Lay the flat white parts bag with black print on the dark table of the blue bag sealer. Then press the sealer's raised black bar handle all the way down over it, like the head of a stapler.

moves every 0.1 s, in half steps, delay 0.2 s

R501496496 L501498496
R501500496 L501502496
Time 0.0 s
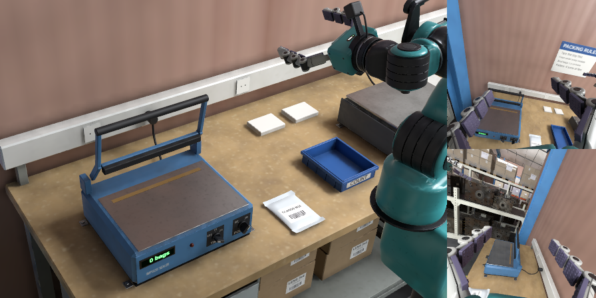C536 R590641656412510453452489587116e677596594 L547626526441515579570460559116e659613551

R501508496e499514502 L501510496e503512497
R501522498e499528502 L501522496e503526497
R501538498e499544502 L501538498e503544497
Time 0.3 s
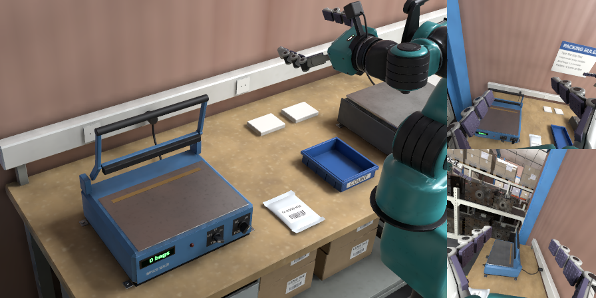C536 R590641656412510453452489587116e677596594 L547626526441515579570460559116e659613551

R499550498e499554504 L501552498e503552497
R499564498e498560507 L501564498e503556497
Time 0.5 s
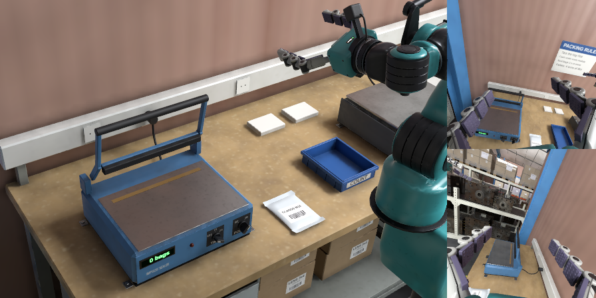C536 R590644656412510453452489587116e677599594 L547628525441515579570460559116e659616551

R499566498e498560507 L501566496e503556497
R501558496e499558504 L501560496e503556497
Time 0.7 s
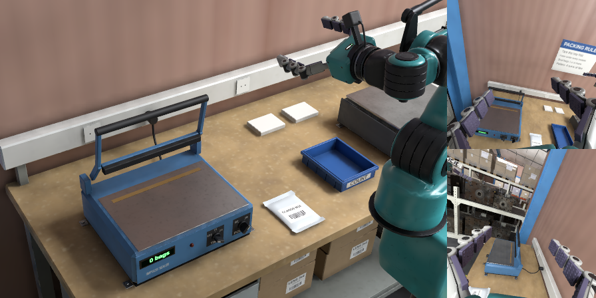C536 R590648656412510453452489587116e677604594 L547632526441515579570460559116e659621551

R501554496e499558502 L501554496e503556497
R501552496e501558502 L501554496e503558497
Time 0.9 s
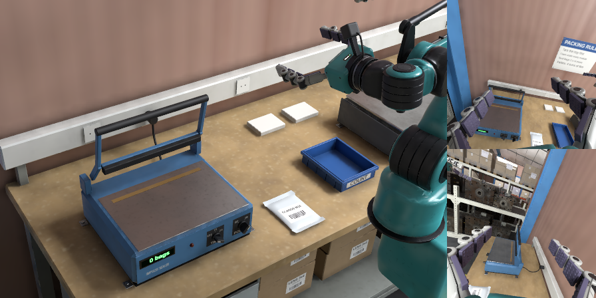C536 R590654657412510453452489587116e676608594 L547638526441515579570460559116e659625551

R501554496e499560502 L501556496e503558497
R501556498e499560502 L501556498e503560497
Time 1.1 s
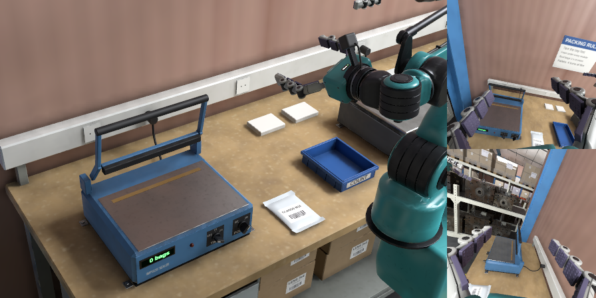C536 R590658656412510453452489587116e676613594 L547642526441515579570460559116e659629551

R501556498e499560502 L501556498e503558497
R501552498e499558502 L501552498e504558499
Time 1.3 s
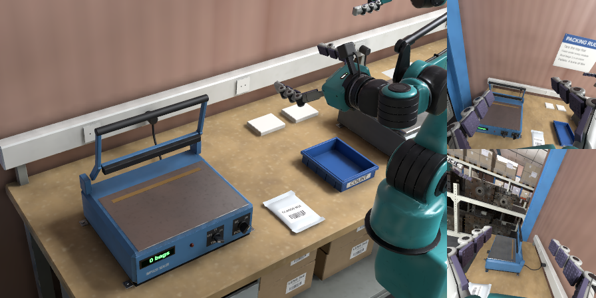C536 R590663656412510453452489587116e676617594 L547647526441515579570460559116e659634551

R501554498e499558502 L501556496e503556497
R501552496e499558502 L501554496e503556497
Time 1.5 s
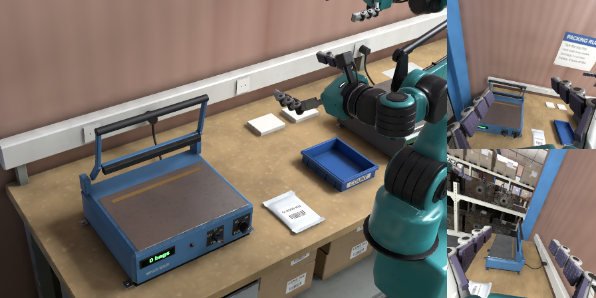C536 R590668656412510453452489587116e676622594 L547653526441515579570460559116e659638551

R501554496e499558502 L501554496e503558497
R499554496e499558502 L501554496e503558497
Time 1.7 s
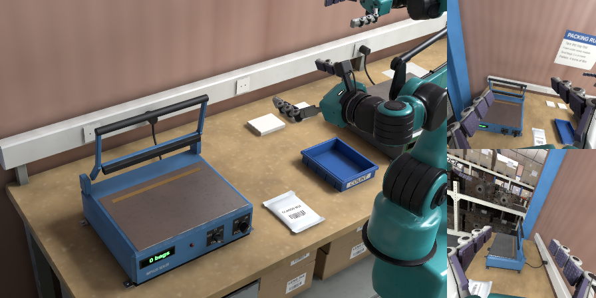C536 R590672656412510453452489587116e676626594 L547656526441515579570460559116e659643551

R499552498e499558502 L501554498e503558497
R499550498e499558502 L501552498e503556497
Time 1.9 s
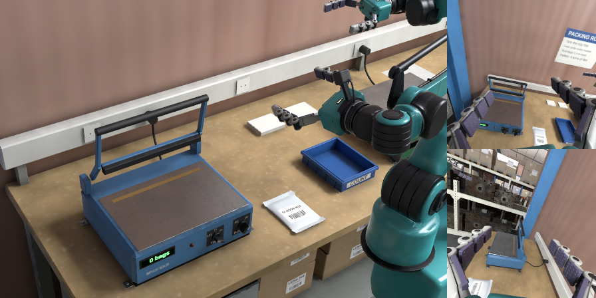C536 R590676656412510453452489587116e676631594 L547660526441515579570460559116e659647551

R501544498e499556498 L501546498e504556499
R501534498e501548496 L501534496e503550497
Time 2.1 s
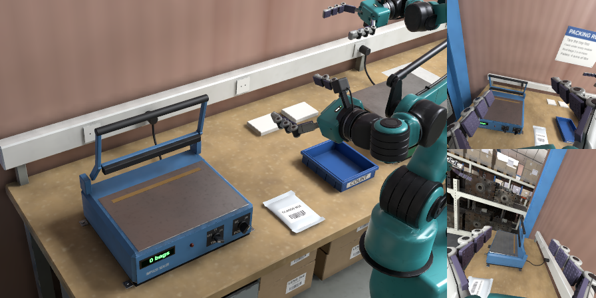C536 R590680656412510453452489587116e676635594 L547665526441515579570460559116e659652551

Re501532498 L501520496e503534497
hold
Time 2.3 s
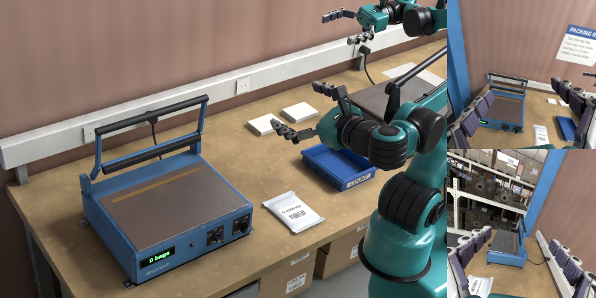C536 R590684656412510453452489587116e676639594 L547669526441515579570460559116e659656551

R501500496
hold
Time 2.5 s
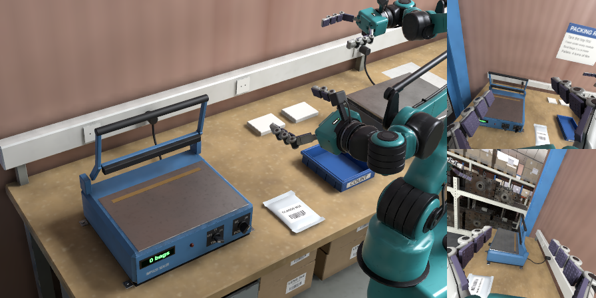C536 R590686657412510453452489587116e677641594 L547670526441515579570460559116e659658551

hold
hold
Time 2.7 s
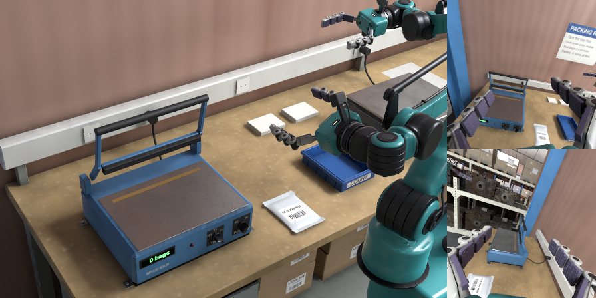C536 R590686656412510453452489587116e677641594 L547670526441515579570460559116e659658551

L494508487496504501500
L489520474492508502500
L474540451485518504500
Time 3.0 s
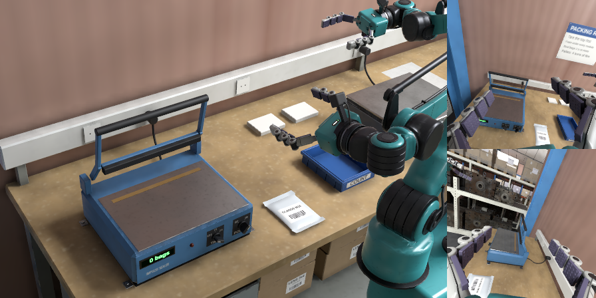C536 R590686656412510453452489587116e677641594 L547671526441515579570460559116e658658551

L462560430479526506500
L451578412471532508500
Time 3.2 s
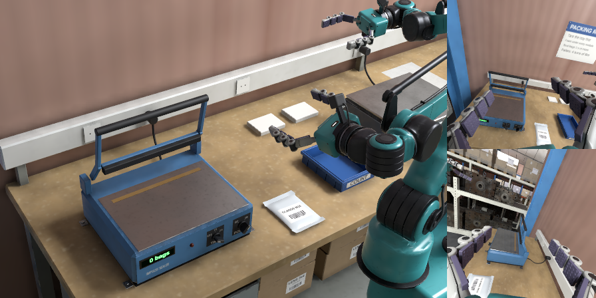C536 R591686657412510453452489587116e677641594 L546672524443517580572462559116e655653547

L445590405469534508500
L439600415467534509500
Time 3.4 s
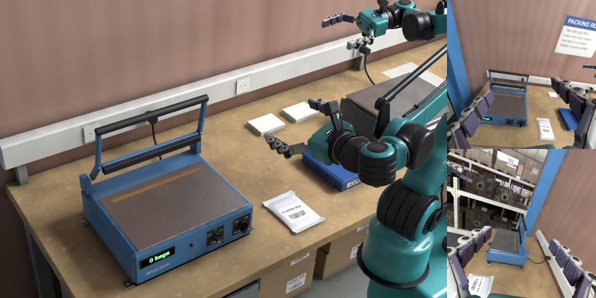C536 R591686657412510453452489587116e677641594 L542679517450521584578469554116e645644537

L439604436467534509500
L444606476465532508500
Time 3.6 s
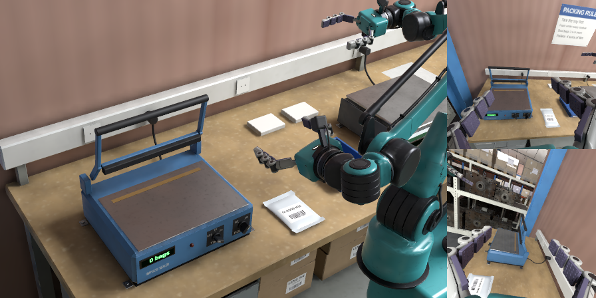C536 R590686656412510453452489587116e677641594 L538684511456525586583474550116e634637525

L455604519467532507500
L476600563467530507500
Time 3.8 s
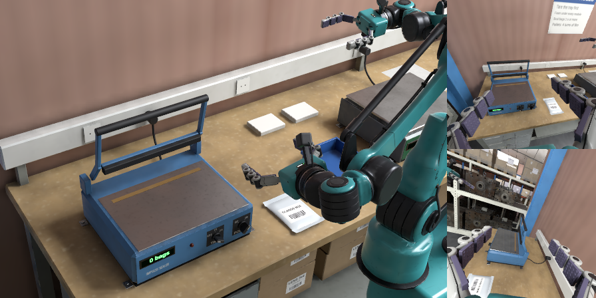C536 R590686656412510453452489587116e677641594 L533693507464531588588480544116e625633515

L494594593469530508500
L514588612469530508500
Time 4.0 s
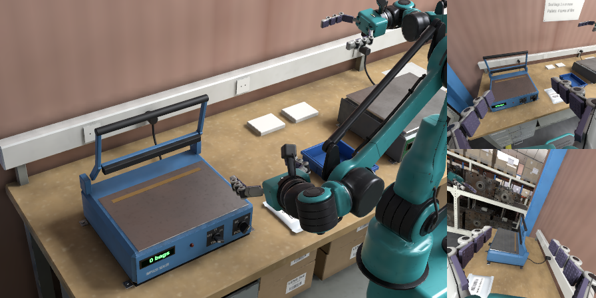C536 R590686656412511453452489587116e677641594 L529701508471538588592486537116e621633510

L527582619469530508500
L535580619469530508500
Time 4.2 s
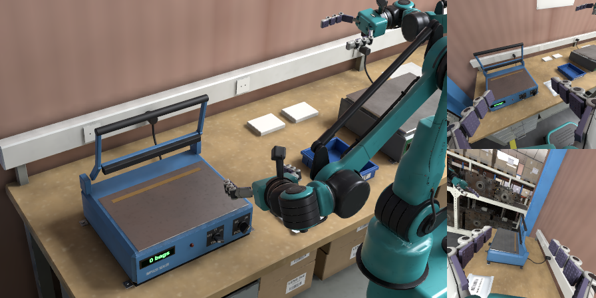C536 R590686656412511453452489587116e677641594 L529709516477545587595491530116e621633509

L539580618471530508500
L543582617472530510500
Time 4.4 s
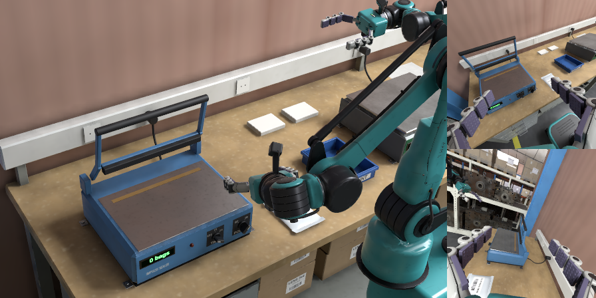C536 R590686656412510453452489587116e677641594 L531718528485553584598496520116e623633509

L543582617472530510495
L544582616470532510500
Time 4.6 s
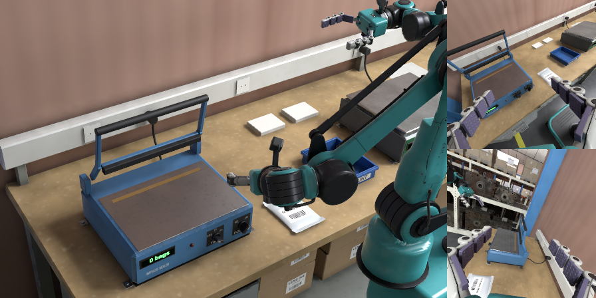C536 R590686656412510453452489587116e677641593 L533723535489557581599499514116e624633509

L546582614468534511485
L545584612468534511500
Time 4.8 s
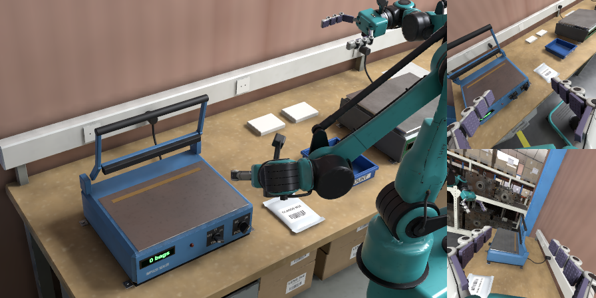C536 R590686656412510453452489587116e677641593 L537730544494563577600502505111e624633507

L545586610468534511488
L542588609468536511500
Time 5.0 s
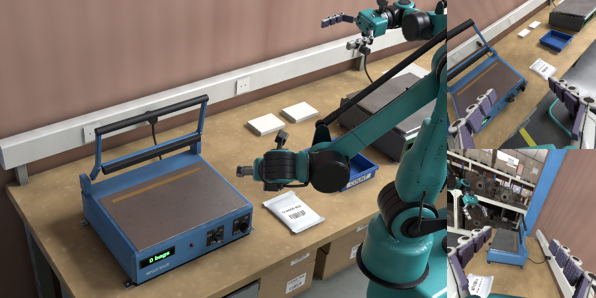C536 R590686656412510453452489587116e677641593 L540737554500570571600505495100e621633506

L542588607468536511488
L539588603467538509500
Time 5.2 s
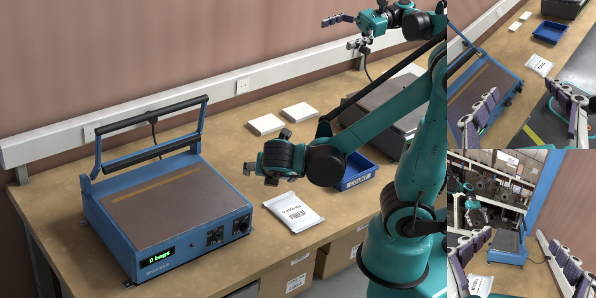C536 R590686656412510453452489587116e677641593 L544744562504576565599507485089e616632506

L536588600465538510488
L533586597466538511500
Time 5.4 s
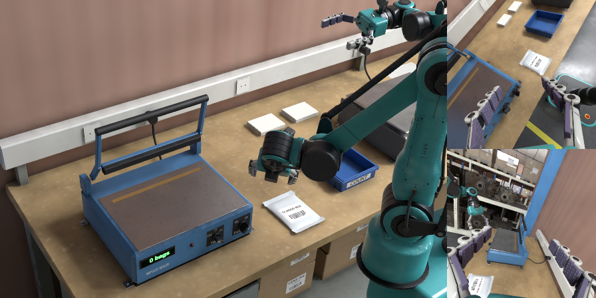C536 R590686656412511453452489587116e677641593 L547753573509583555596509472078e608633509

L530586593466538511488
L525584593468536511500
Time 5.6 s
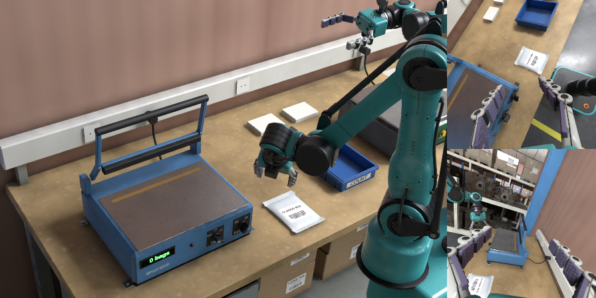C536 R590686656412511453452489587116e677641593 L550759579511587548593508464067e601634515

L522584589467536509488
L519582586467538509500
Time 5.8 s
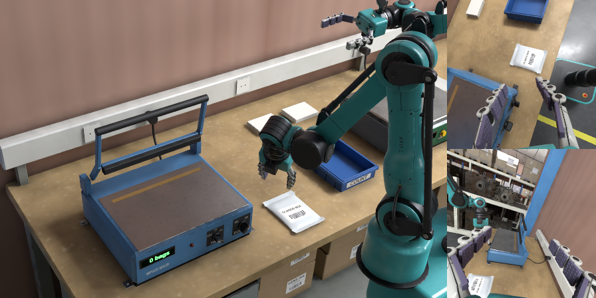C536 R590686656412511453452489587116e677641593 L552766586512592538588507454056e595637523

L516582583465538510489
L512582580466538511500
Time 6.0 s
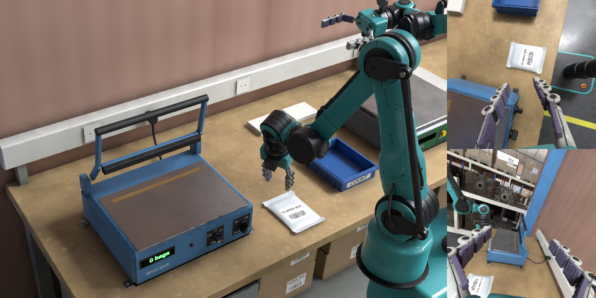C536 R590686656412511453452489587116e677641593 L554773593513595528583505445044e590641533

L507580579466538511496
L505580579468536511500
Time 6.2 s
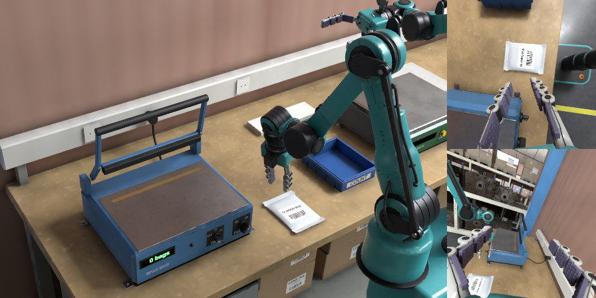C536 R590686656412511453452489587116e677641593 L555779600513598518577502436034e587646542

L506578581469534508500
L507576585475528507500
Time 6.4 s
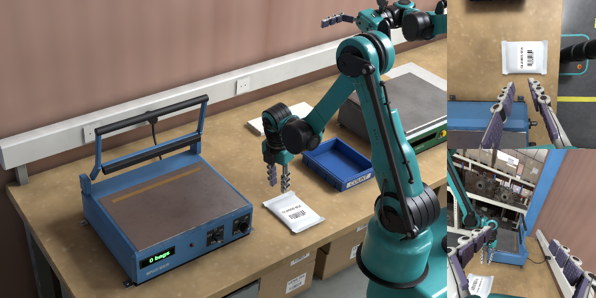C536 R590686656412511453452489587116e677641593 L555786606511599507569498428030e585652552

L509570587483520505500
L511556576490512503500
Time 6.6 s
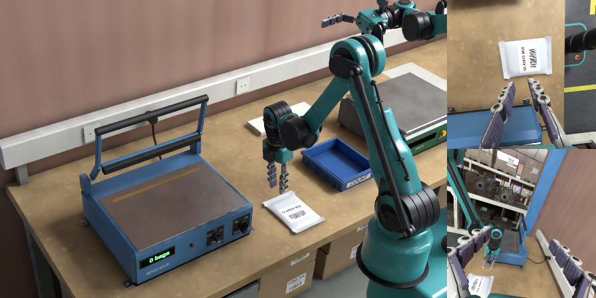C536 R590686656412510453452489587116e677641593 L556793613509600498563493422030e584659561

L510540559
L508522535
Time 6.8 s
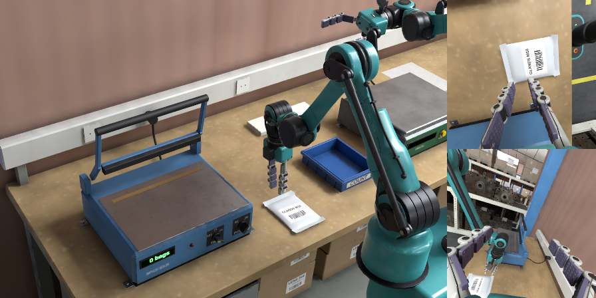C536 R590686657412510453452489587116e677641593 L557798620507599493558490420030e584665567

L503510518
hold
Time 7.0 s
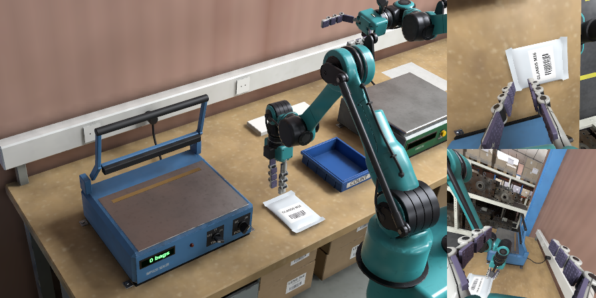C536 R590686657412510453452489587116e677641593 L558802625507599491557489419030e584668570

hold
hold
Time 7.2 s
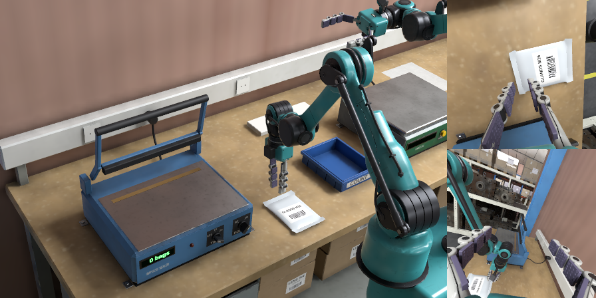C536 R590686656412510453452489587116e677641593 L558803626507599491557489419030e584669570

hold
hold
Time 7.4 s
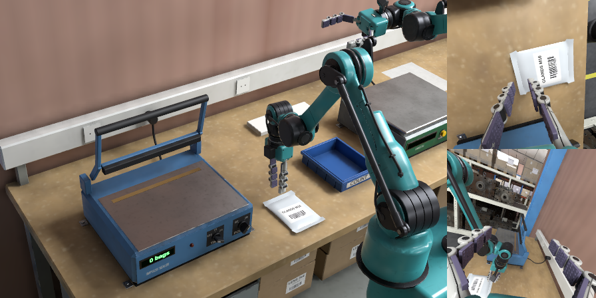C536 R590686656412510453452489587116e677641593 L558803627507599491557489419030e584669571

hold
L501494496
hold
L501494496
hold
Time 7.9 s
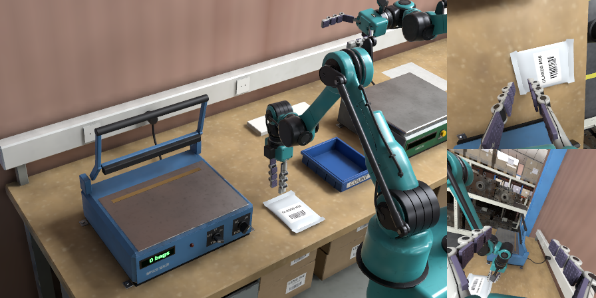C536 R590686656412510453452489587116e677641593 L558803626507599491557489419030e584669570

hold
hold
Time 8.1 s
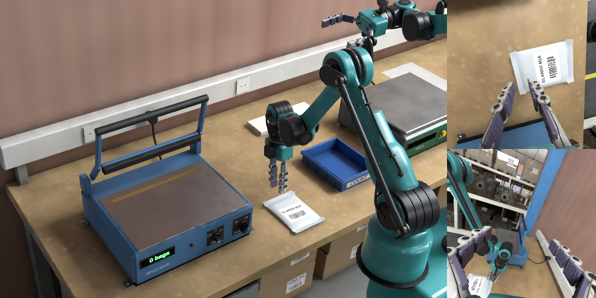C536 R590686656412510453452489587116e677641593 L558802626507599491557489419030e584669570

L500506500498500499500
L500518500493500496500
L499536502490500492500
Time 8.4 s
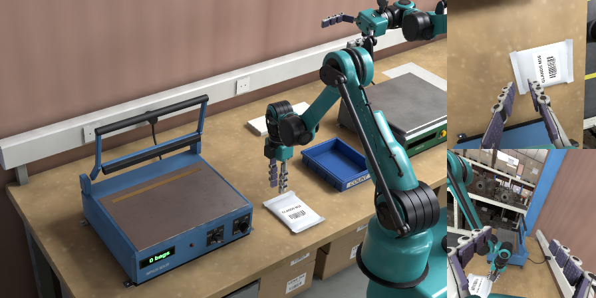C536 R590686656412510453452489587116e677641593 L558803626507599491557489419030e584669570

L499550504487500491500
L499554504489500491500
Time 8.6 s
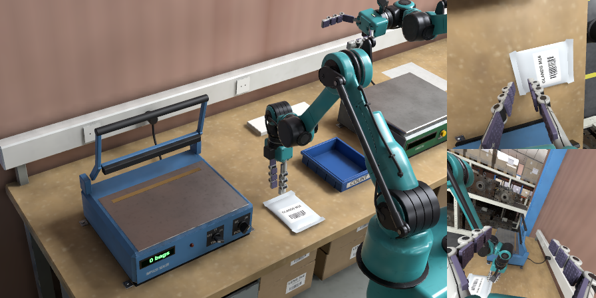C536 R590686656412510453452489587116e677641593 L558805626508599489557486419030e583672572

L501548502492500494500
L500532500
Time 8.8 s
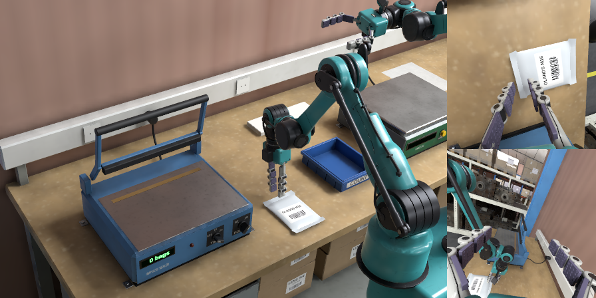C536 R590686657412510453452489587116e677641593 L558810627511598485557482420030e582677575

L501518498498500499470
L499510498
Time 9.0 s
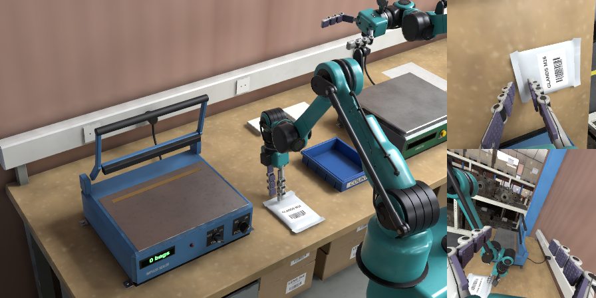C536 R590686657412510453452489587116e677641593 L558813627512598483556480420030e581680577

hold
L499502498
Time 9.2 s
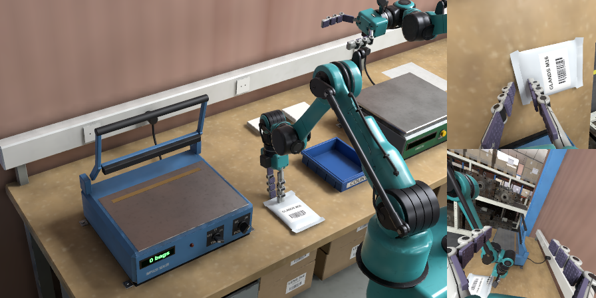C536 R590686656412510453452489587116e677641593 L558814627512598483556479420025e580681577

hold
hold
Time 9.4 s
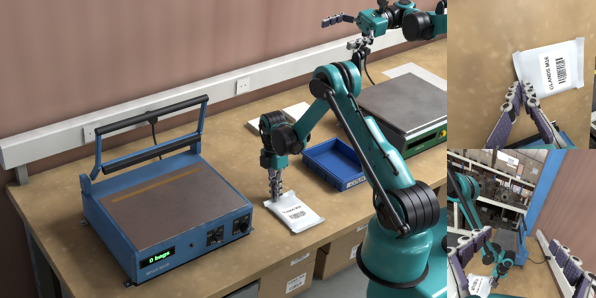C536 R590686656412510453452489587116e677641593 L558815627512598483556479420000e580682577

hold
hold
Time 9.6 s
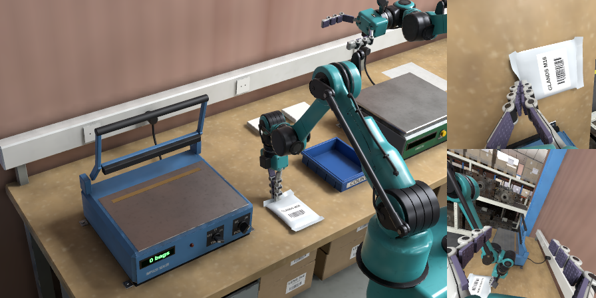C536 R590686656412510453452489587116e677641593 L558815627512598483556479420000e580682577

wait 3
L501492498
L503482495502500501500
L506460490507500504500
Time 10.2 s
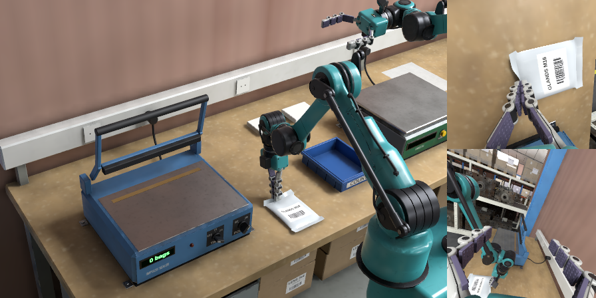C536 R590686656412510453452489587116e677641593 L558815627512598483556479420000e580682577

L510440485513500509500
L516416475519500516500
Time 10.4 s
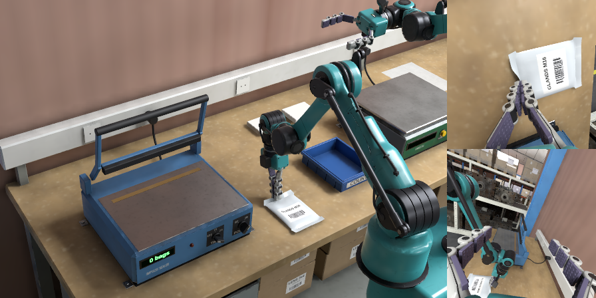C536 R590686657412510453452489587116e677641593 L558813627512598484556480420000e581679576

L524400466526500520500
L528386459531500523500
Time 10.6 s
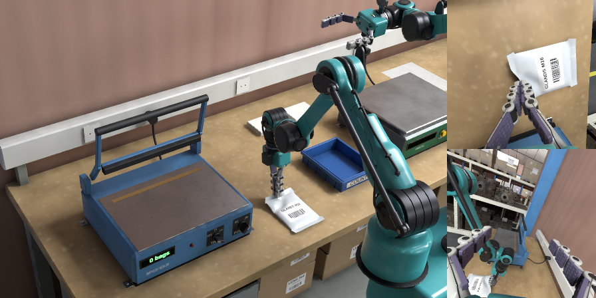C536 R590686656412510453452489587116e677641593 L559805625507599490557488419000e583673573

L531376454534500524500
L533368454534500524500
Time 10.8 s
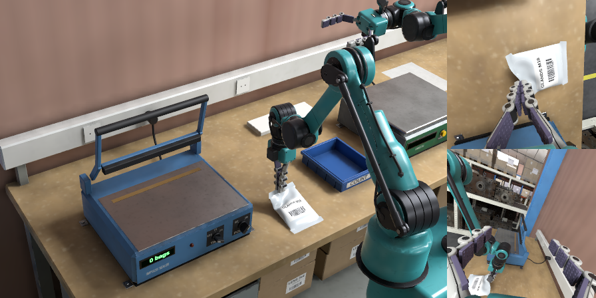C536 R590686656412510453452489587116e677641593 L561799623503600496558495418000e587663566

L531364454534500524500
L530364459531500523500
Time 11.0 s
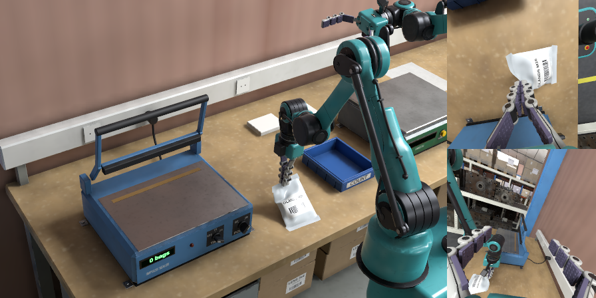C536 R590686656412510453452489587116e677641593 L563789619496600506557507418000e592652557

L525370462529500521500
L521392469521500517500
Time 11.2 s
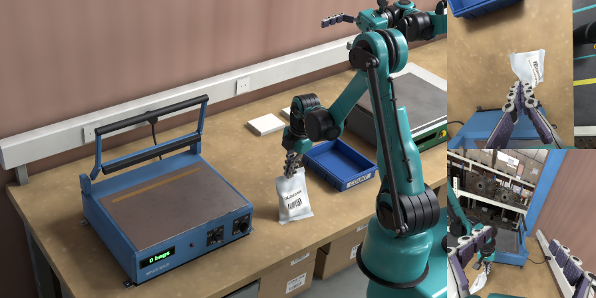C536 R590686656412510453452489587116e677641593 L565778616490598514557517420000e598644546

L515418477516500512500
L507450488
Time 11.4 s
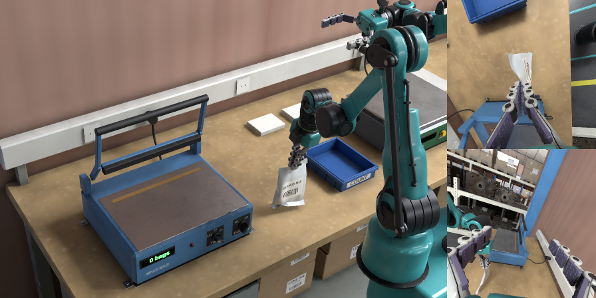C536 R591686656412510453452489587116e677641593 L568767613485596522555527421000e604638535

L503474495
L499490498502500501500
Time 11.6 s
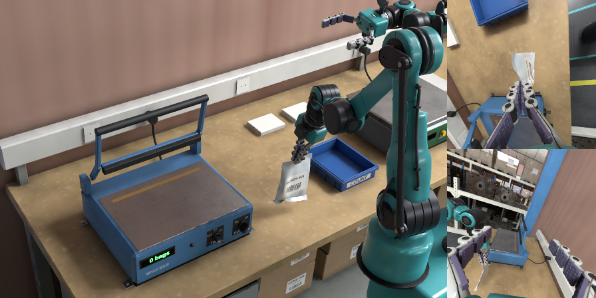C536 R591686656412510453452489587116e677641593 L568764612483596524555529422000e606636529

hold
L501496498
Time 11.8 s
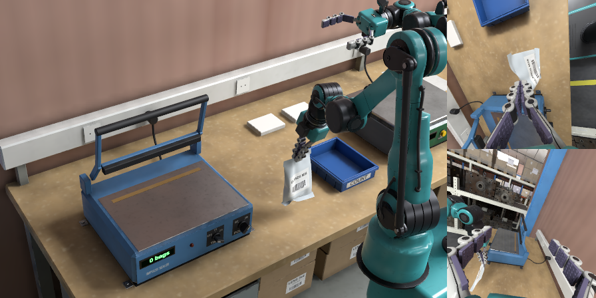C536 R590686656412510453452489587116e677641593 L568763612483595525555530422000e607636528

hold
hold
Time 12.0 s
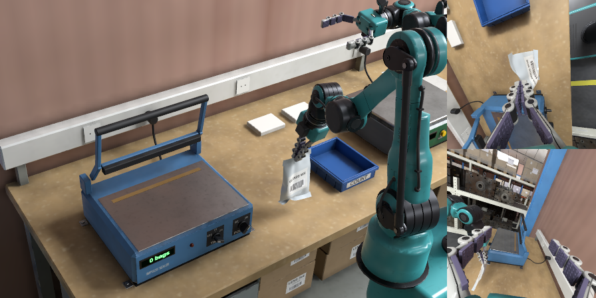C536 R590686657412510453452489587116e677641593 L568763612483595525555530422000e607635528

hold
hold
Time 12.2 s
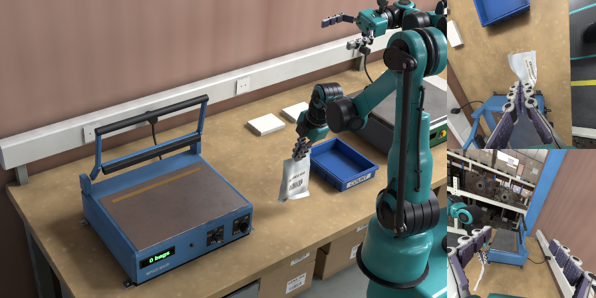C536 R590686656412510453452489587116e677641593 L568763612483595525555531422000e607635527

hold
hold
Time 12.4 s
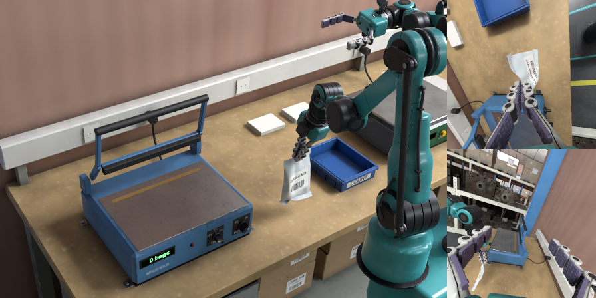C536 R590686656412510453452489587116e677641593 L568763612483595525555531422000e607635528

hold
hold
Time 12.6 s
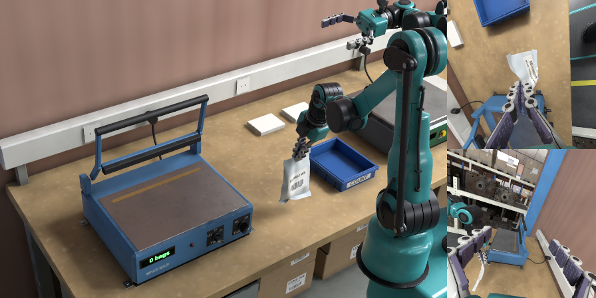C536 R590686656412510453452489587116e677641593 L568763612483595525555530422000e607635528

hold
hold
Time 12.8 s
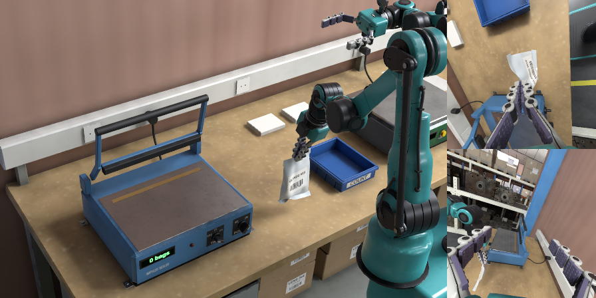C536 R590686656412510453452489587116e677641593 L568763612483595525555530422000e607635528

hold
hold
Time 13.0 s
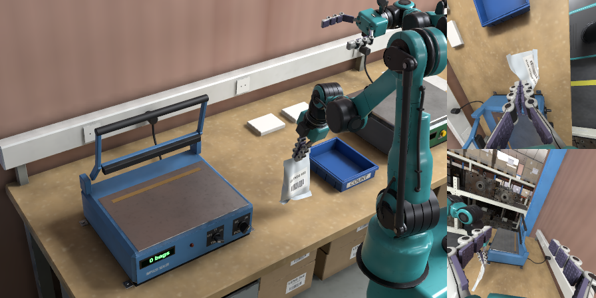C536 R590686656412510453452489587116e677641593 L568763612483595525555530422000e607635528

hold
hold
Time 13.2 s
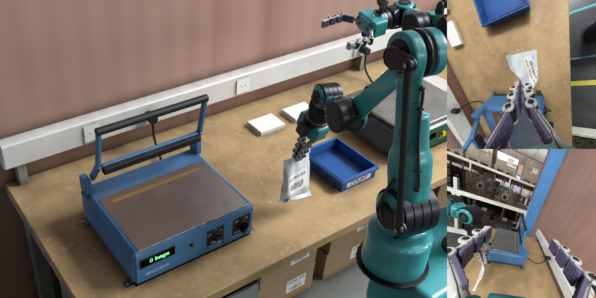C536 R590686656412510453452489587116e677641593 L568763612483595525555530422000e607635528

hold
hold
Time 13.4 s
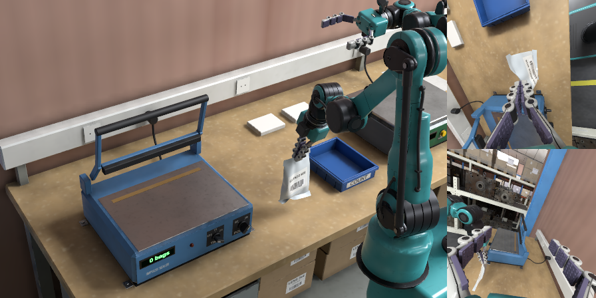C536 R590686656412510453452489587116e677641593 L568763612483595525555530422000e607635528

hold
hold
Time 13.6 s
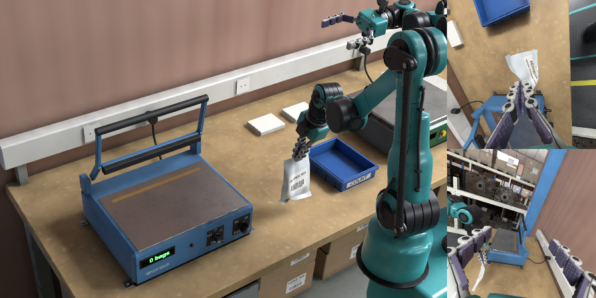C536 R590686656412510453452489587116e677641593 L568763612483595525555530422000e607635528

hold
hold
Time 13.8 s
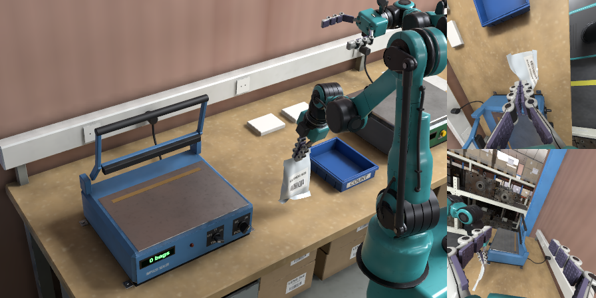C536 R590686656412510453452489587116e677641593 L568763612483595525555530422000e607635528

L499494498
L496480495
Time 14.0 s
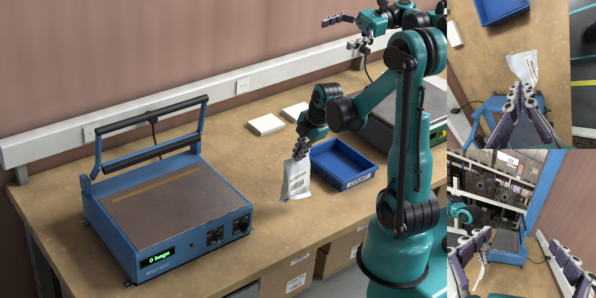C536 R590686656412510453452489587116e677641593 L568763612483595525555530422000e607635528

L493462489
L484432480
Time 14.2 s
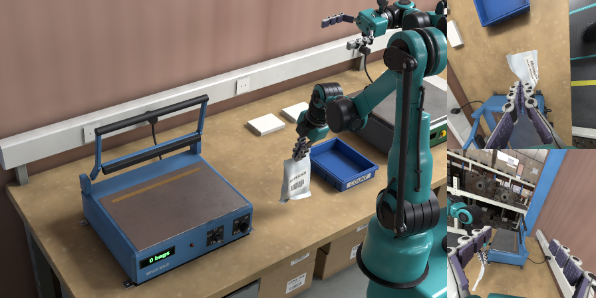C536 R590686656412510453452489587116e677641593 L568762612483595525555530422000e607635527

L472406466
L453394449
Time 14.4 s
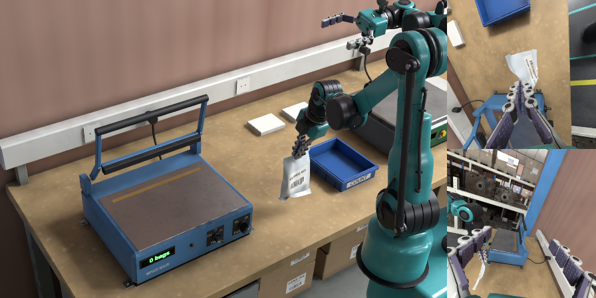C536 R590686657412510453452489587116e677641593 L567758611483595525555530422000e609634523

L436394433
L421408416
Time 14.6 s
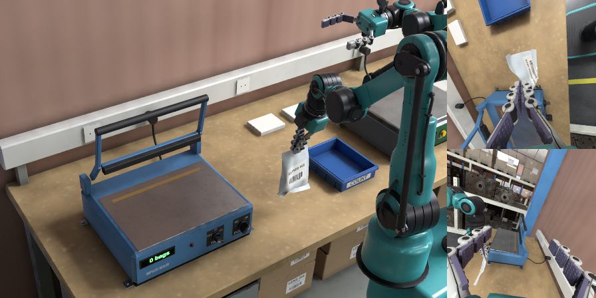C536 R590686656412510453452489587116e677641593 L564750608483595525555530422000e611633515

L410424407
L403440398
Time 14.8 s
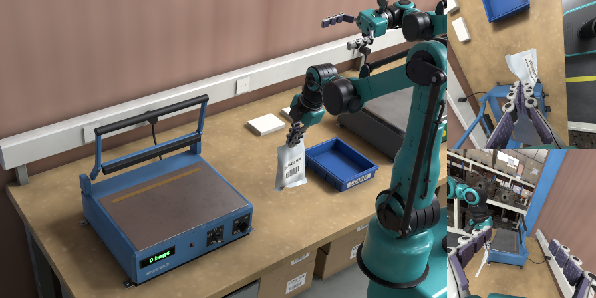C536 R590686656412510453452489587116e677641593 L558742603483595525555530422000e615632508

L398454393
L395468388
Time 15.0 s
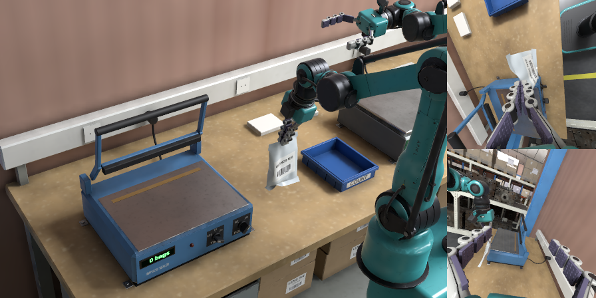C536 R590686656412510453452489587116e677641593 L551737595483595525555530422000e618633503

L392478387
L390488387
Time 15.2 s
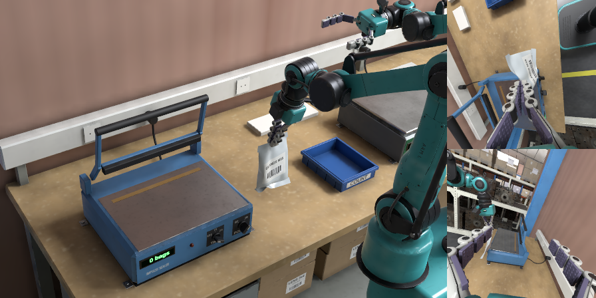C536 R590686656412510453452489587116e677641593 L542734587484595526555530422000e620633501

L388496388
L388502388
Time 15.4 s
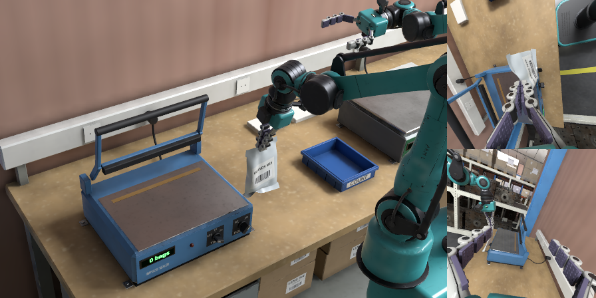C536 R590686656412510453452489587116e677641593 L534733579484595526555531422000e621633502

L390508387
L390516387
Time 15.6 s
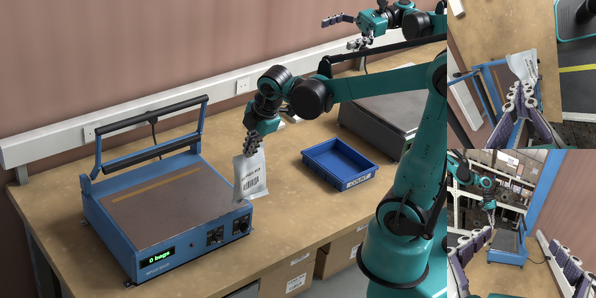C536 R590686656412510453452489587116e677641593 L525733571483595526555531422000e619632504

L391524391
L391534397
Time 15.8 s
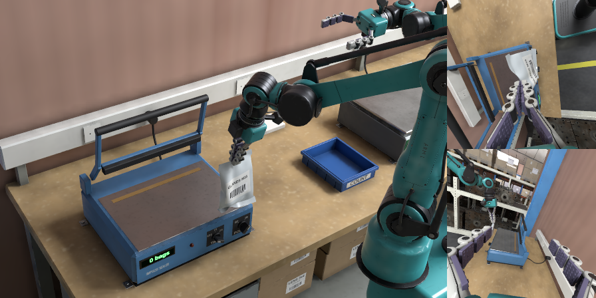C536 R590686656412510453452489587116e677641593 L516734562483595526555531422000e615632507

L395544411
L405562441
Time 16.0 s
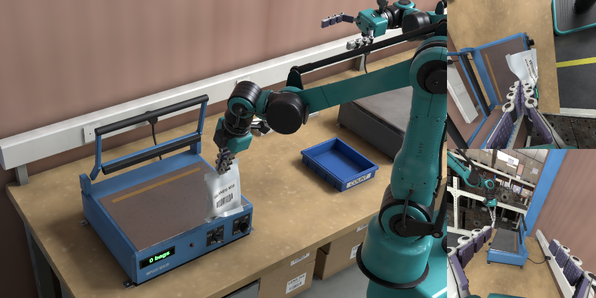C536 R590686656412510453452489587116e677641593 L507737554483595526555531422000e608633509

L419576477
L431584519
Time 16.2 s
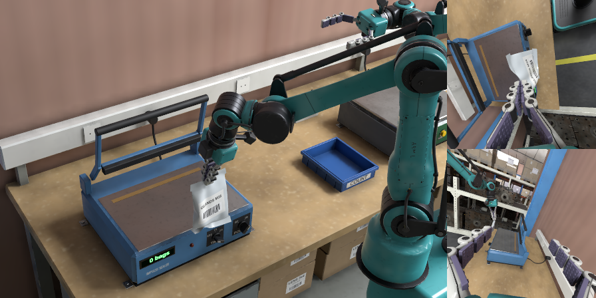C536 R590686656412510453452489587116e677641593 L499741549483595526555531422000e600634510

L438586554
L443582578501500502500
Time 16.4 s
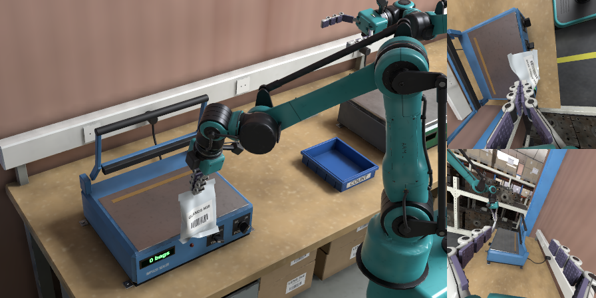C536 R590686656412511453452489587116e677641593 L493748549483595526555531422000e591636512

L444576592
L446572598503500503500
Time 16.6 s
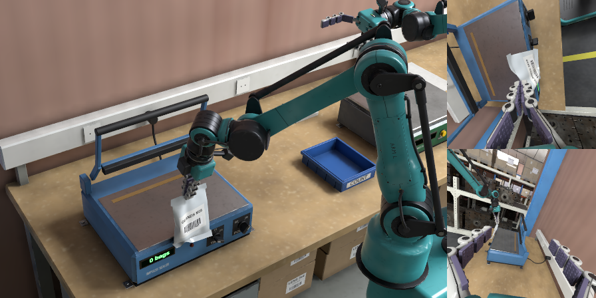C536 R590686656412511453452489587116e677641593 L488755554483595525555531422000e582639515

L447568602
L448564604
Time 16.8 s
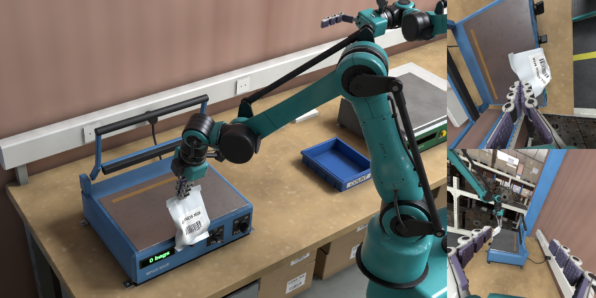C536 R590686656412511453452489587116e677641593 L483761562483595526555531422000e575643519

L448560604
L451554601502500501500
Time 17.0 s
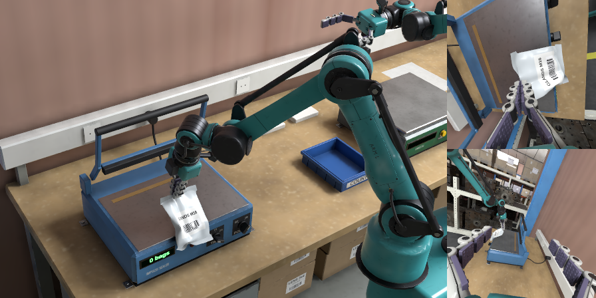C536 R590686656412511453452489587116e677641593 L479767570482595526555532422000e569648524

L454548596503500503500
L457540586
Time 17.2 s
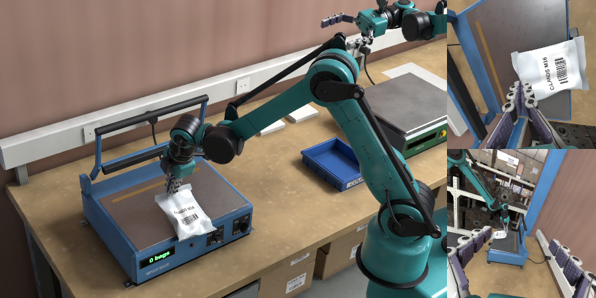C536 R590686656412511453452489587116e677641593 L475772579482595526555532422000e564653529

L461532577503500503500
L468524563
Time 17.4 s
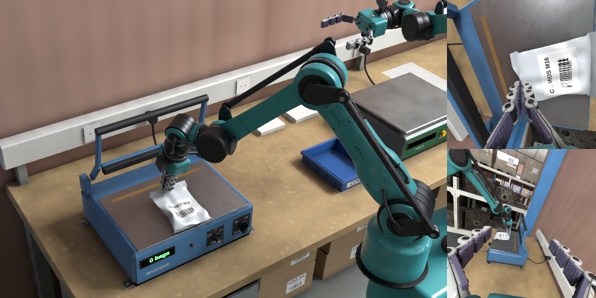C536 R590686656412511453452489587116e677641593 L472775586481594527554533423000e560657533

L474516551
L484508533
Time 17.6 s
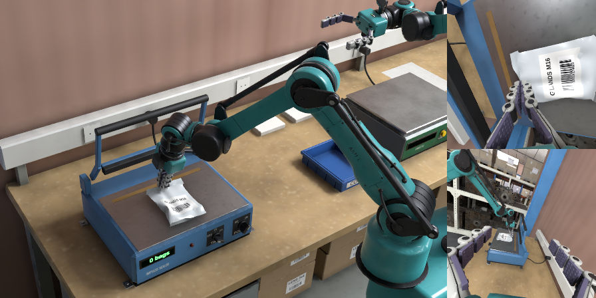C536 R590686656412511453452489587116e677641593 L469778592481594527554533423000e557661536

L491502521502500499520
hold
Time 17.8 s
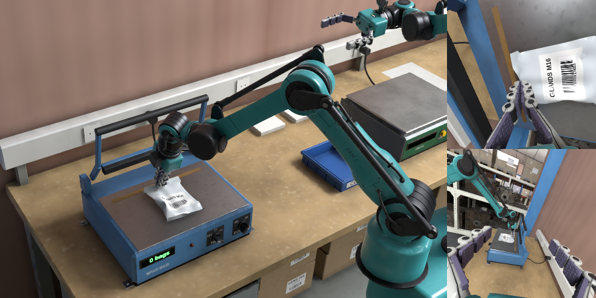C536 R590686656412510453452489587116e677641593 L467779595481594528554534423000e556664537

hold
L502498501501500502500
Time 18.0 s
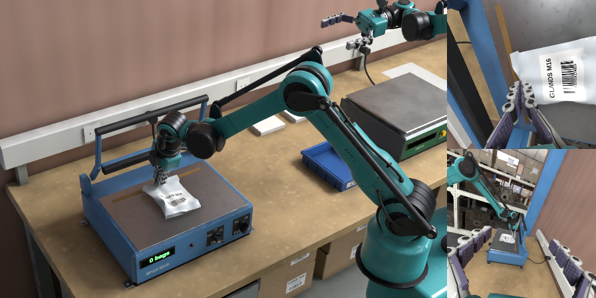C536 R590686656412510453452489587116e677641593 L466780596481594528554534423004e555664538

hold
hold
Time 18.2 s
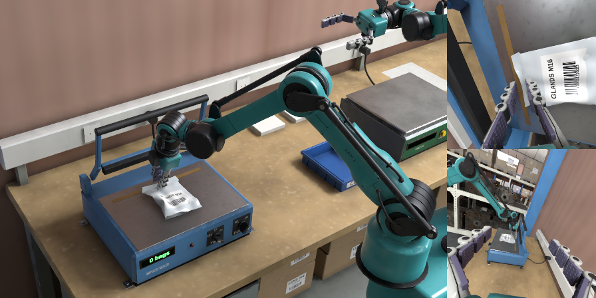C536 R590686656412510453452489587116e677641593 L466780597481594528554534423020e555665538

hold
hold
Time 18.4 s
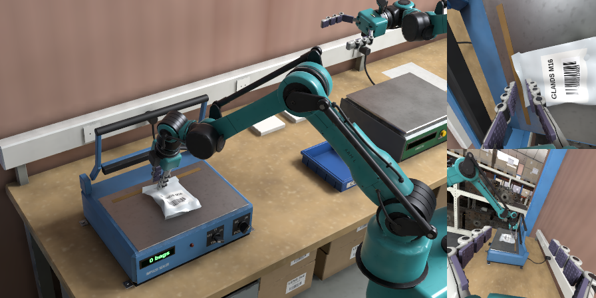C536 R590686656412510453452489587116e677641593 L466780597480594528554534423020e555664538

L501496498
L501494498
L505482495
L509464489
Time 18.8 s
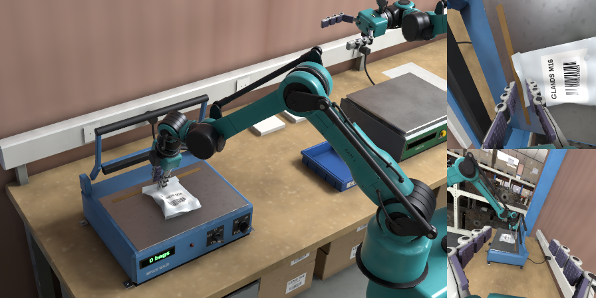C536 R590686656412510453452489587116e677641593 L466780597480594528554534423020e555664538

L516434481
L522406473502500501500
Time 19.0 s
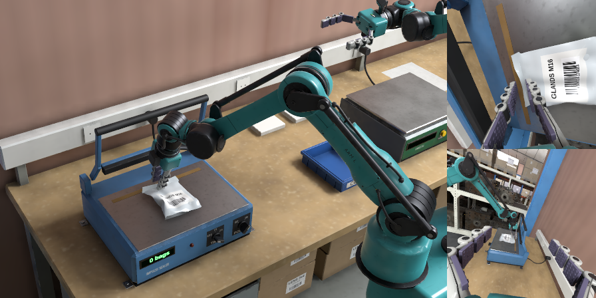C536 R590686656412510453452489587116e677641593 L466779596480594528554534423020e556663537

L527380470
L530368467503500503512
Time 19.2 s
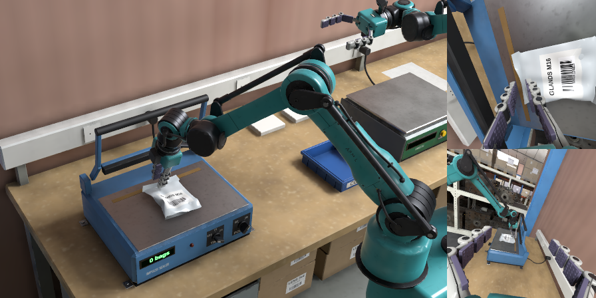C536 R590686656412510453452489587116e677641593 L467774595480594528554534423020e559659535

L531360469503500503500
L529358469503500503526
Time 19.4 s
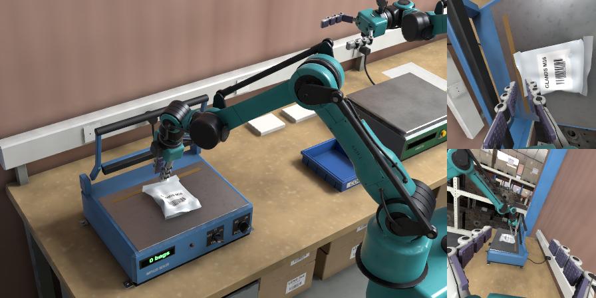C536 R590686656412510453452489587116e677641593 L469765593480594529554535423020e565653532

L526354474
L521354480505500503523
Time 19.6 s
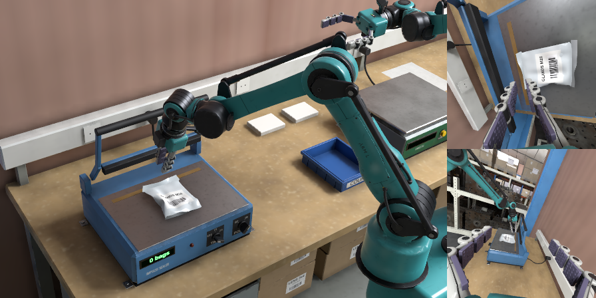C536 R590686656412510453452489587116e677641593 L472754590479593530554536424028e571648528

L513354494
L501362510505500503506
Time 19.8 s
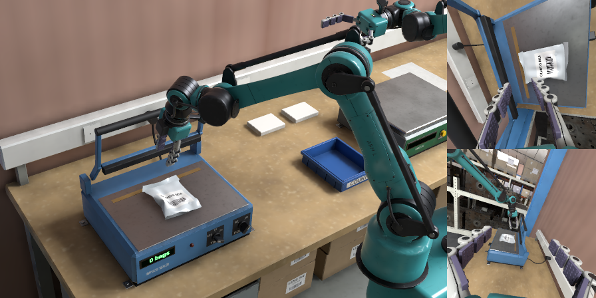C536 R590686656412510453452489587116e677641593 L473743588479593530553537424049e577644525

L483382536
L464412558503500503500
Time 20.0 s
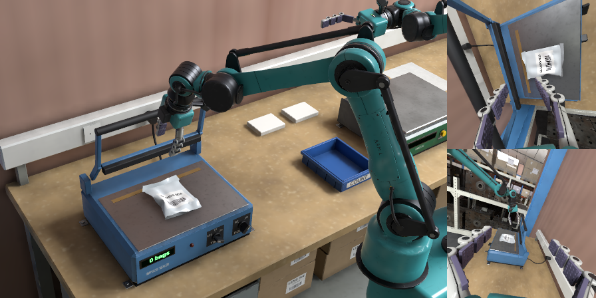C536 R590686656412510453452489587116e677641593 L474731587478593531553538424063e580641523

L452458573
L448500574503500503500
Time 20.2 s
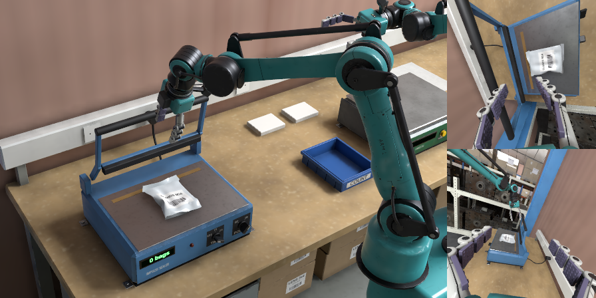C536 R590686656412510453452489587116e677641593 L473722590478592532553539425063e580642524

L455534564
L468552548
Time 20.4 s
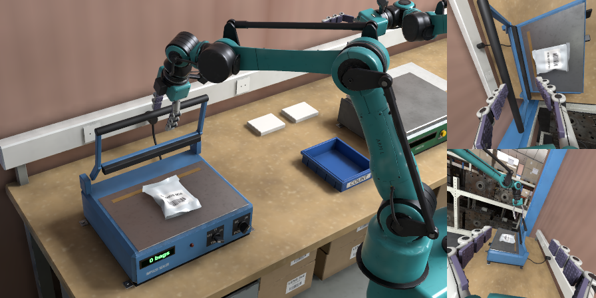C536 R590686656412510453452489587116e677641593 L469719596478592532553539425063e576645527

L479550531
L489540520
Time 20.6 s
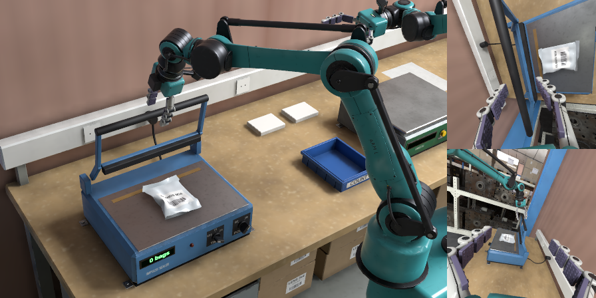C536 R590686656412510453452489587116e677641593 L465722601477592532553540425063e572648530

L494522510
hold
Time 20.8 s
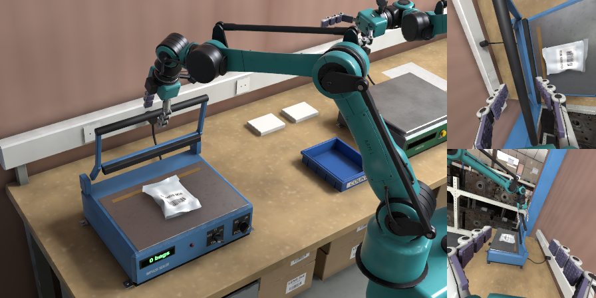C536 R590686656412510453452489587116e677641593 L464727604477592533553540425063e570649532

hold
L502498499500500500460
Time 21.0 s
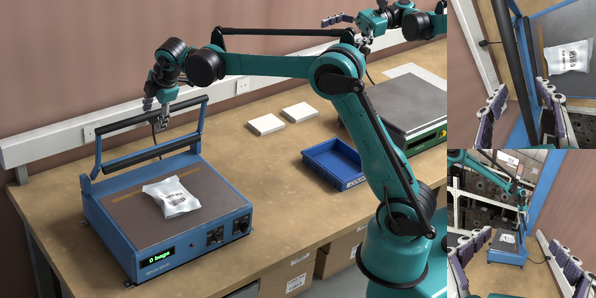C536 R590686656412510453452489587116e677641593 L463729605477591533552540425063e569650532

L502498499500500500460
L502498499500500500460
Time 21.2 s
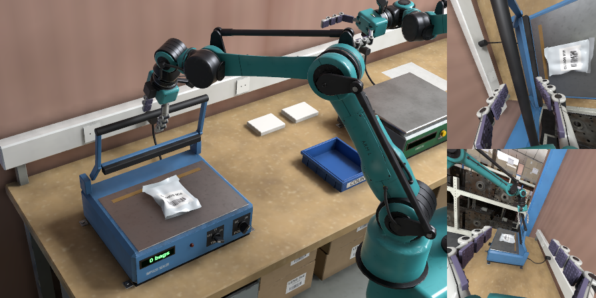C536 R590686656412510453452489587116e677641593 L463729605477591533552540425063e569650532

L502496499500500500460
L504496499500500500460
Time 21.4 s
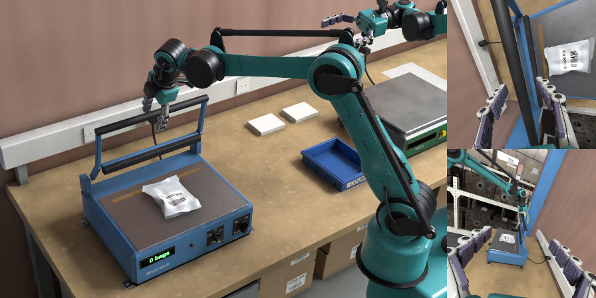C536 R590686656412510453452489587116e677641593 L463729605477591533552540425052e569650532

hold
hold
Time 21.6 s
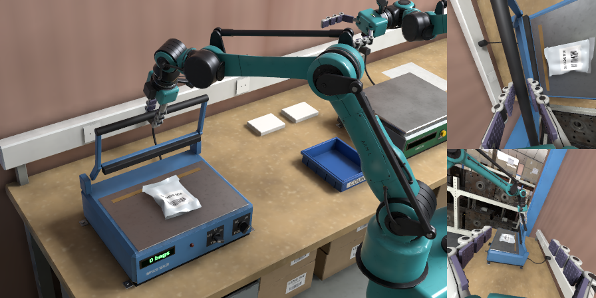C536 R590686656412510453452489587116e677641593 L463729605477592533553540425021e569650532

hold
hold
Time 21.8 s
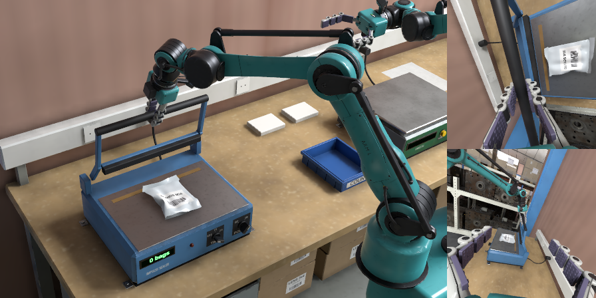C536 R590686656412510453452489587116e677641593 L463729605477591533552540425019e569650532

hold
L511502487502500501500
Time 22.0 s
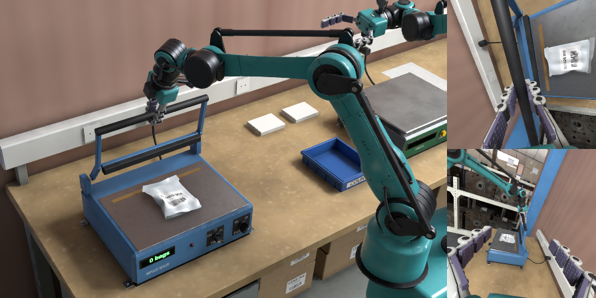C536 R590686656412510453452489587116e677641593 L463729605477591533552540425019e569650532

L522512473505500503500
L540530448507500504500
L555548429510500506500
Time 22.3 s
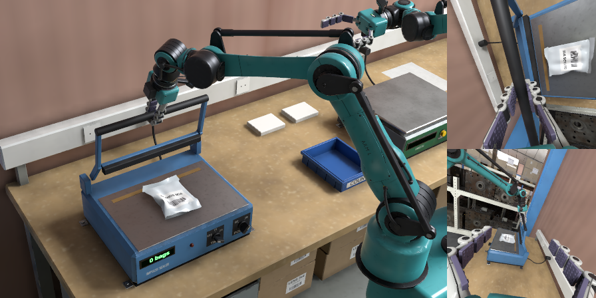C536 R590686656412510453452489587116e677641593 L463730604476591534552542426019e571649531

L564570416510500508500
L567586411513500509500
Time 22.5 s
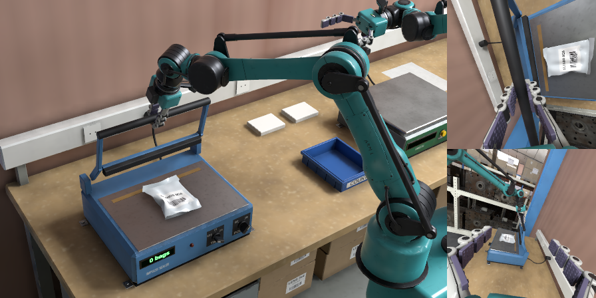C536 R590686656412510453452489587116e677641593 L466732600475590536551544427018e574646528

L564600416513500511500
L559610421513500509500
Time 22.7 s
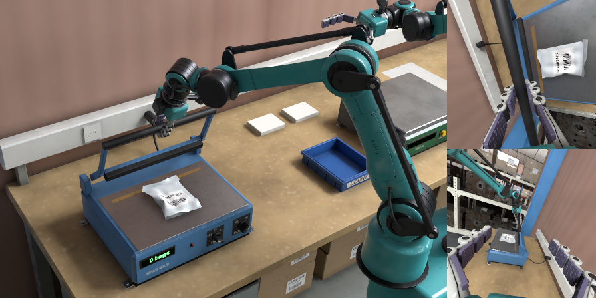C536 R590686656412510453452489587116e677641593 L471738594472588540550548428017e577643524

L550614434511500509500
L543614445510500508500
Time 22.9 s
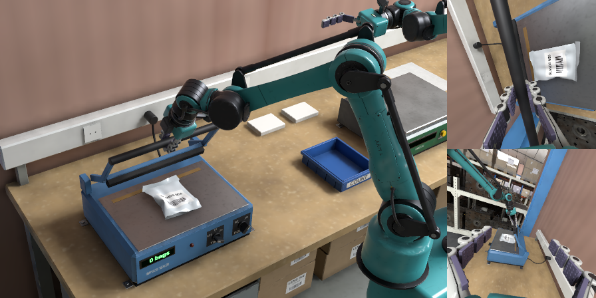C536 R590686656412510453452489587116e677641593 L475746587469584544549554431017e578643522

L533604456508500506500
L526590466508500506500
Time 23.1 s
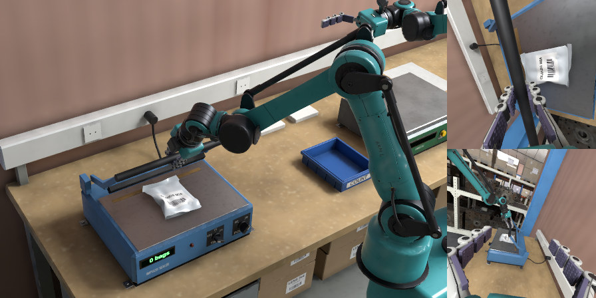C536 R590686656412510453452489587116e677641593 L479756582467581548547558433016e575644522

L520570476505500505500
L516552481502500501500
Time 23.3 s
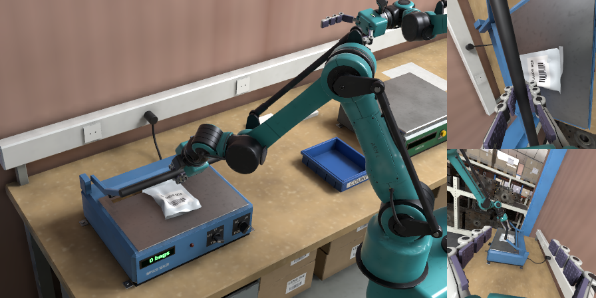C536 R590686656412511453452489587116e677641593 L481764579465579550545561435016e570647522

L511532487
L509516489
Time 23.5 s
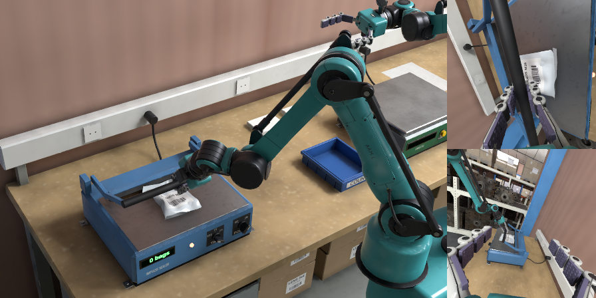C536 R590686656412511453452489587116e677641593 L482771578463577552544564437016e566649523

hold
hold
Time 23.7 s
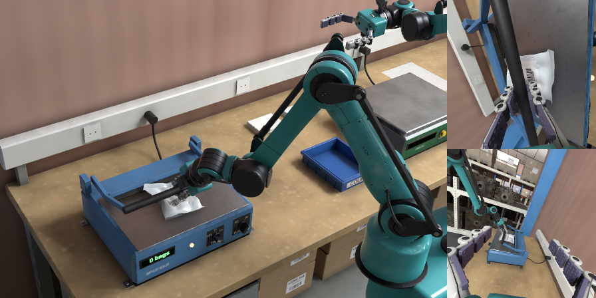C536 R590686656412511453452489587116e677641593 L482773578463577552544564437016e565650523

hold
hold
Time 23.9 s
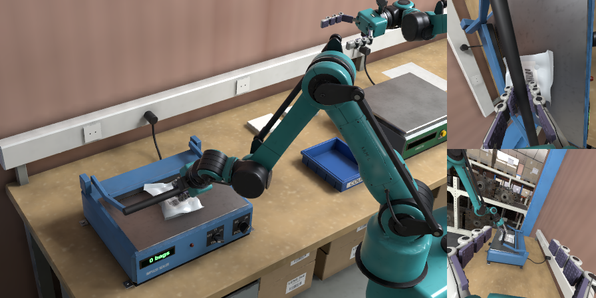C536 R590686656412510453452489587116e677641593 L482773578463577552544564437016e565651524

hold
L507488494
L503470497495500497500
L497436505492500494500
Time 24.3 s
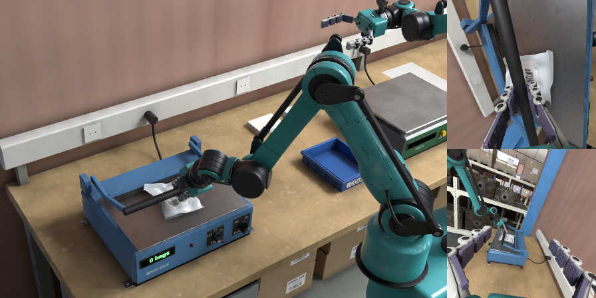C536 R590686656412510453452489587116e677641593 L482773577463577552544564437016e565650523

L492404515490500492500
L480382526490500492500
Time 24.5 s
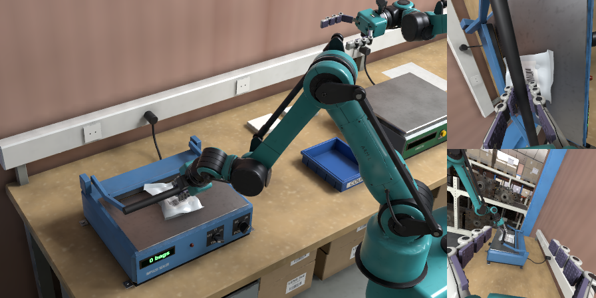C536 R590686656412510453452489587116e677641593 L482770578465579550545561435016e568648523

L473372538490500492500
L464372551487500491500
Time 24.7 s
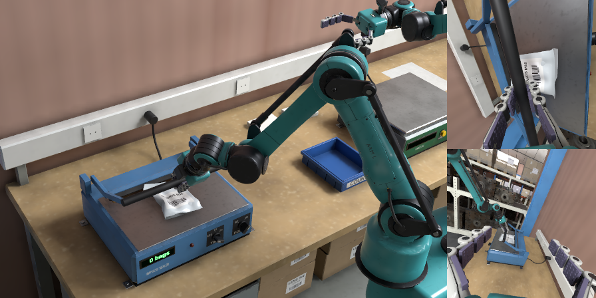C536 R590686656412510453452489587116e677641593 L481762580467582547547558433016e573645522

L457374562487500491500
L449382572489500491500
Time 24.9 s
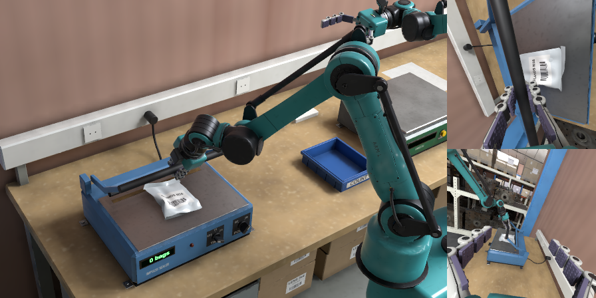C536 R590686656412510453452489587116e677641593 L478753583470585544549553431016e577643522

L443392580490500492540
L442404582490500492540
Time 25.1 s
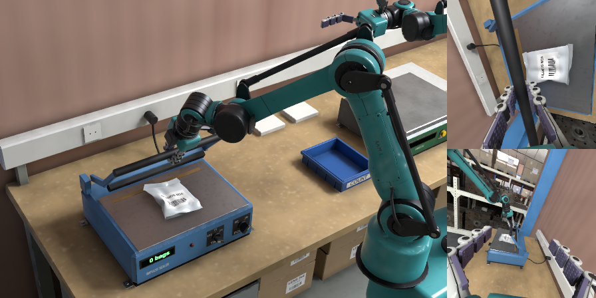C536 R590686656412510453452489587116e677641593 L474744589472587540550549429016e577643524

L446414575490500494540
L462418552493500496534
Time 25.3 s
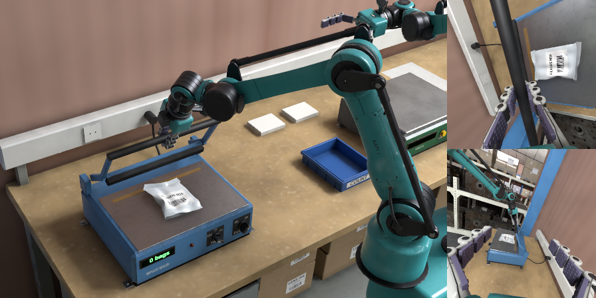C536 R590686656412510453452489587116e677641593 L469737596475589537551545427026e575645527

L484418523495500497519
L514408484
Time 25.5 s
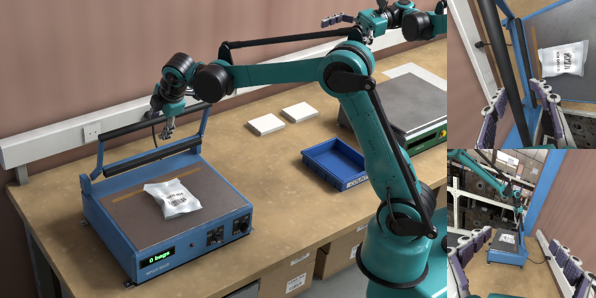C536 R590686656412510453452489587116e677641593 L465731601477591534552542425058e572648530

L540404450500500500520
L558412424
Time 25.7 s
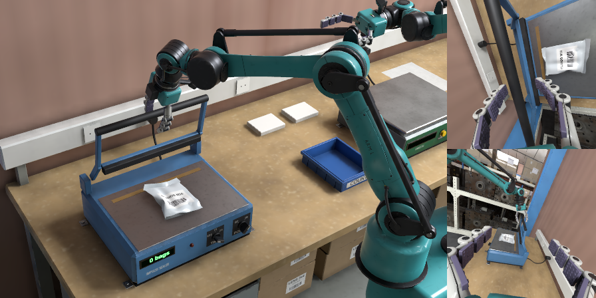C536 R590686656412510453452489587116e677641593 L465725601477592533552540425071e573647529

L570428408500500500529
L575448403
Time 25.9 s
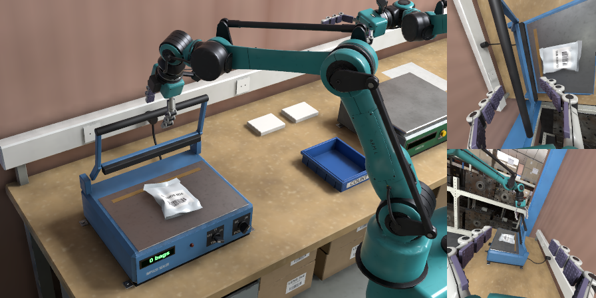C536 R590686656412510453452489587116e677641593 L469717596477591533552540425091e578643526

L575464403500500500514
L563478418
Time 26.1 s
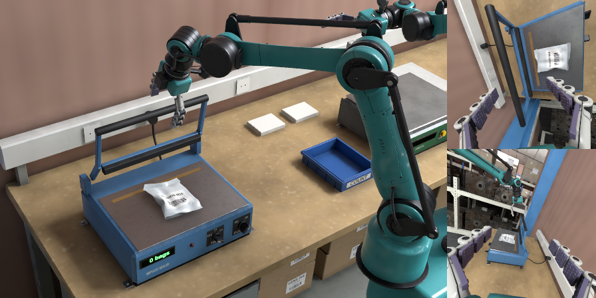C536 R590686656412510453452489587116e677641593 L475713588477591533552541425113e585639521

L547488437
L529494463
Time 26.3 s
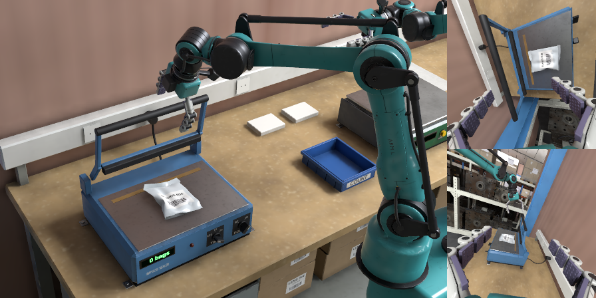C536 R590686656412510453452489587116e677641593 L480711581477591534552541425116e592636517

hold
L506496492
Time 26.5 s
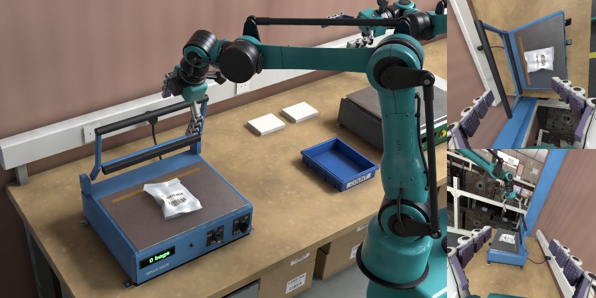C536 R590686656412510453452489587116e677641593 L483710577477591534552541425116e595635515

hold
hold
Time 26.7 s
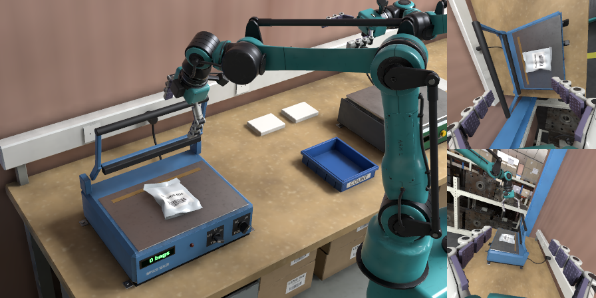C536 R590686656412510453452489587116e677641593 L483711577477591534552541425116e595635514

hold
hold
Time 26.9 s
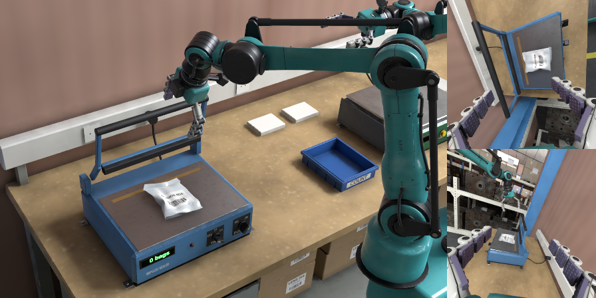C536 R590686656412510453452489587116e677641593 L483710576477591534552541425116e595635514

hold
L504498499
L504498501
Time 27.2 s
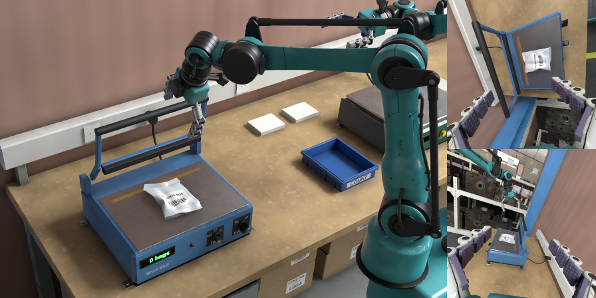C536 R590686656412510453452489587116e677641593 L483710576477591533552540425116e595635514

hold
L504496499
hold
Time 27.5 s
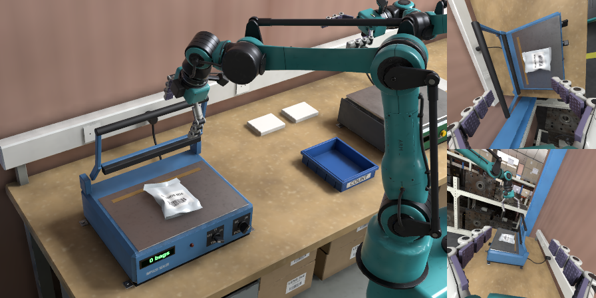C536 R590686656412510453452489587116e677641593 L483711576477591533552540425116e596635514

hold
hold
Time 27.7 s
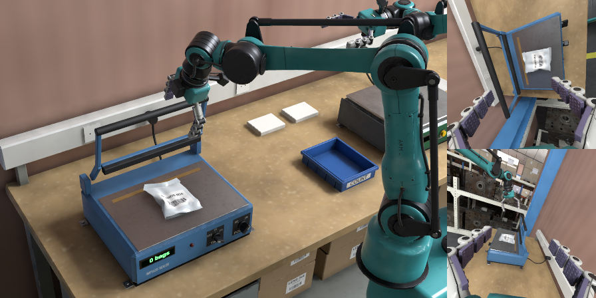C536 R590686656412510453452489587116e677641593 L483710576477591533552540425116e596635514

hold
hold
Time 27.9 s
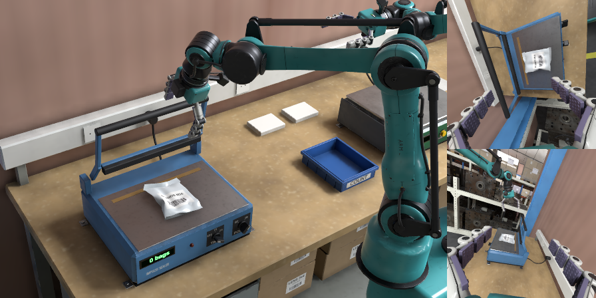C536 R590686656412510453452489587116e677641593 L483710576477591533552540425116e596635514

hold
hold
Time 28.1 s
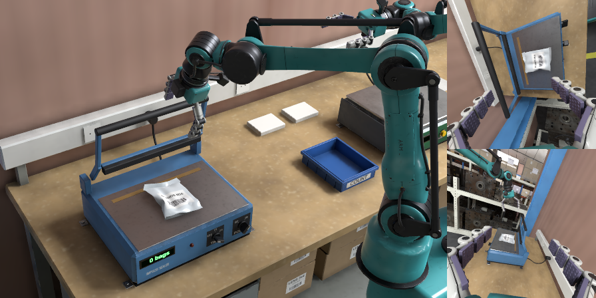C536 R590686656412510453452489587116e677641593 L483710576477591533552540425116e596635514

hold
hold
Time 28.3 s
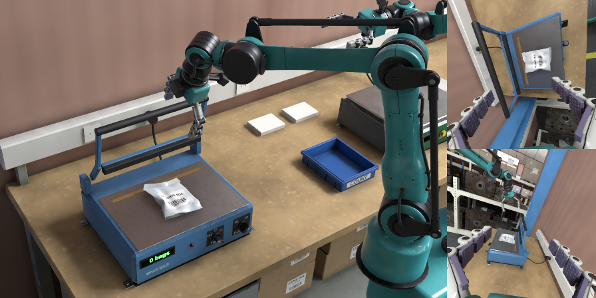C536 R590686656412510453452489587116e677641593 L483710576477591533552540425116e596635514

done
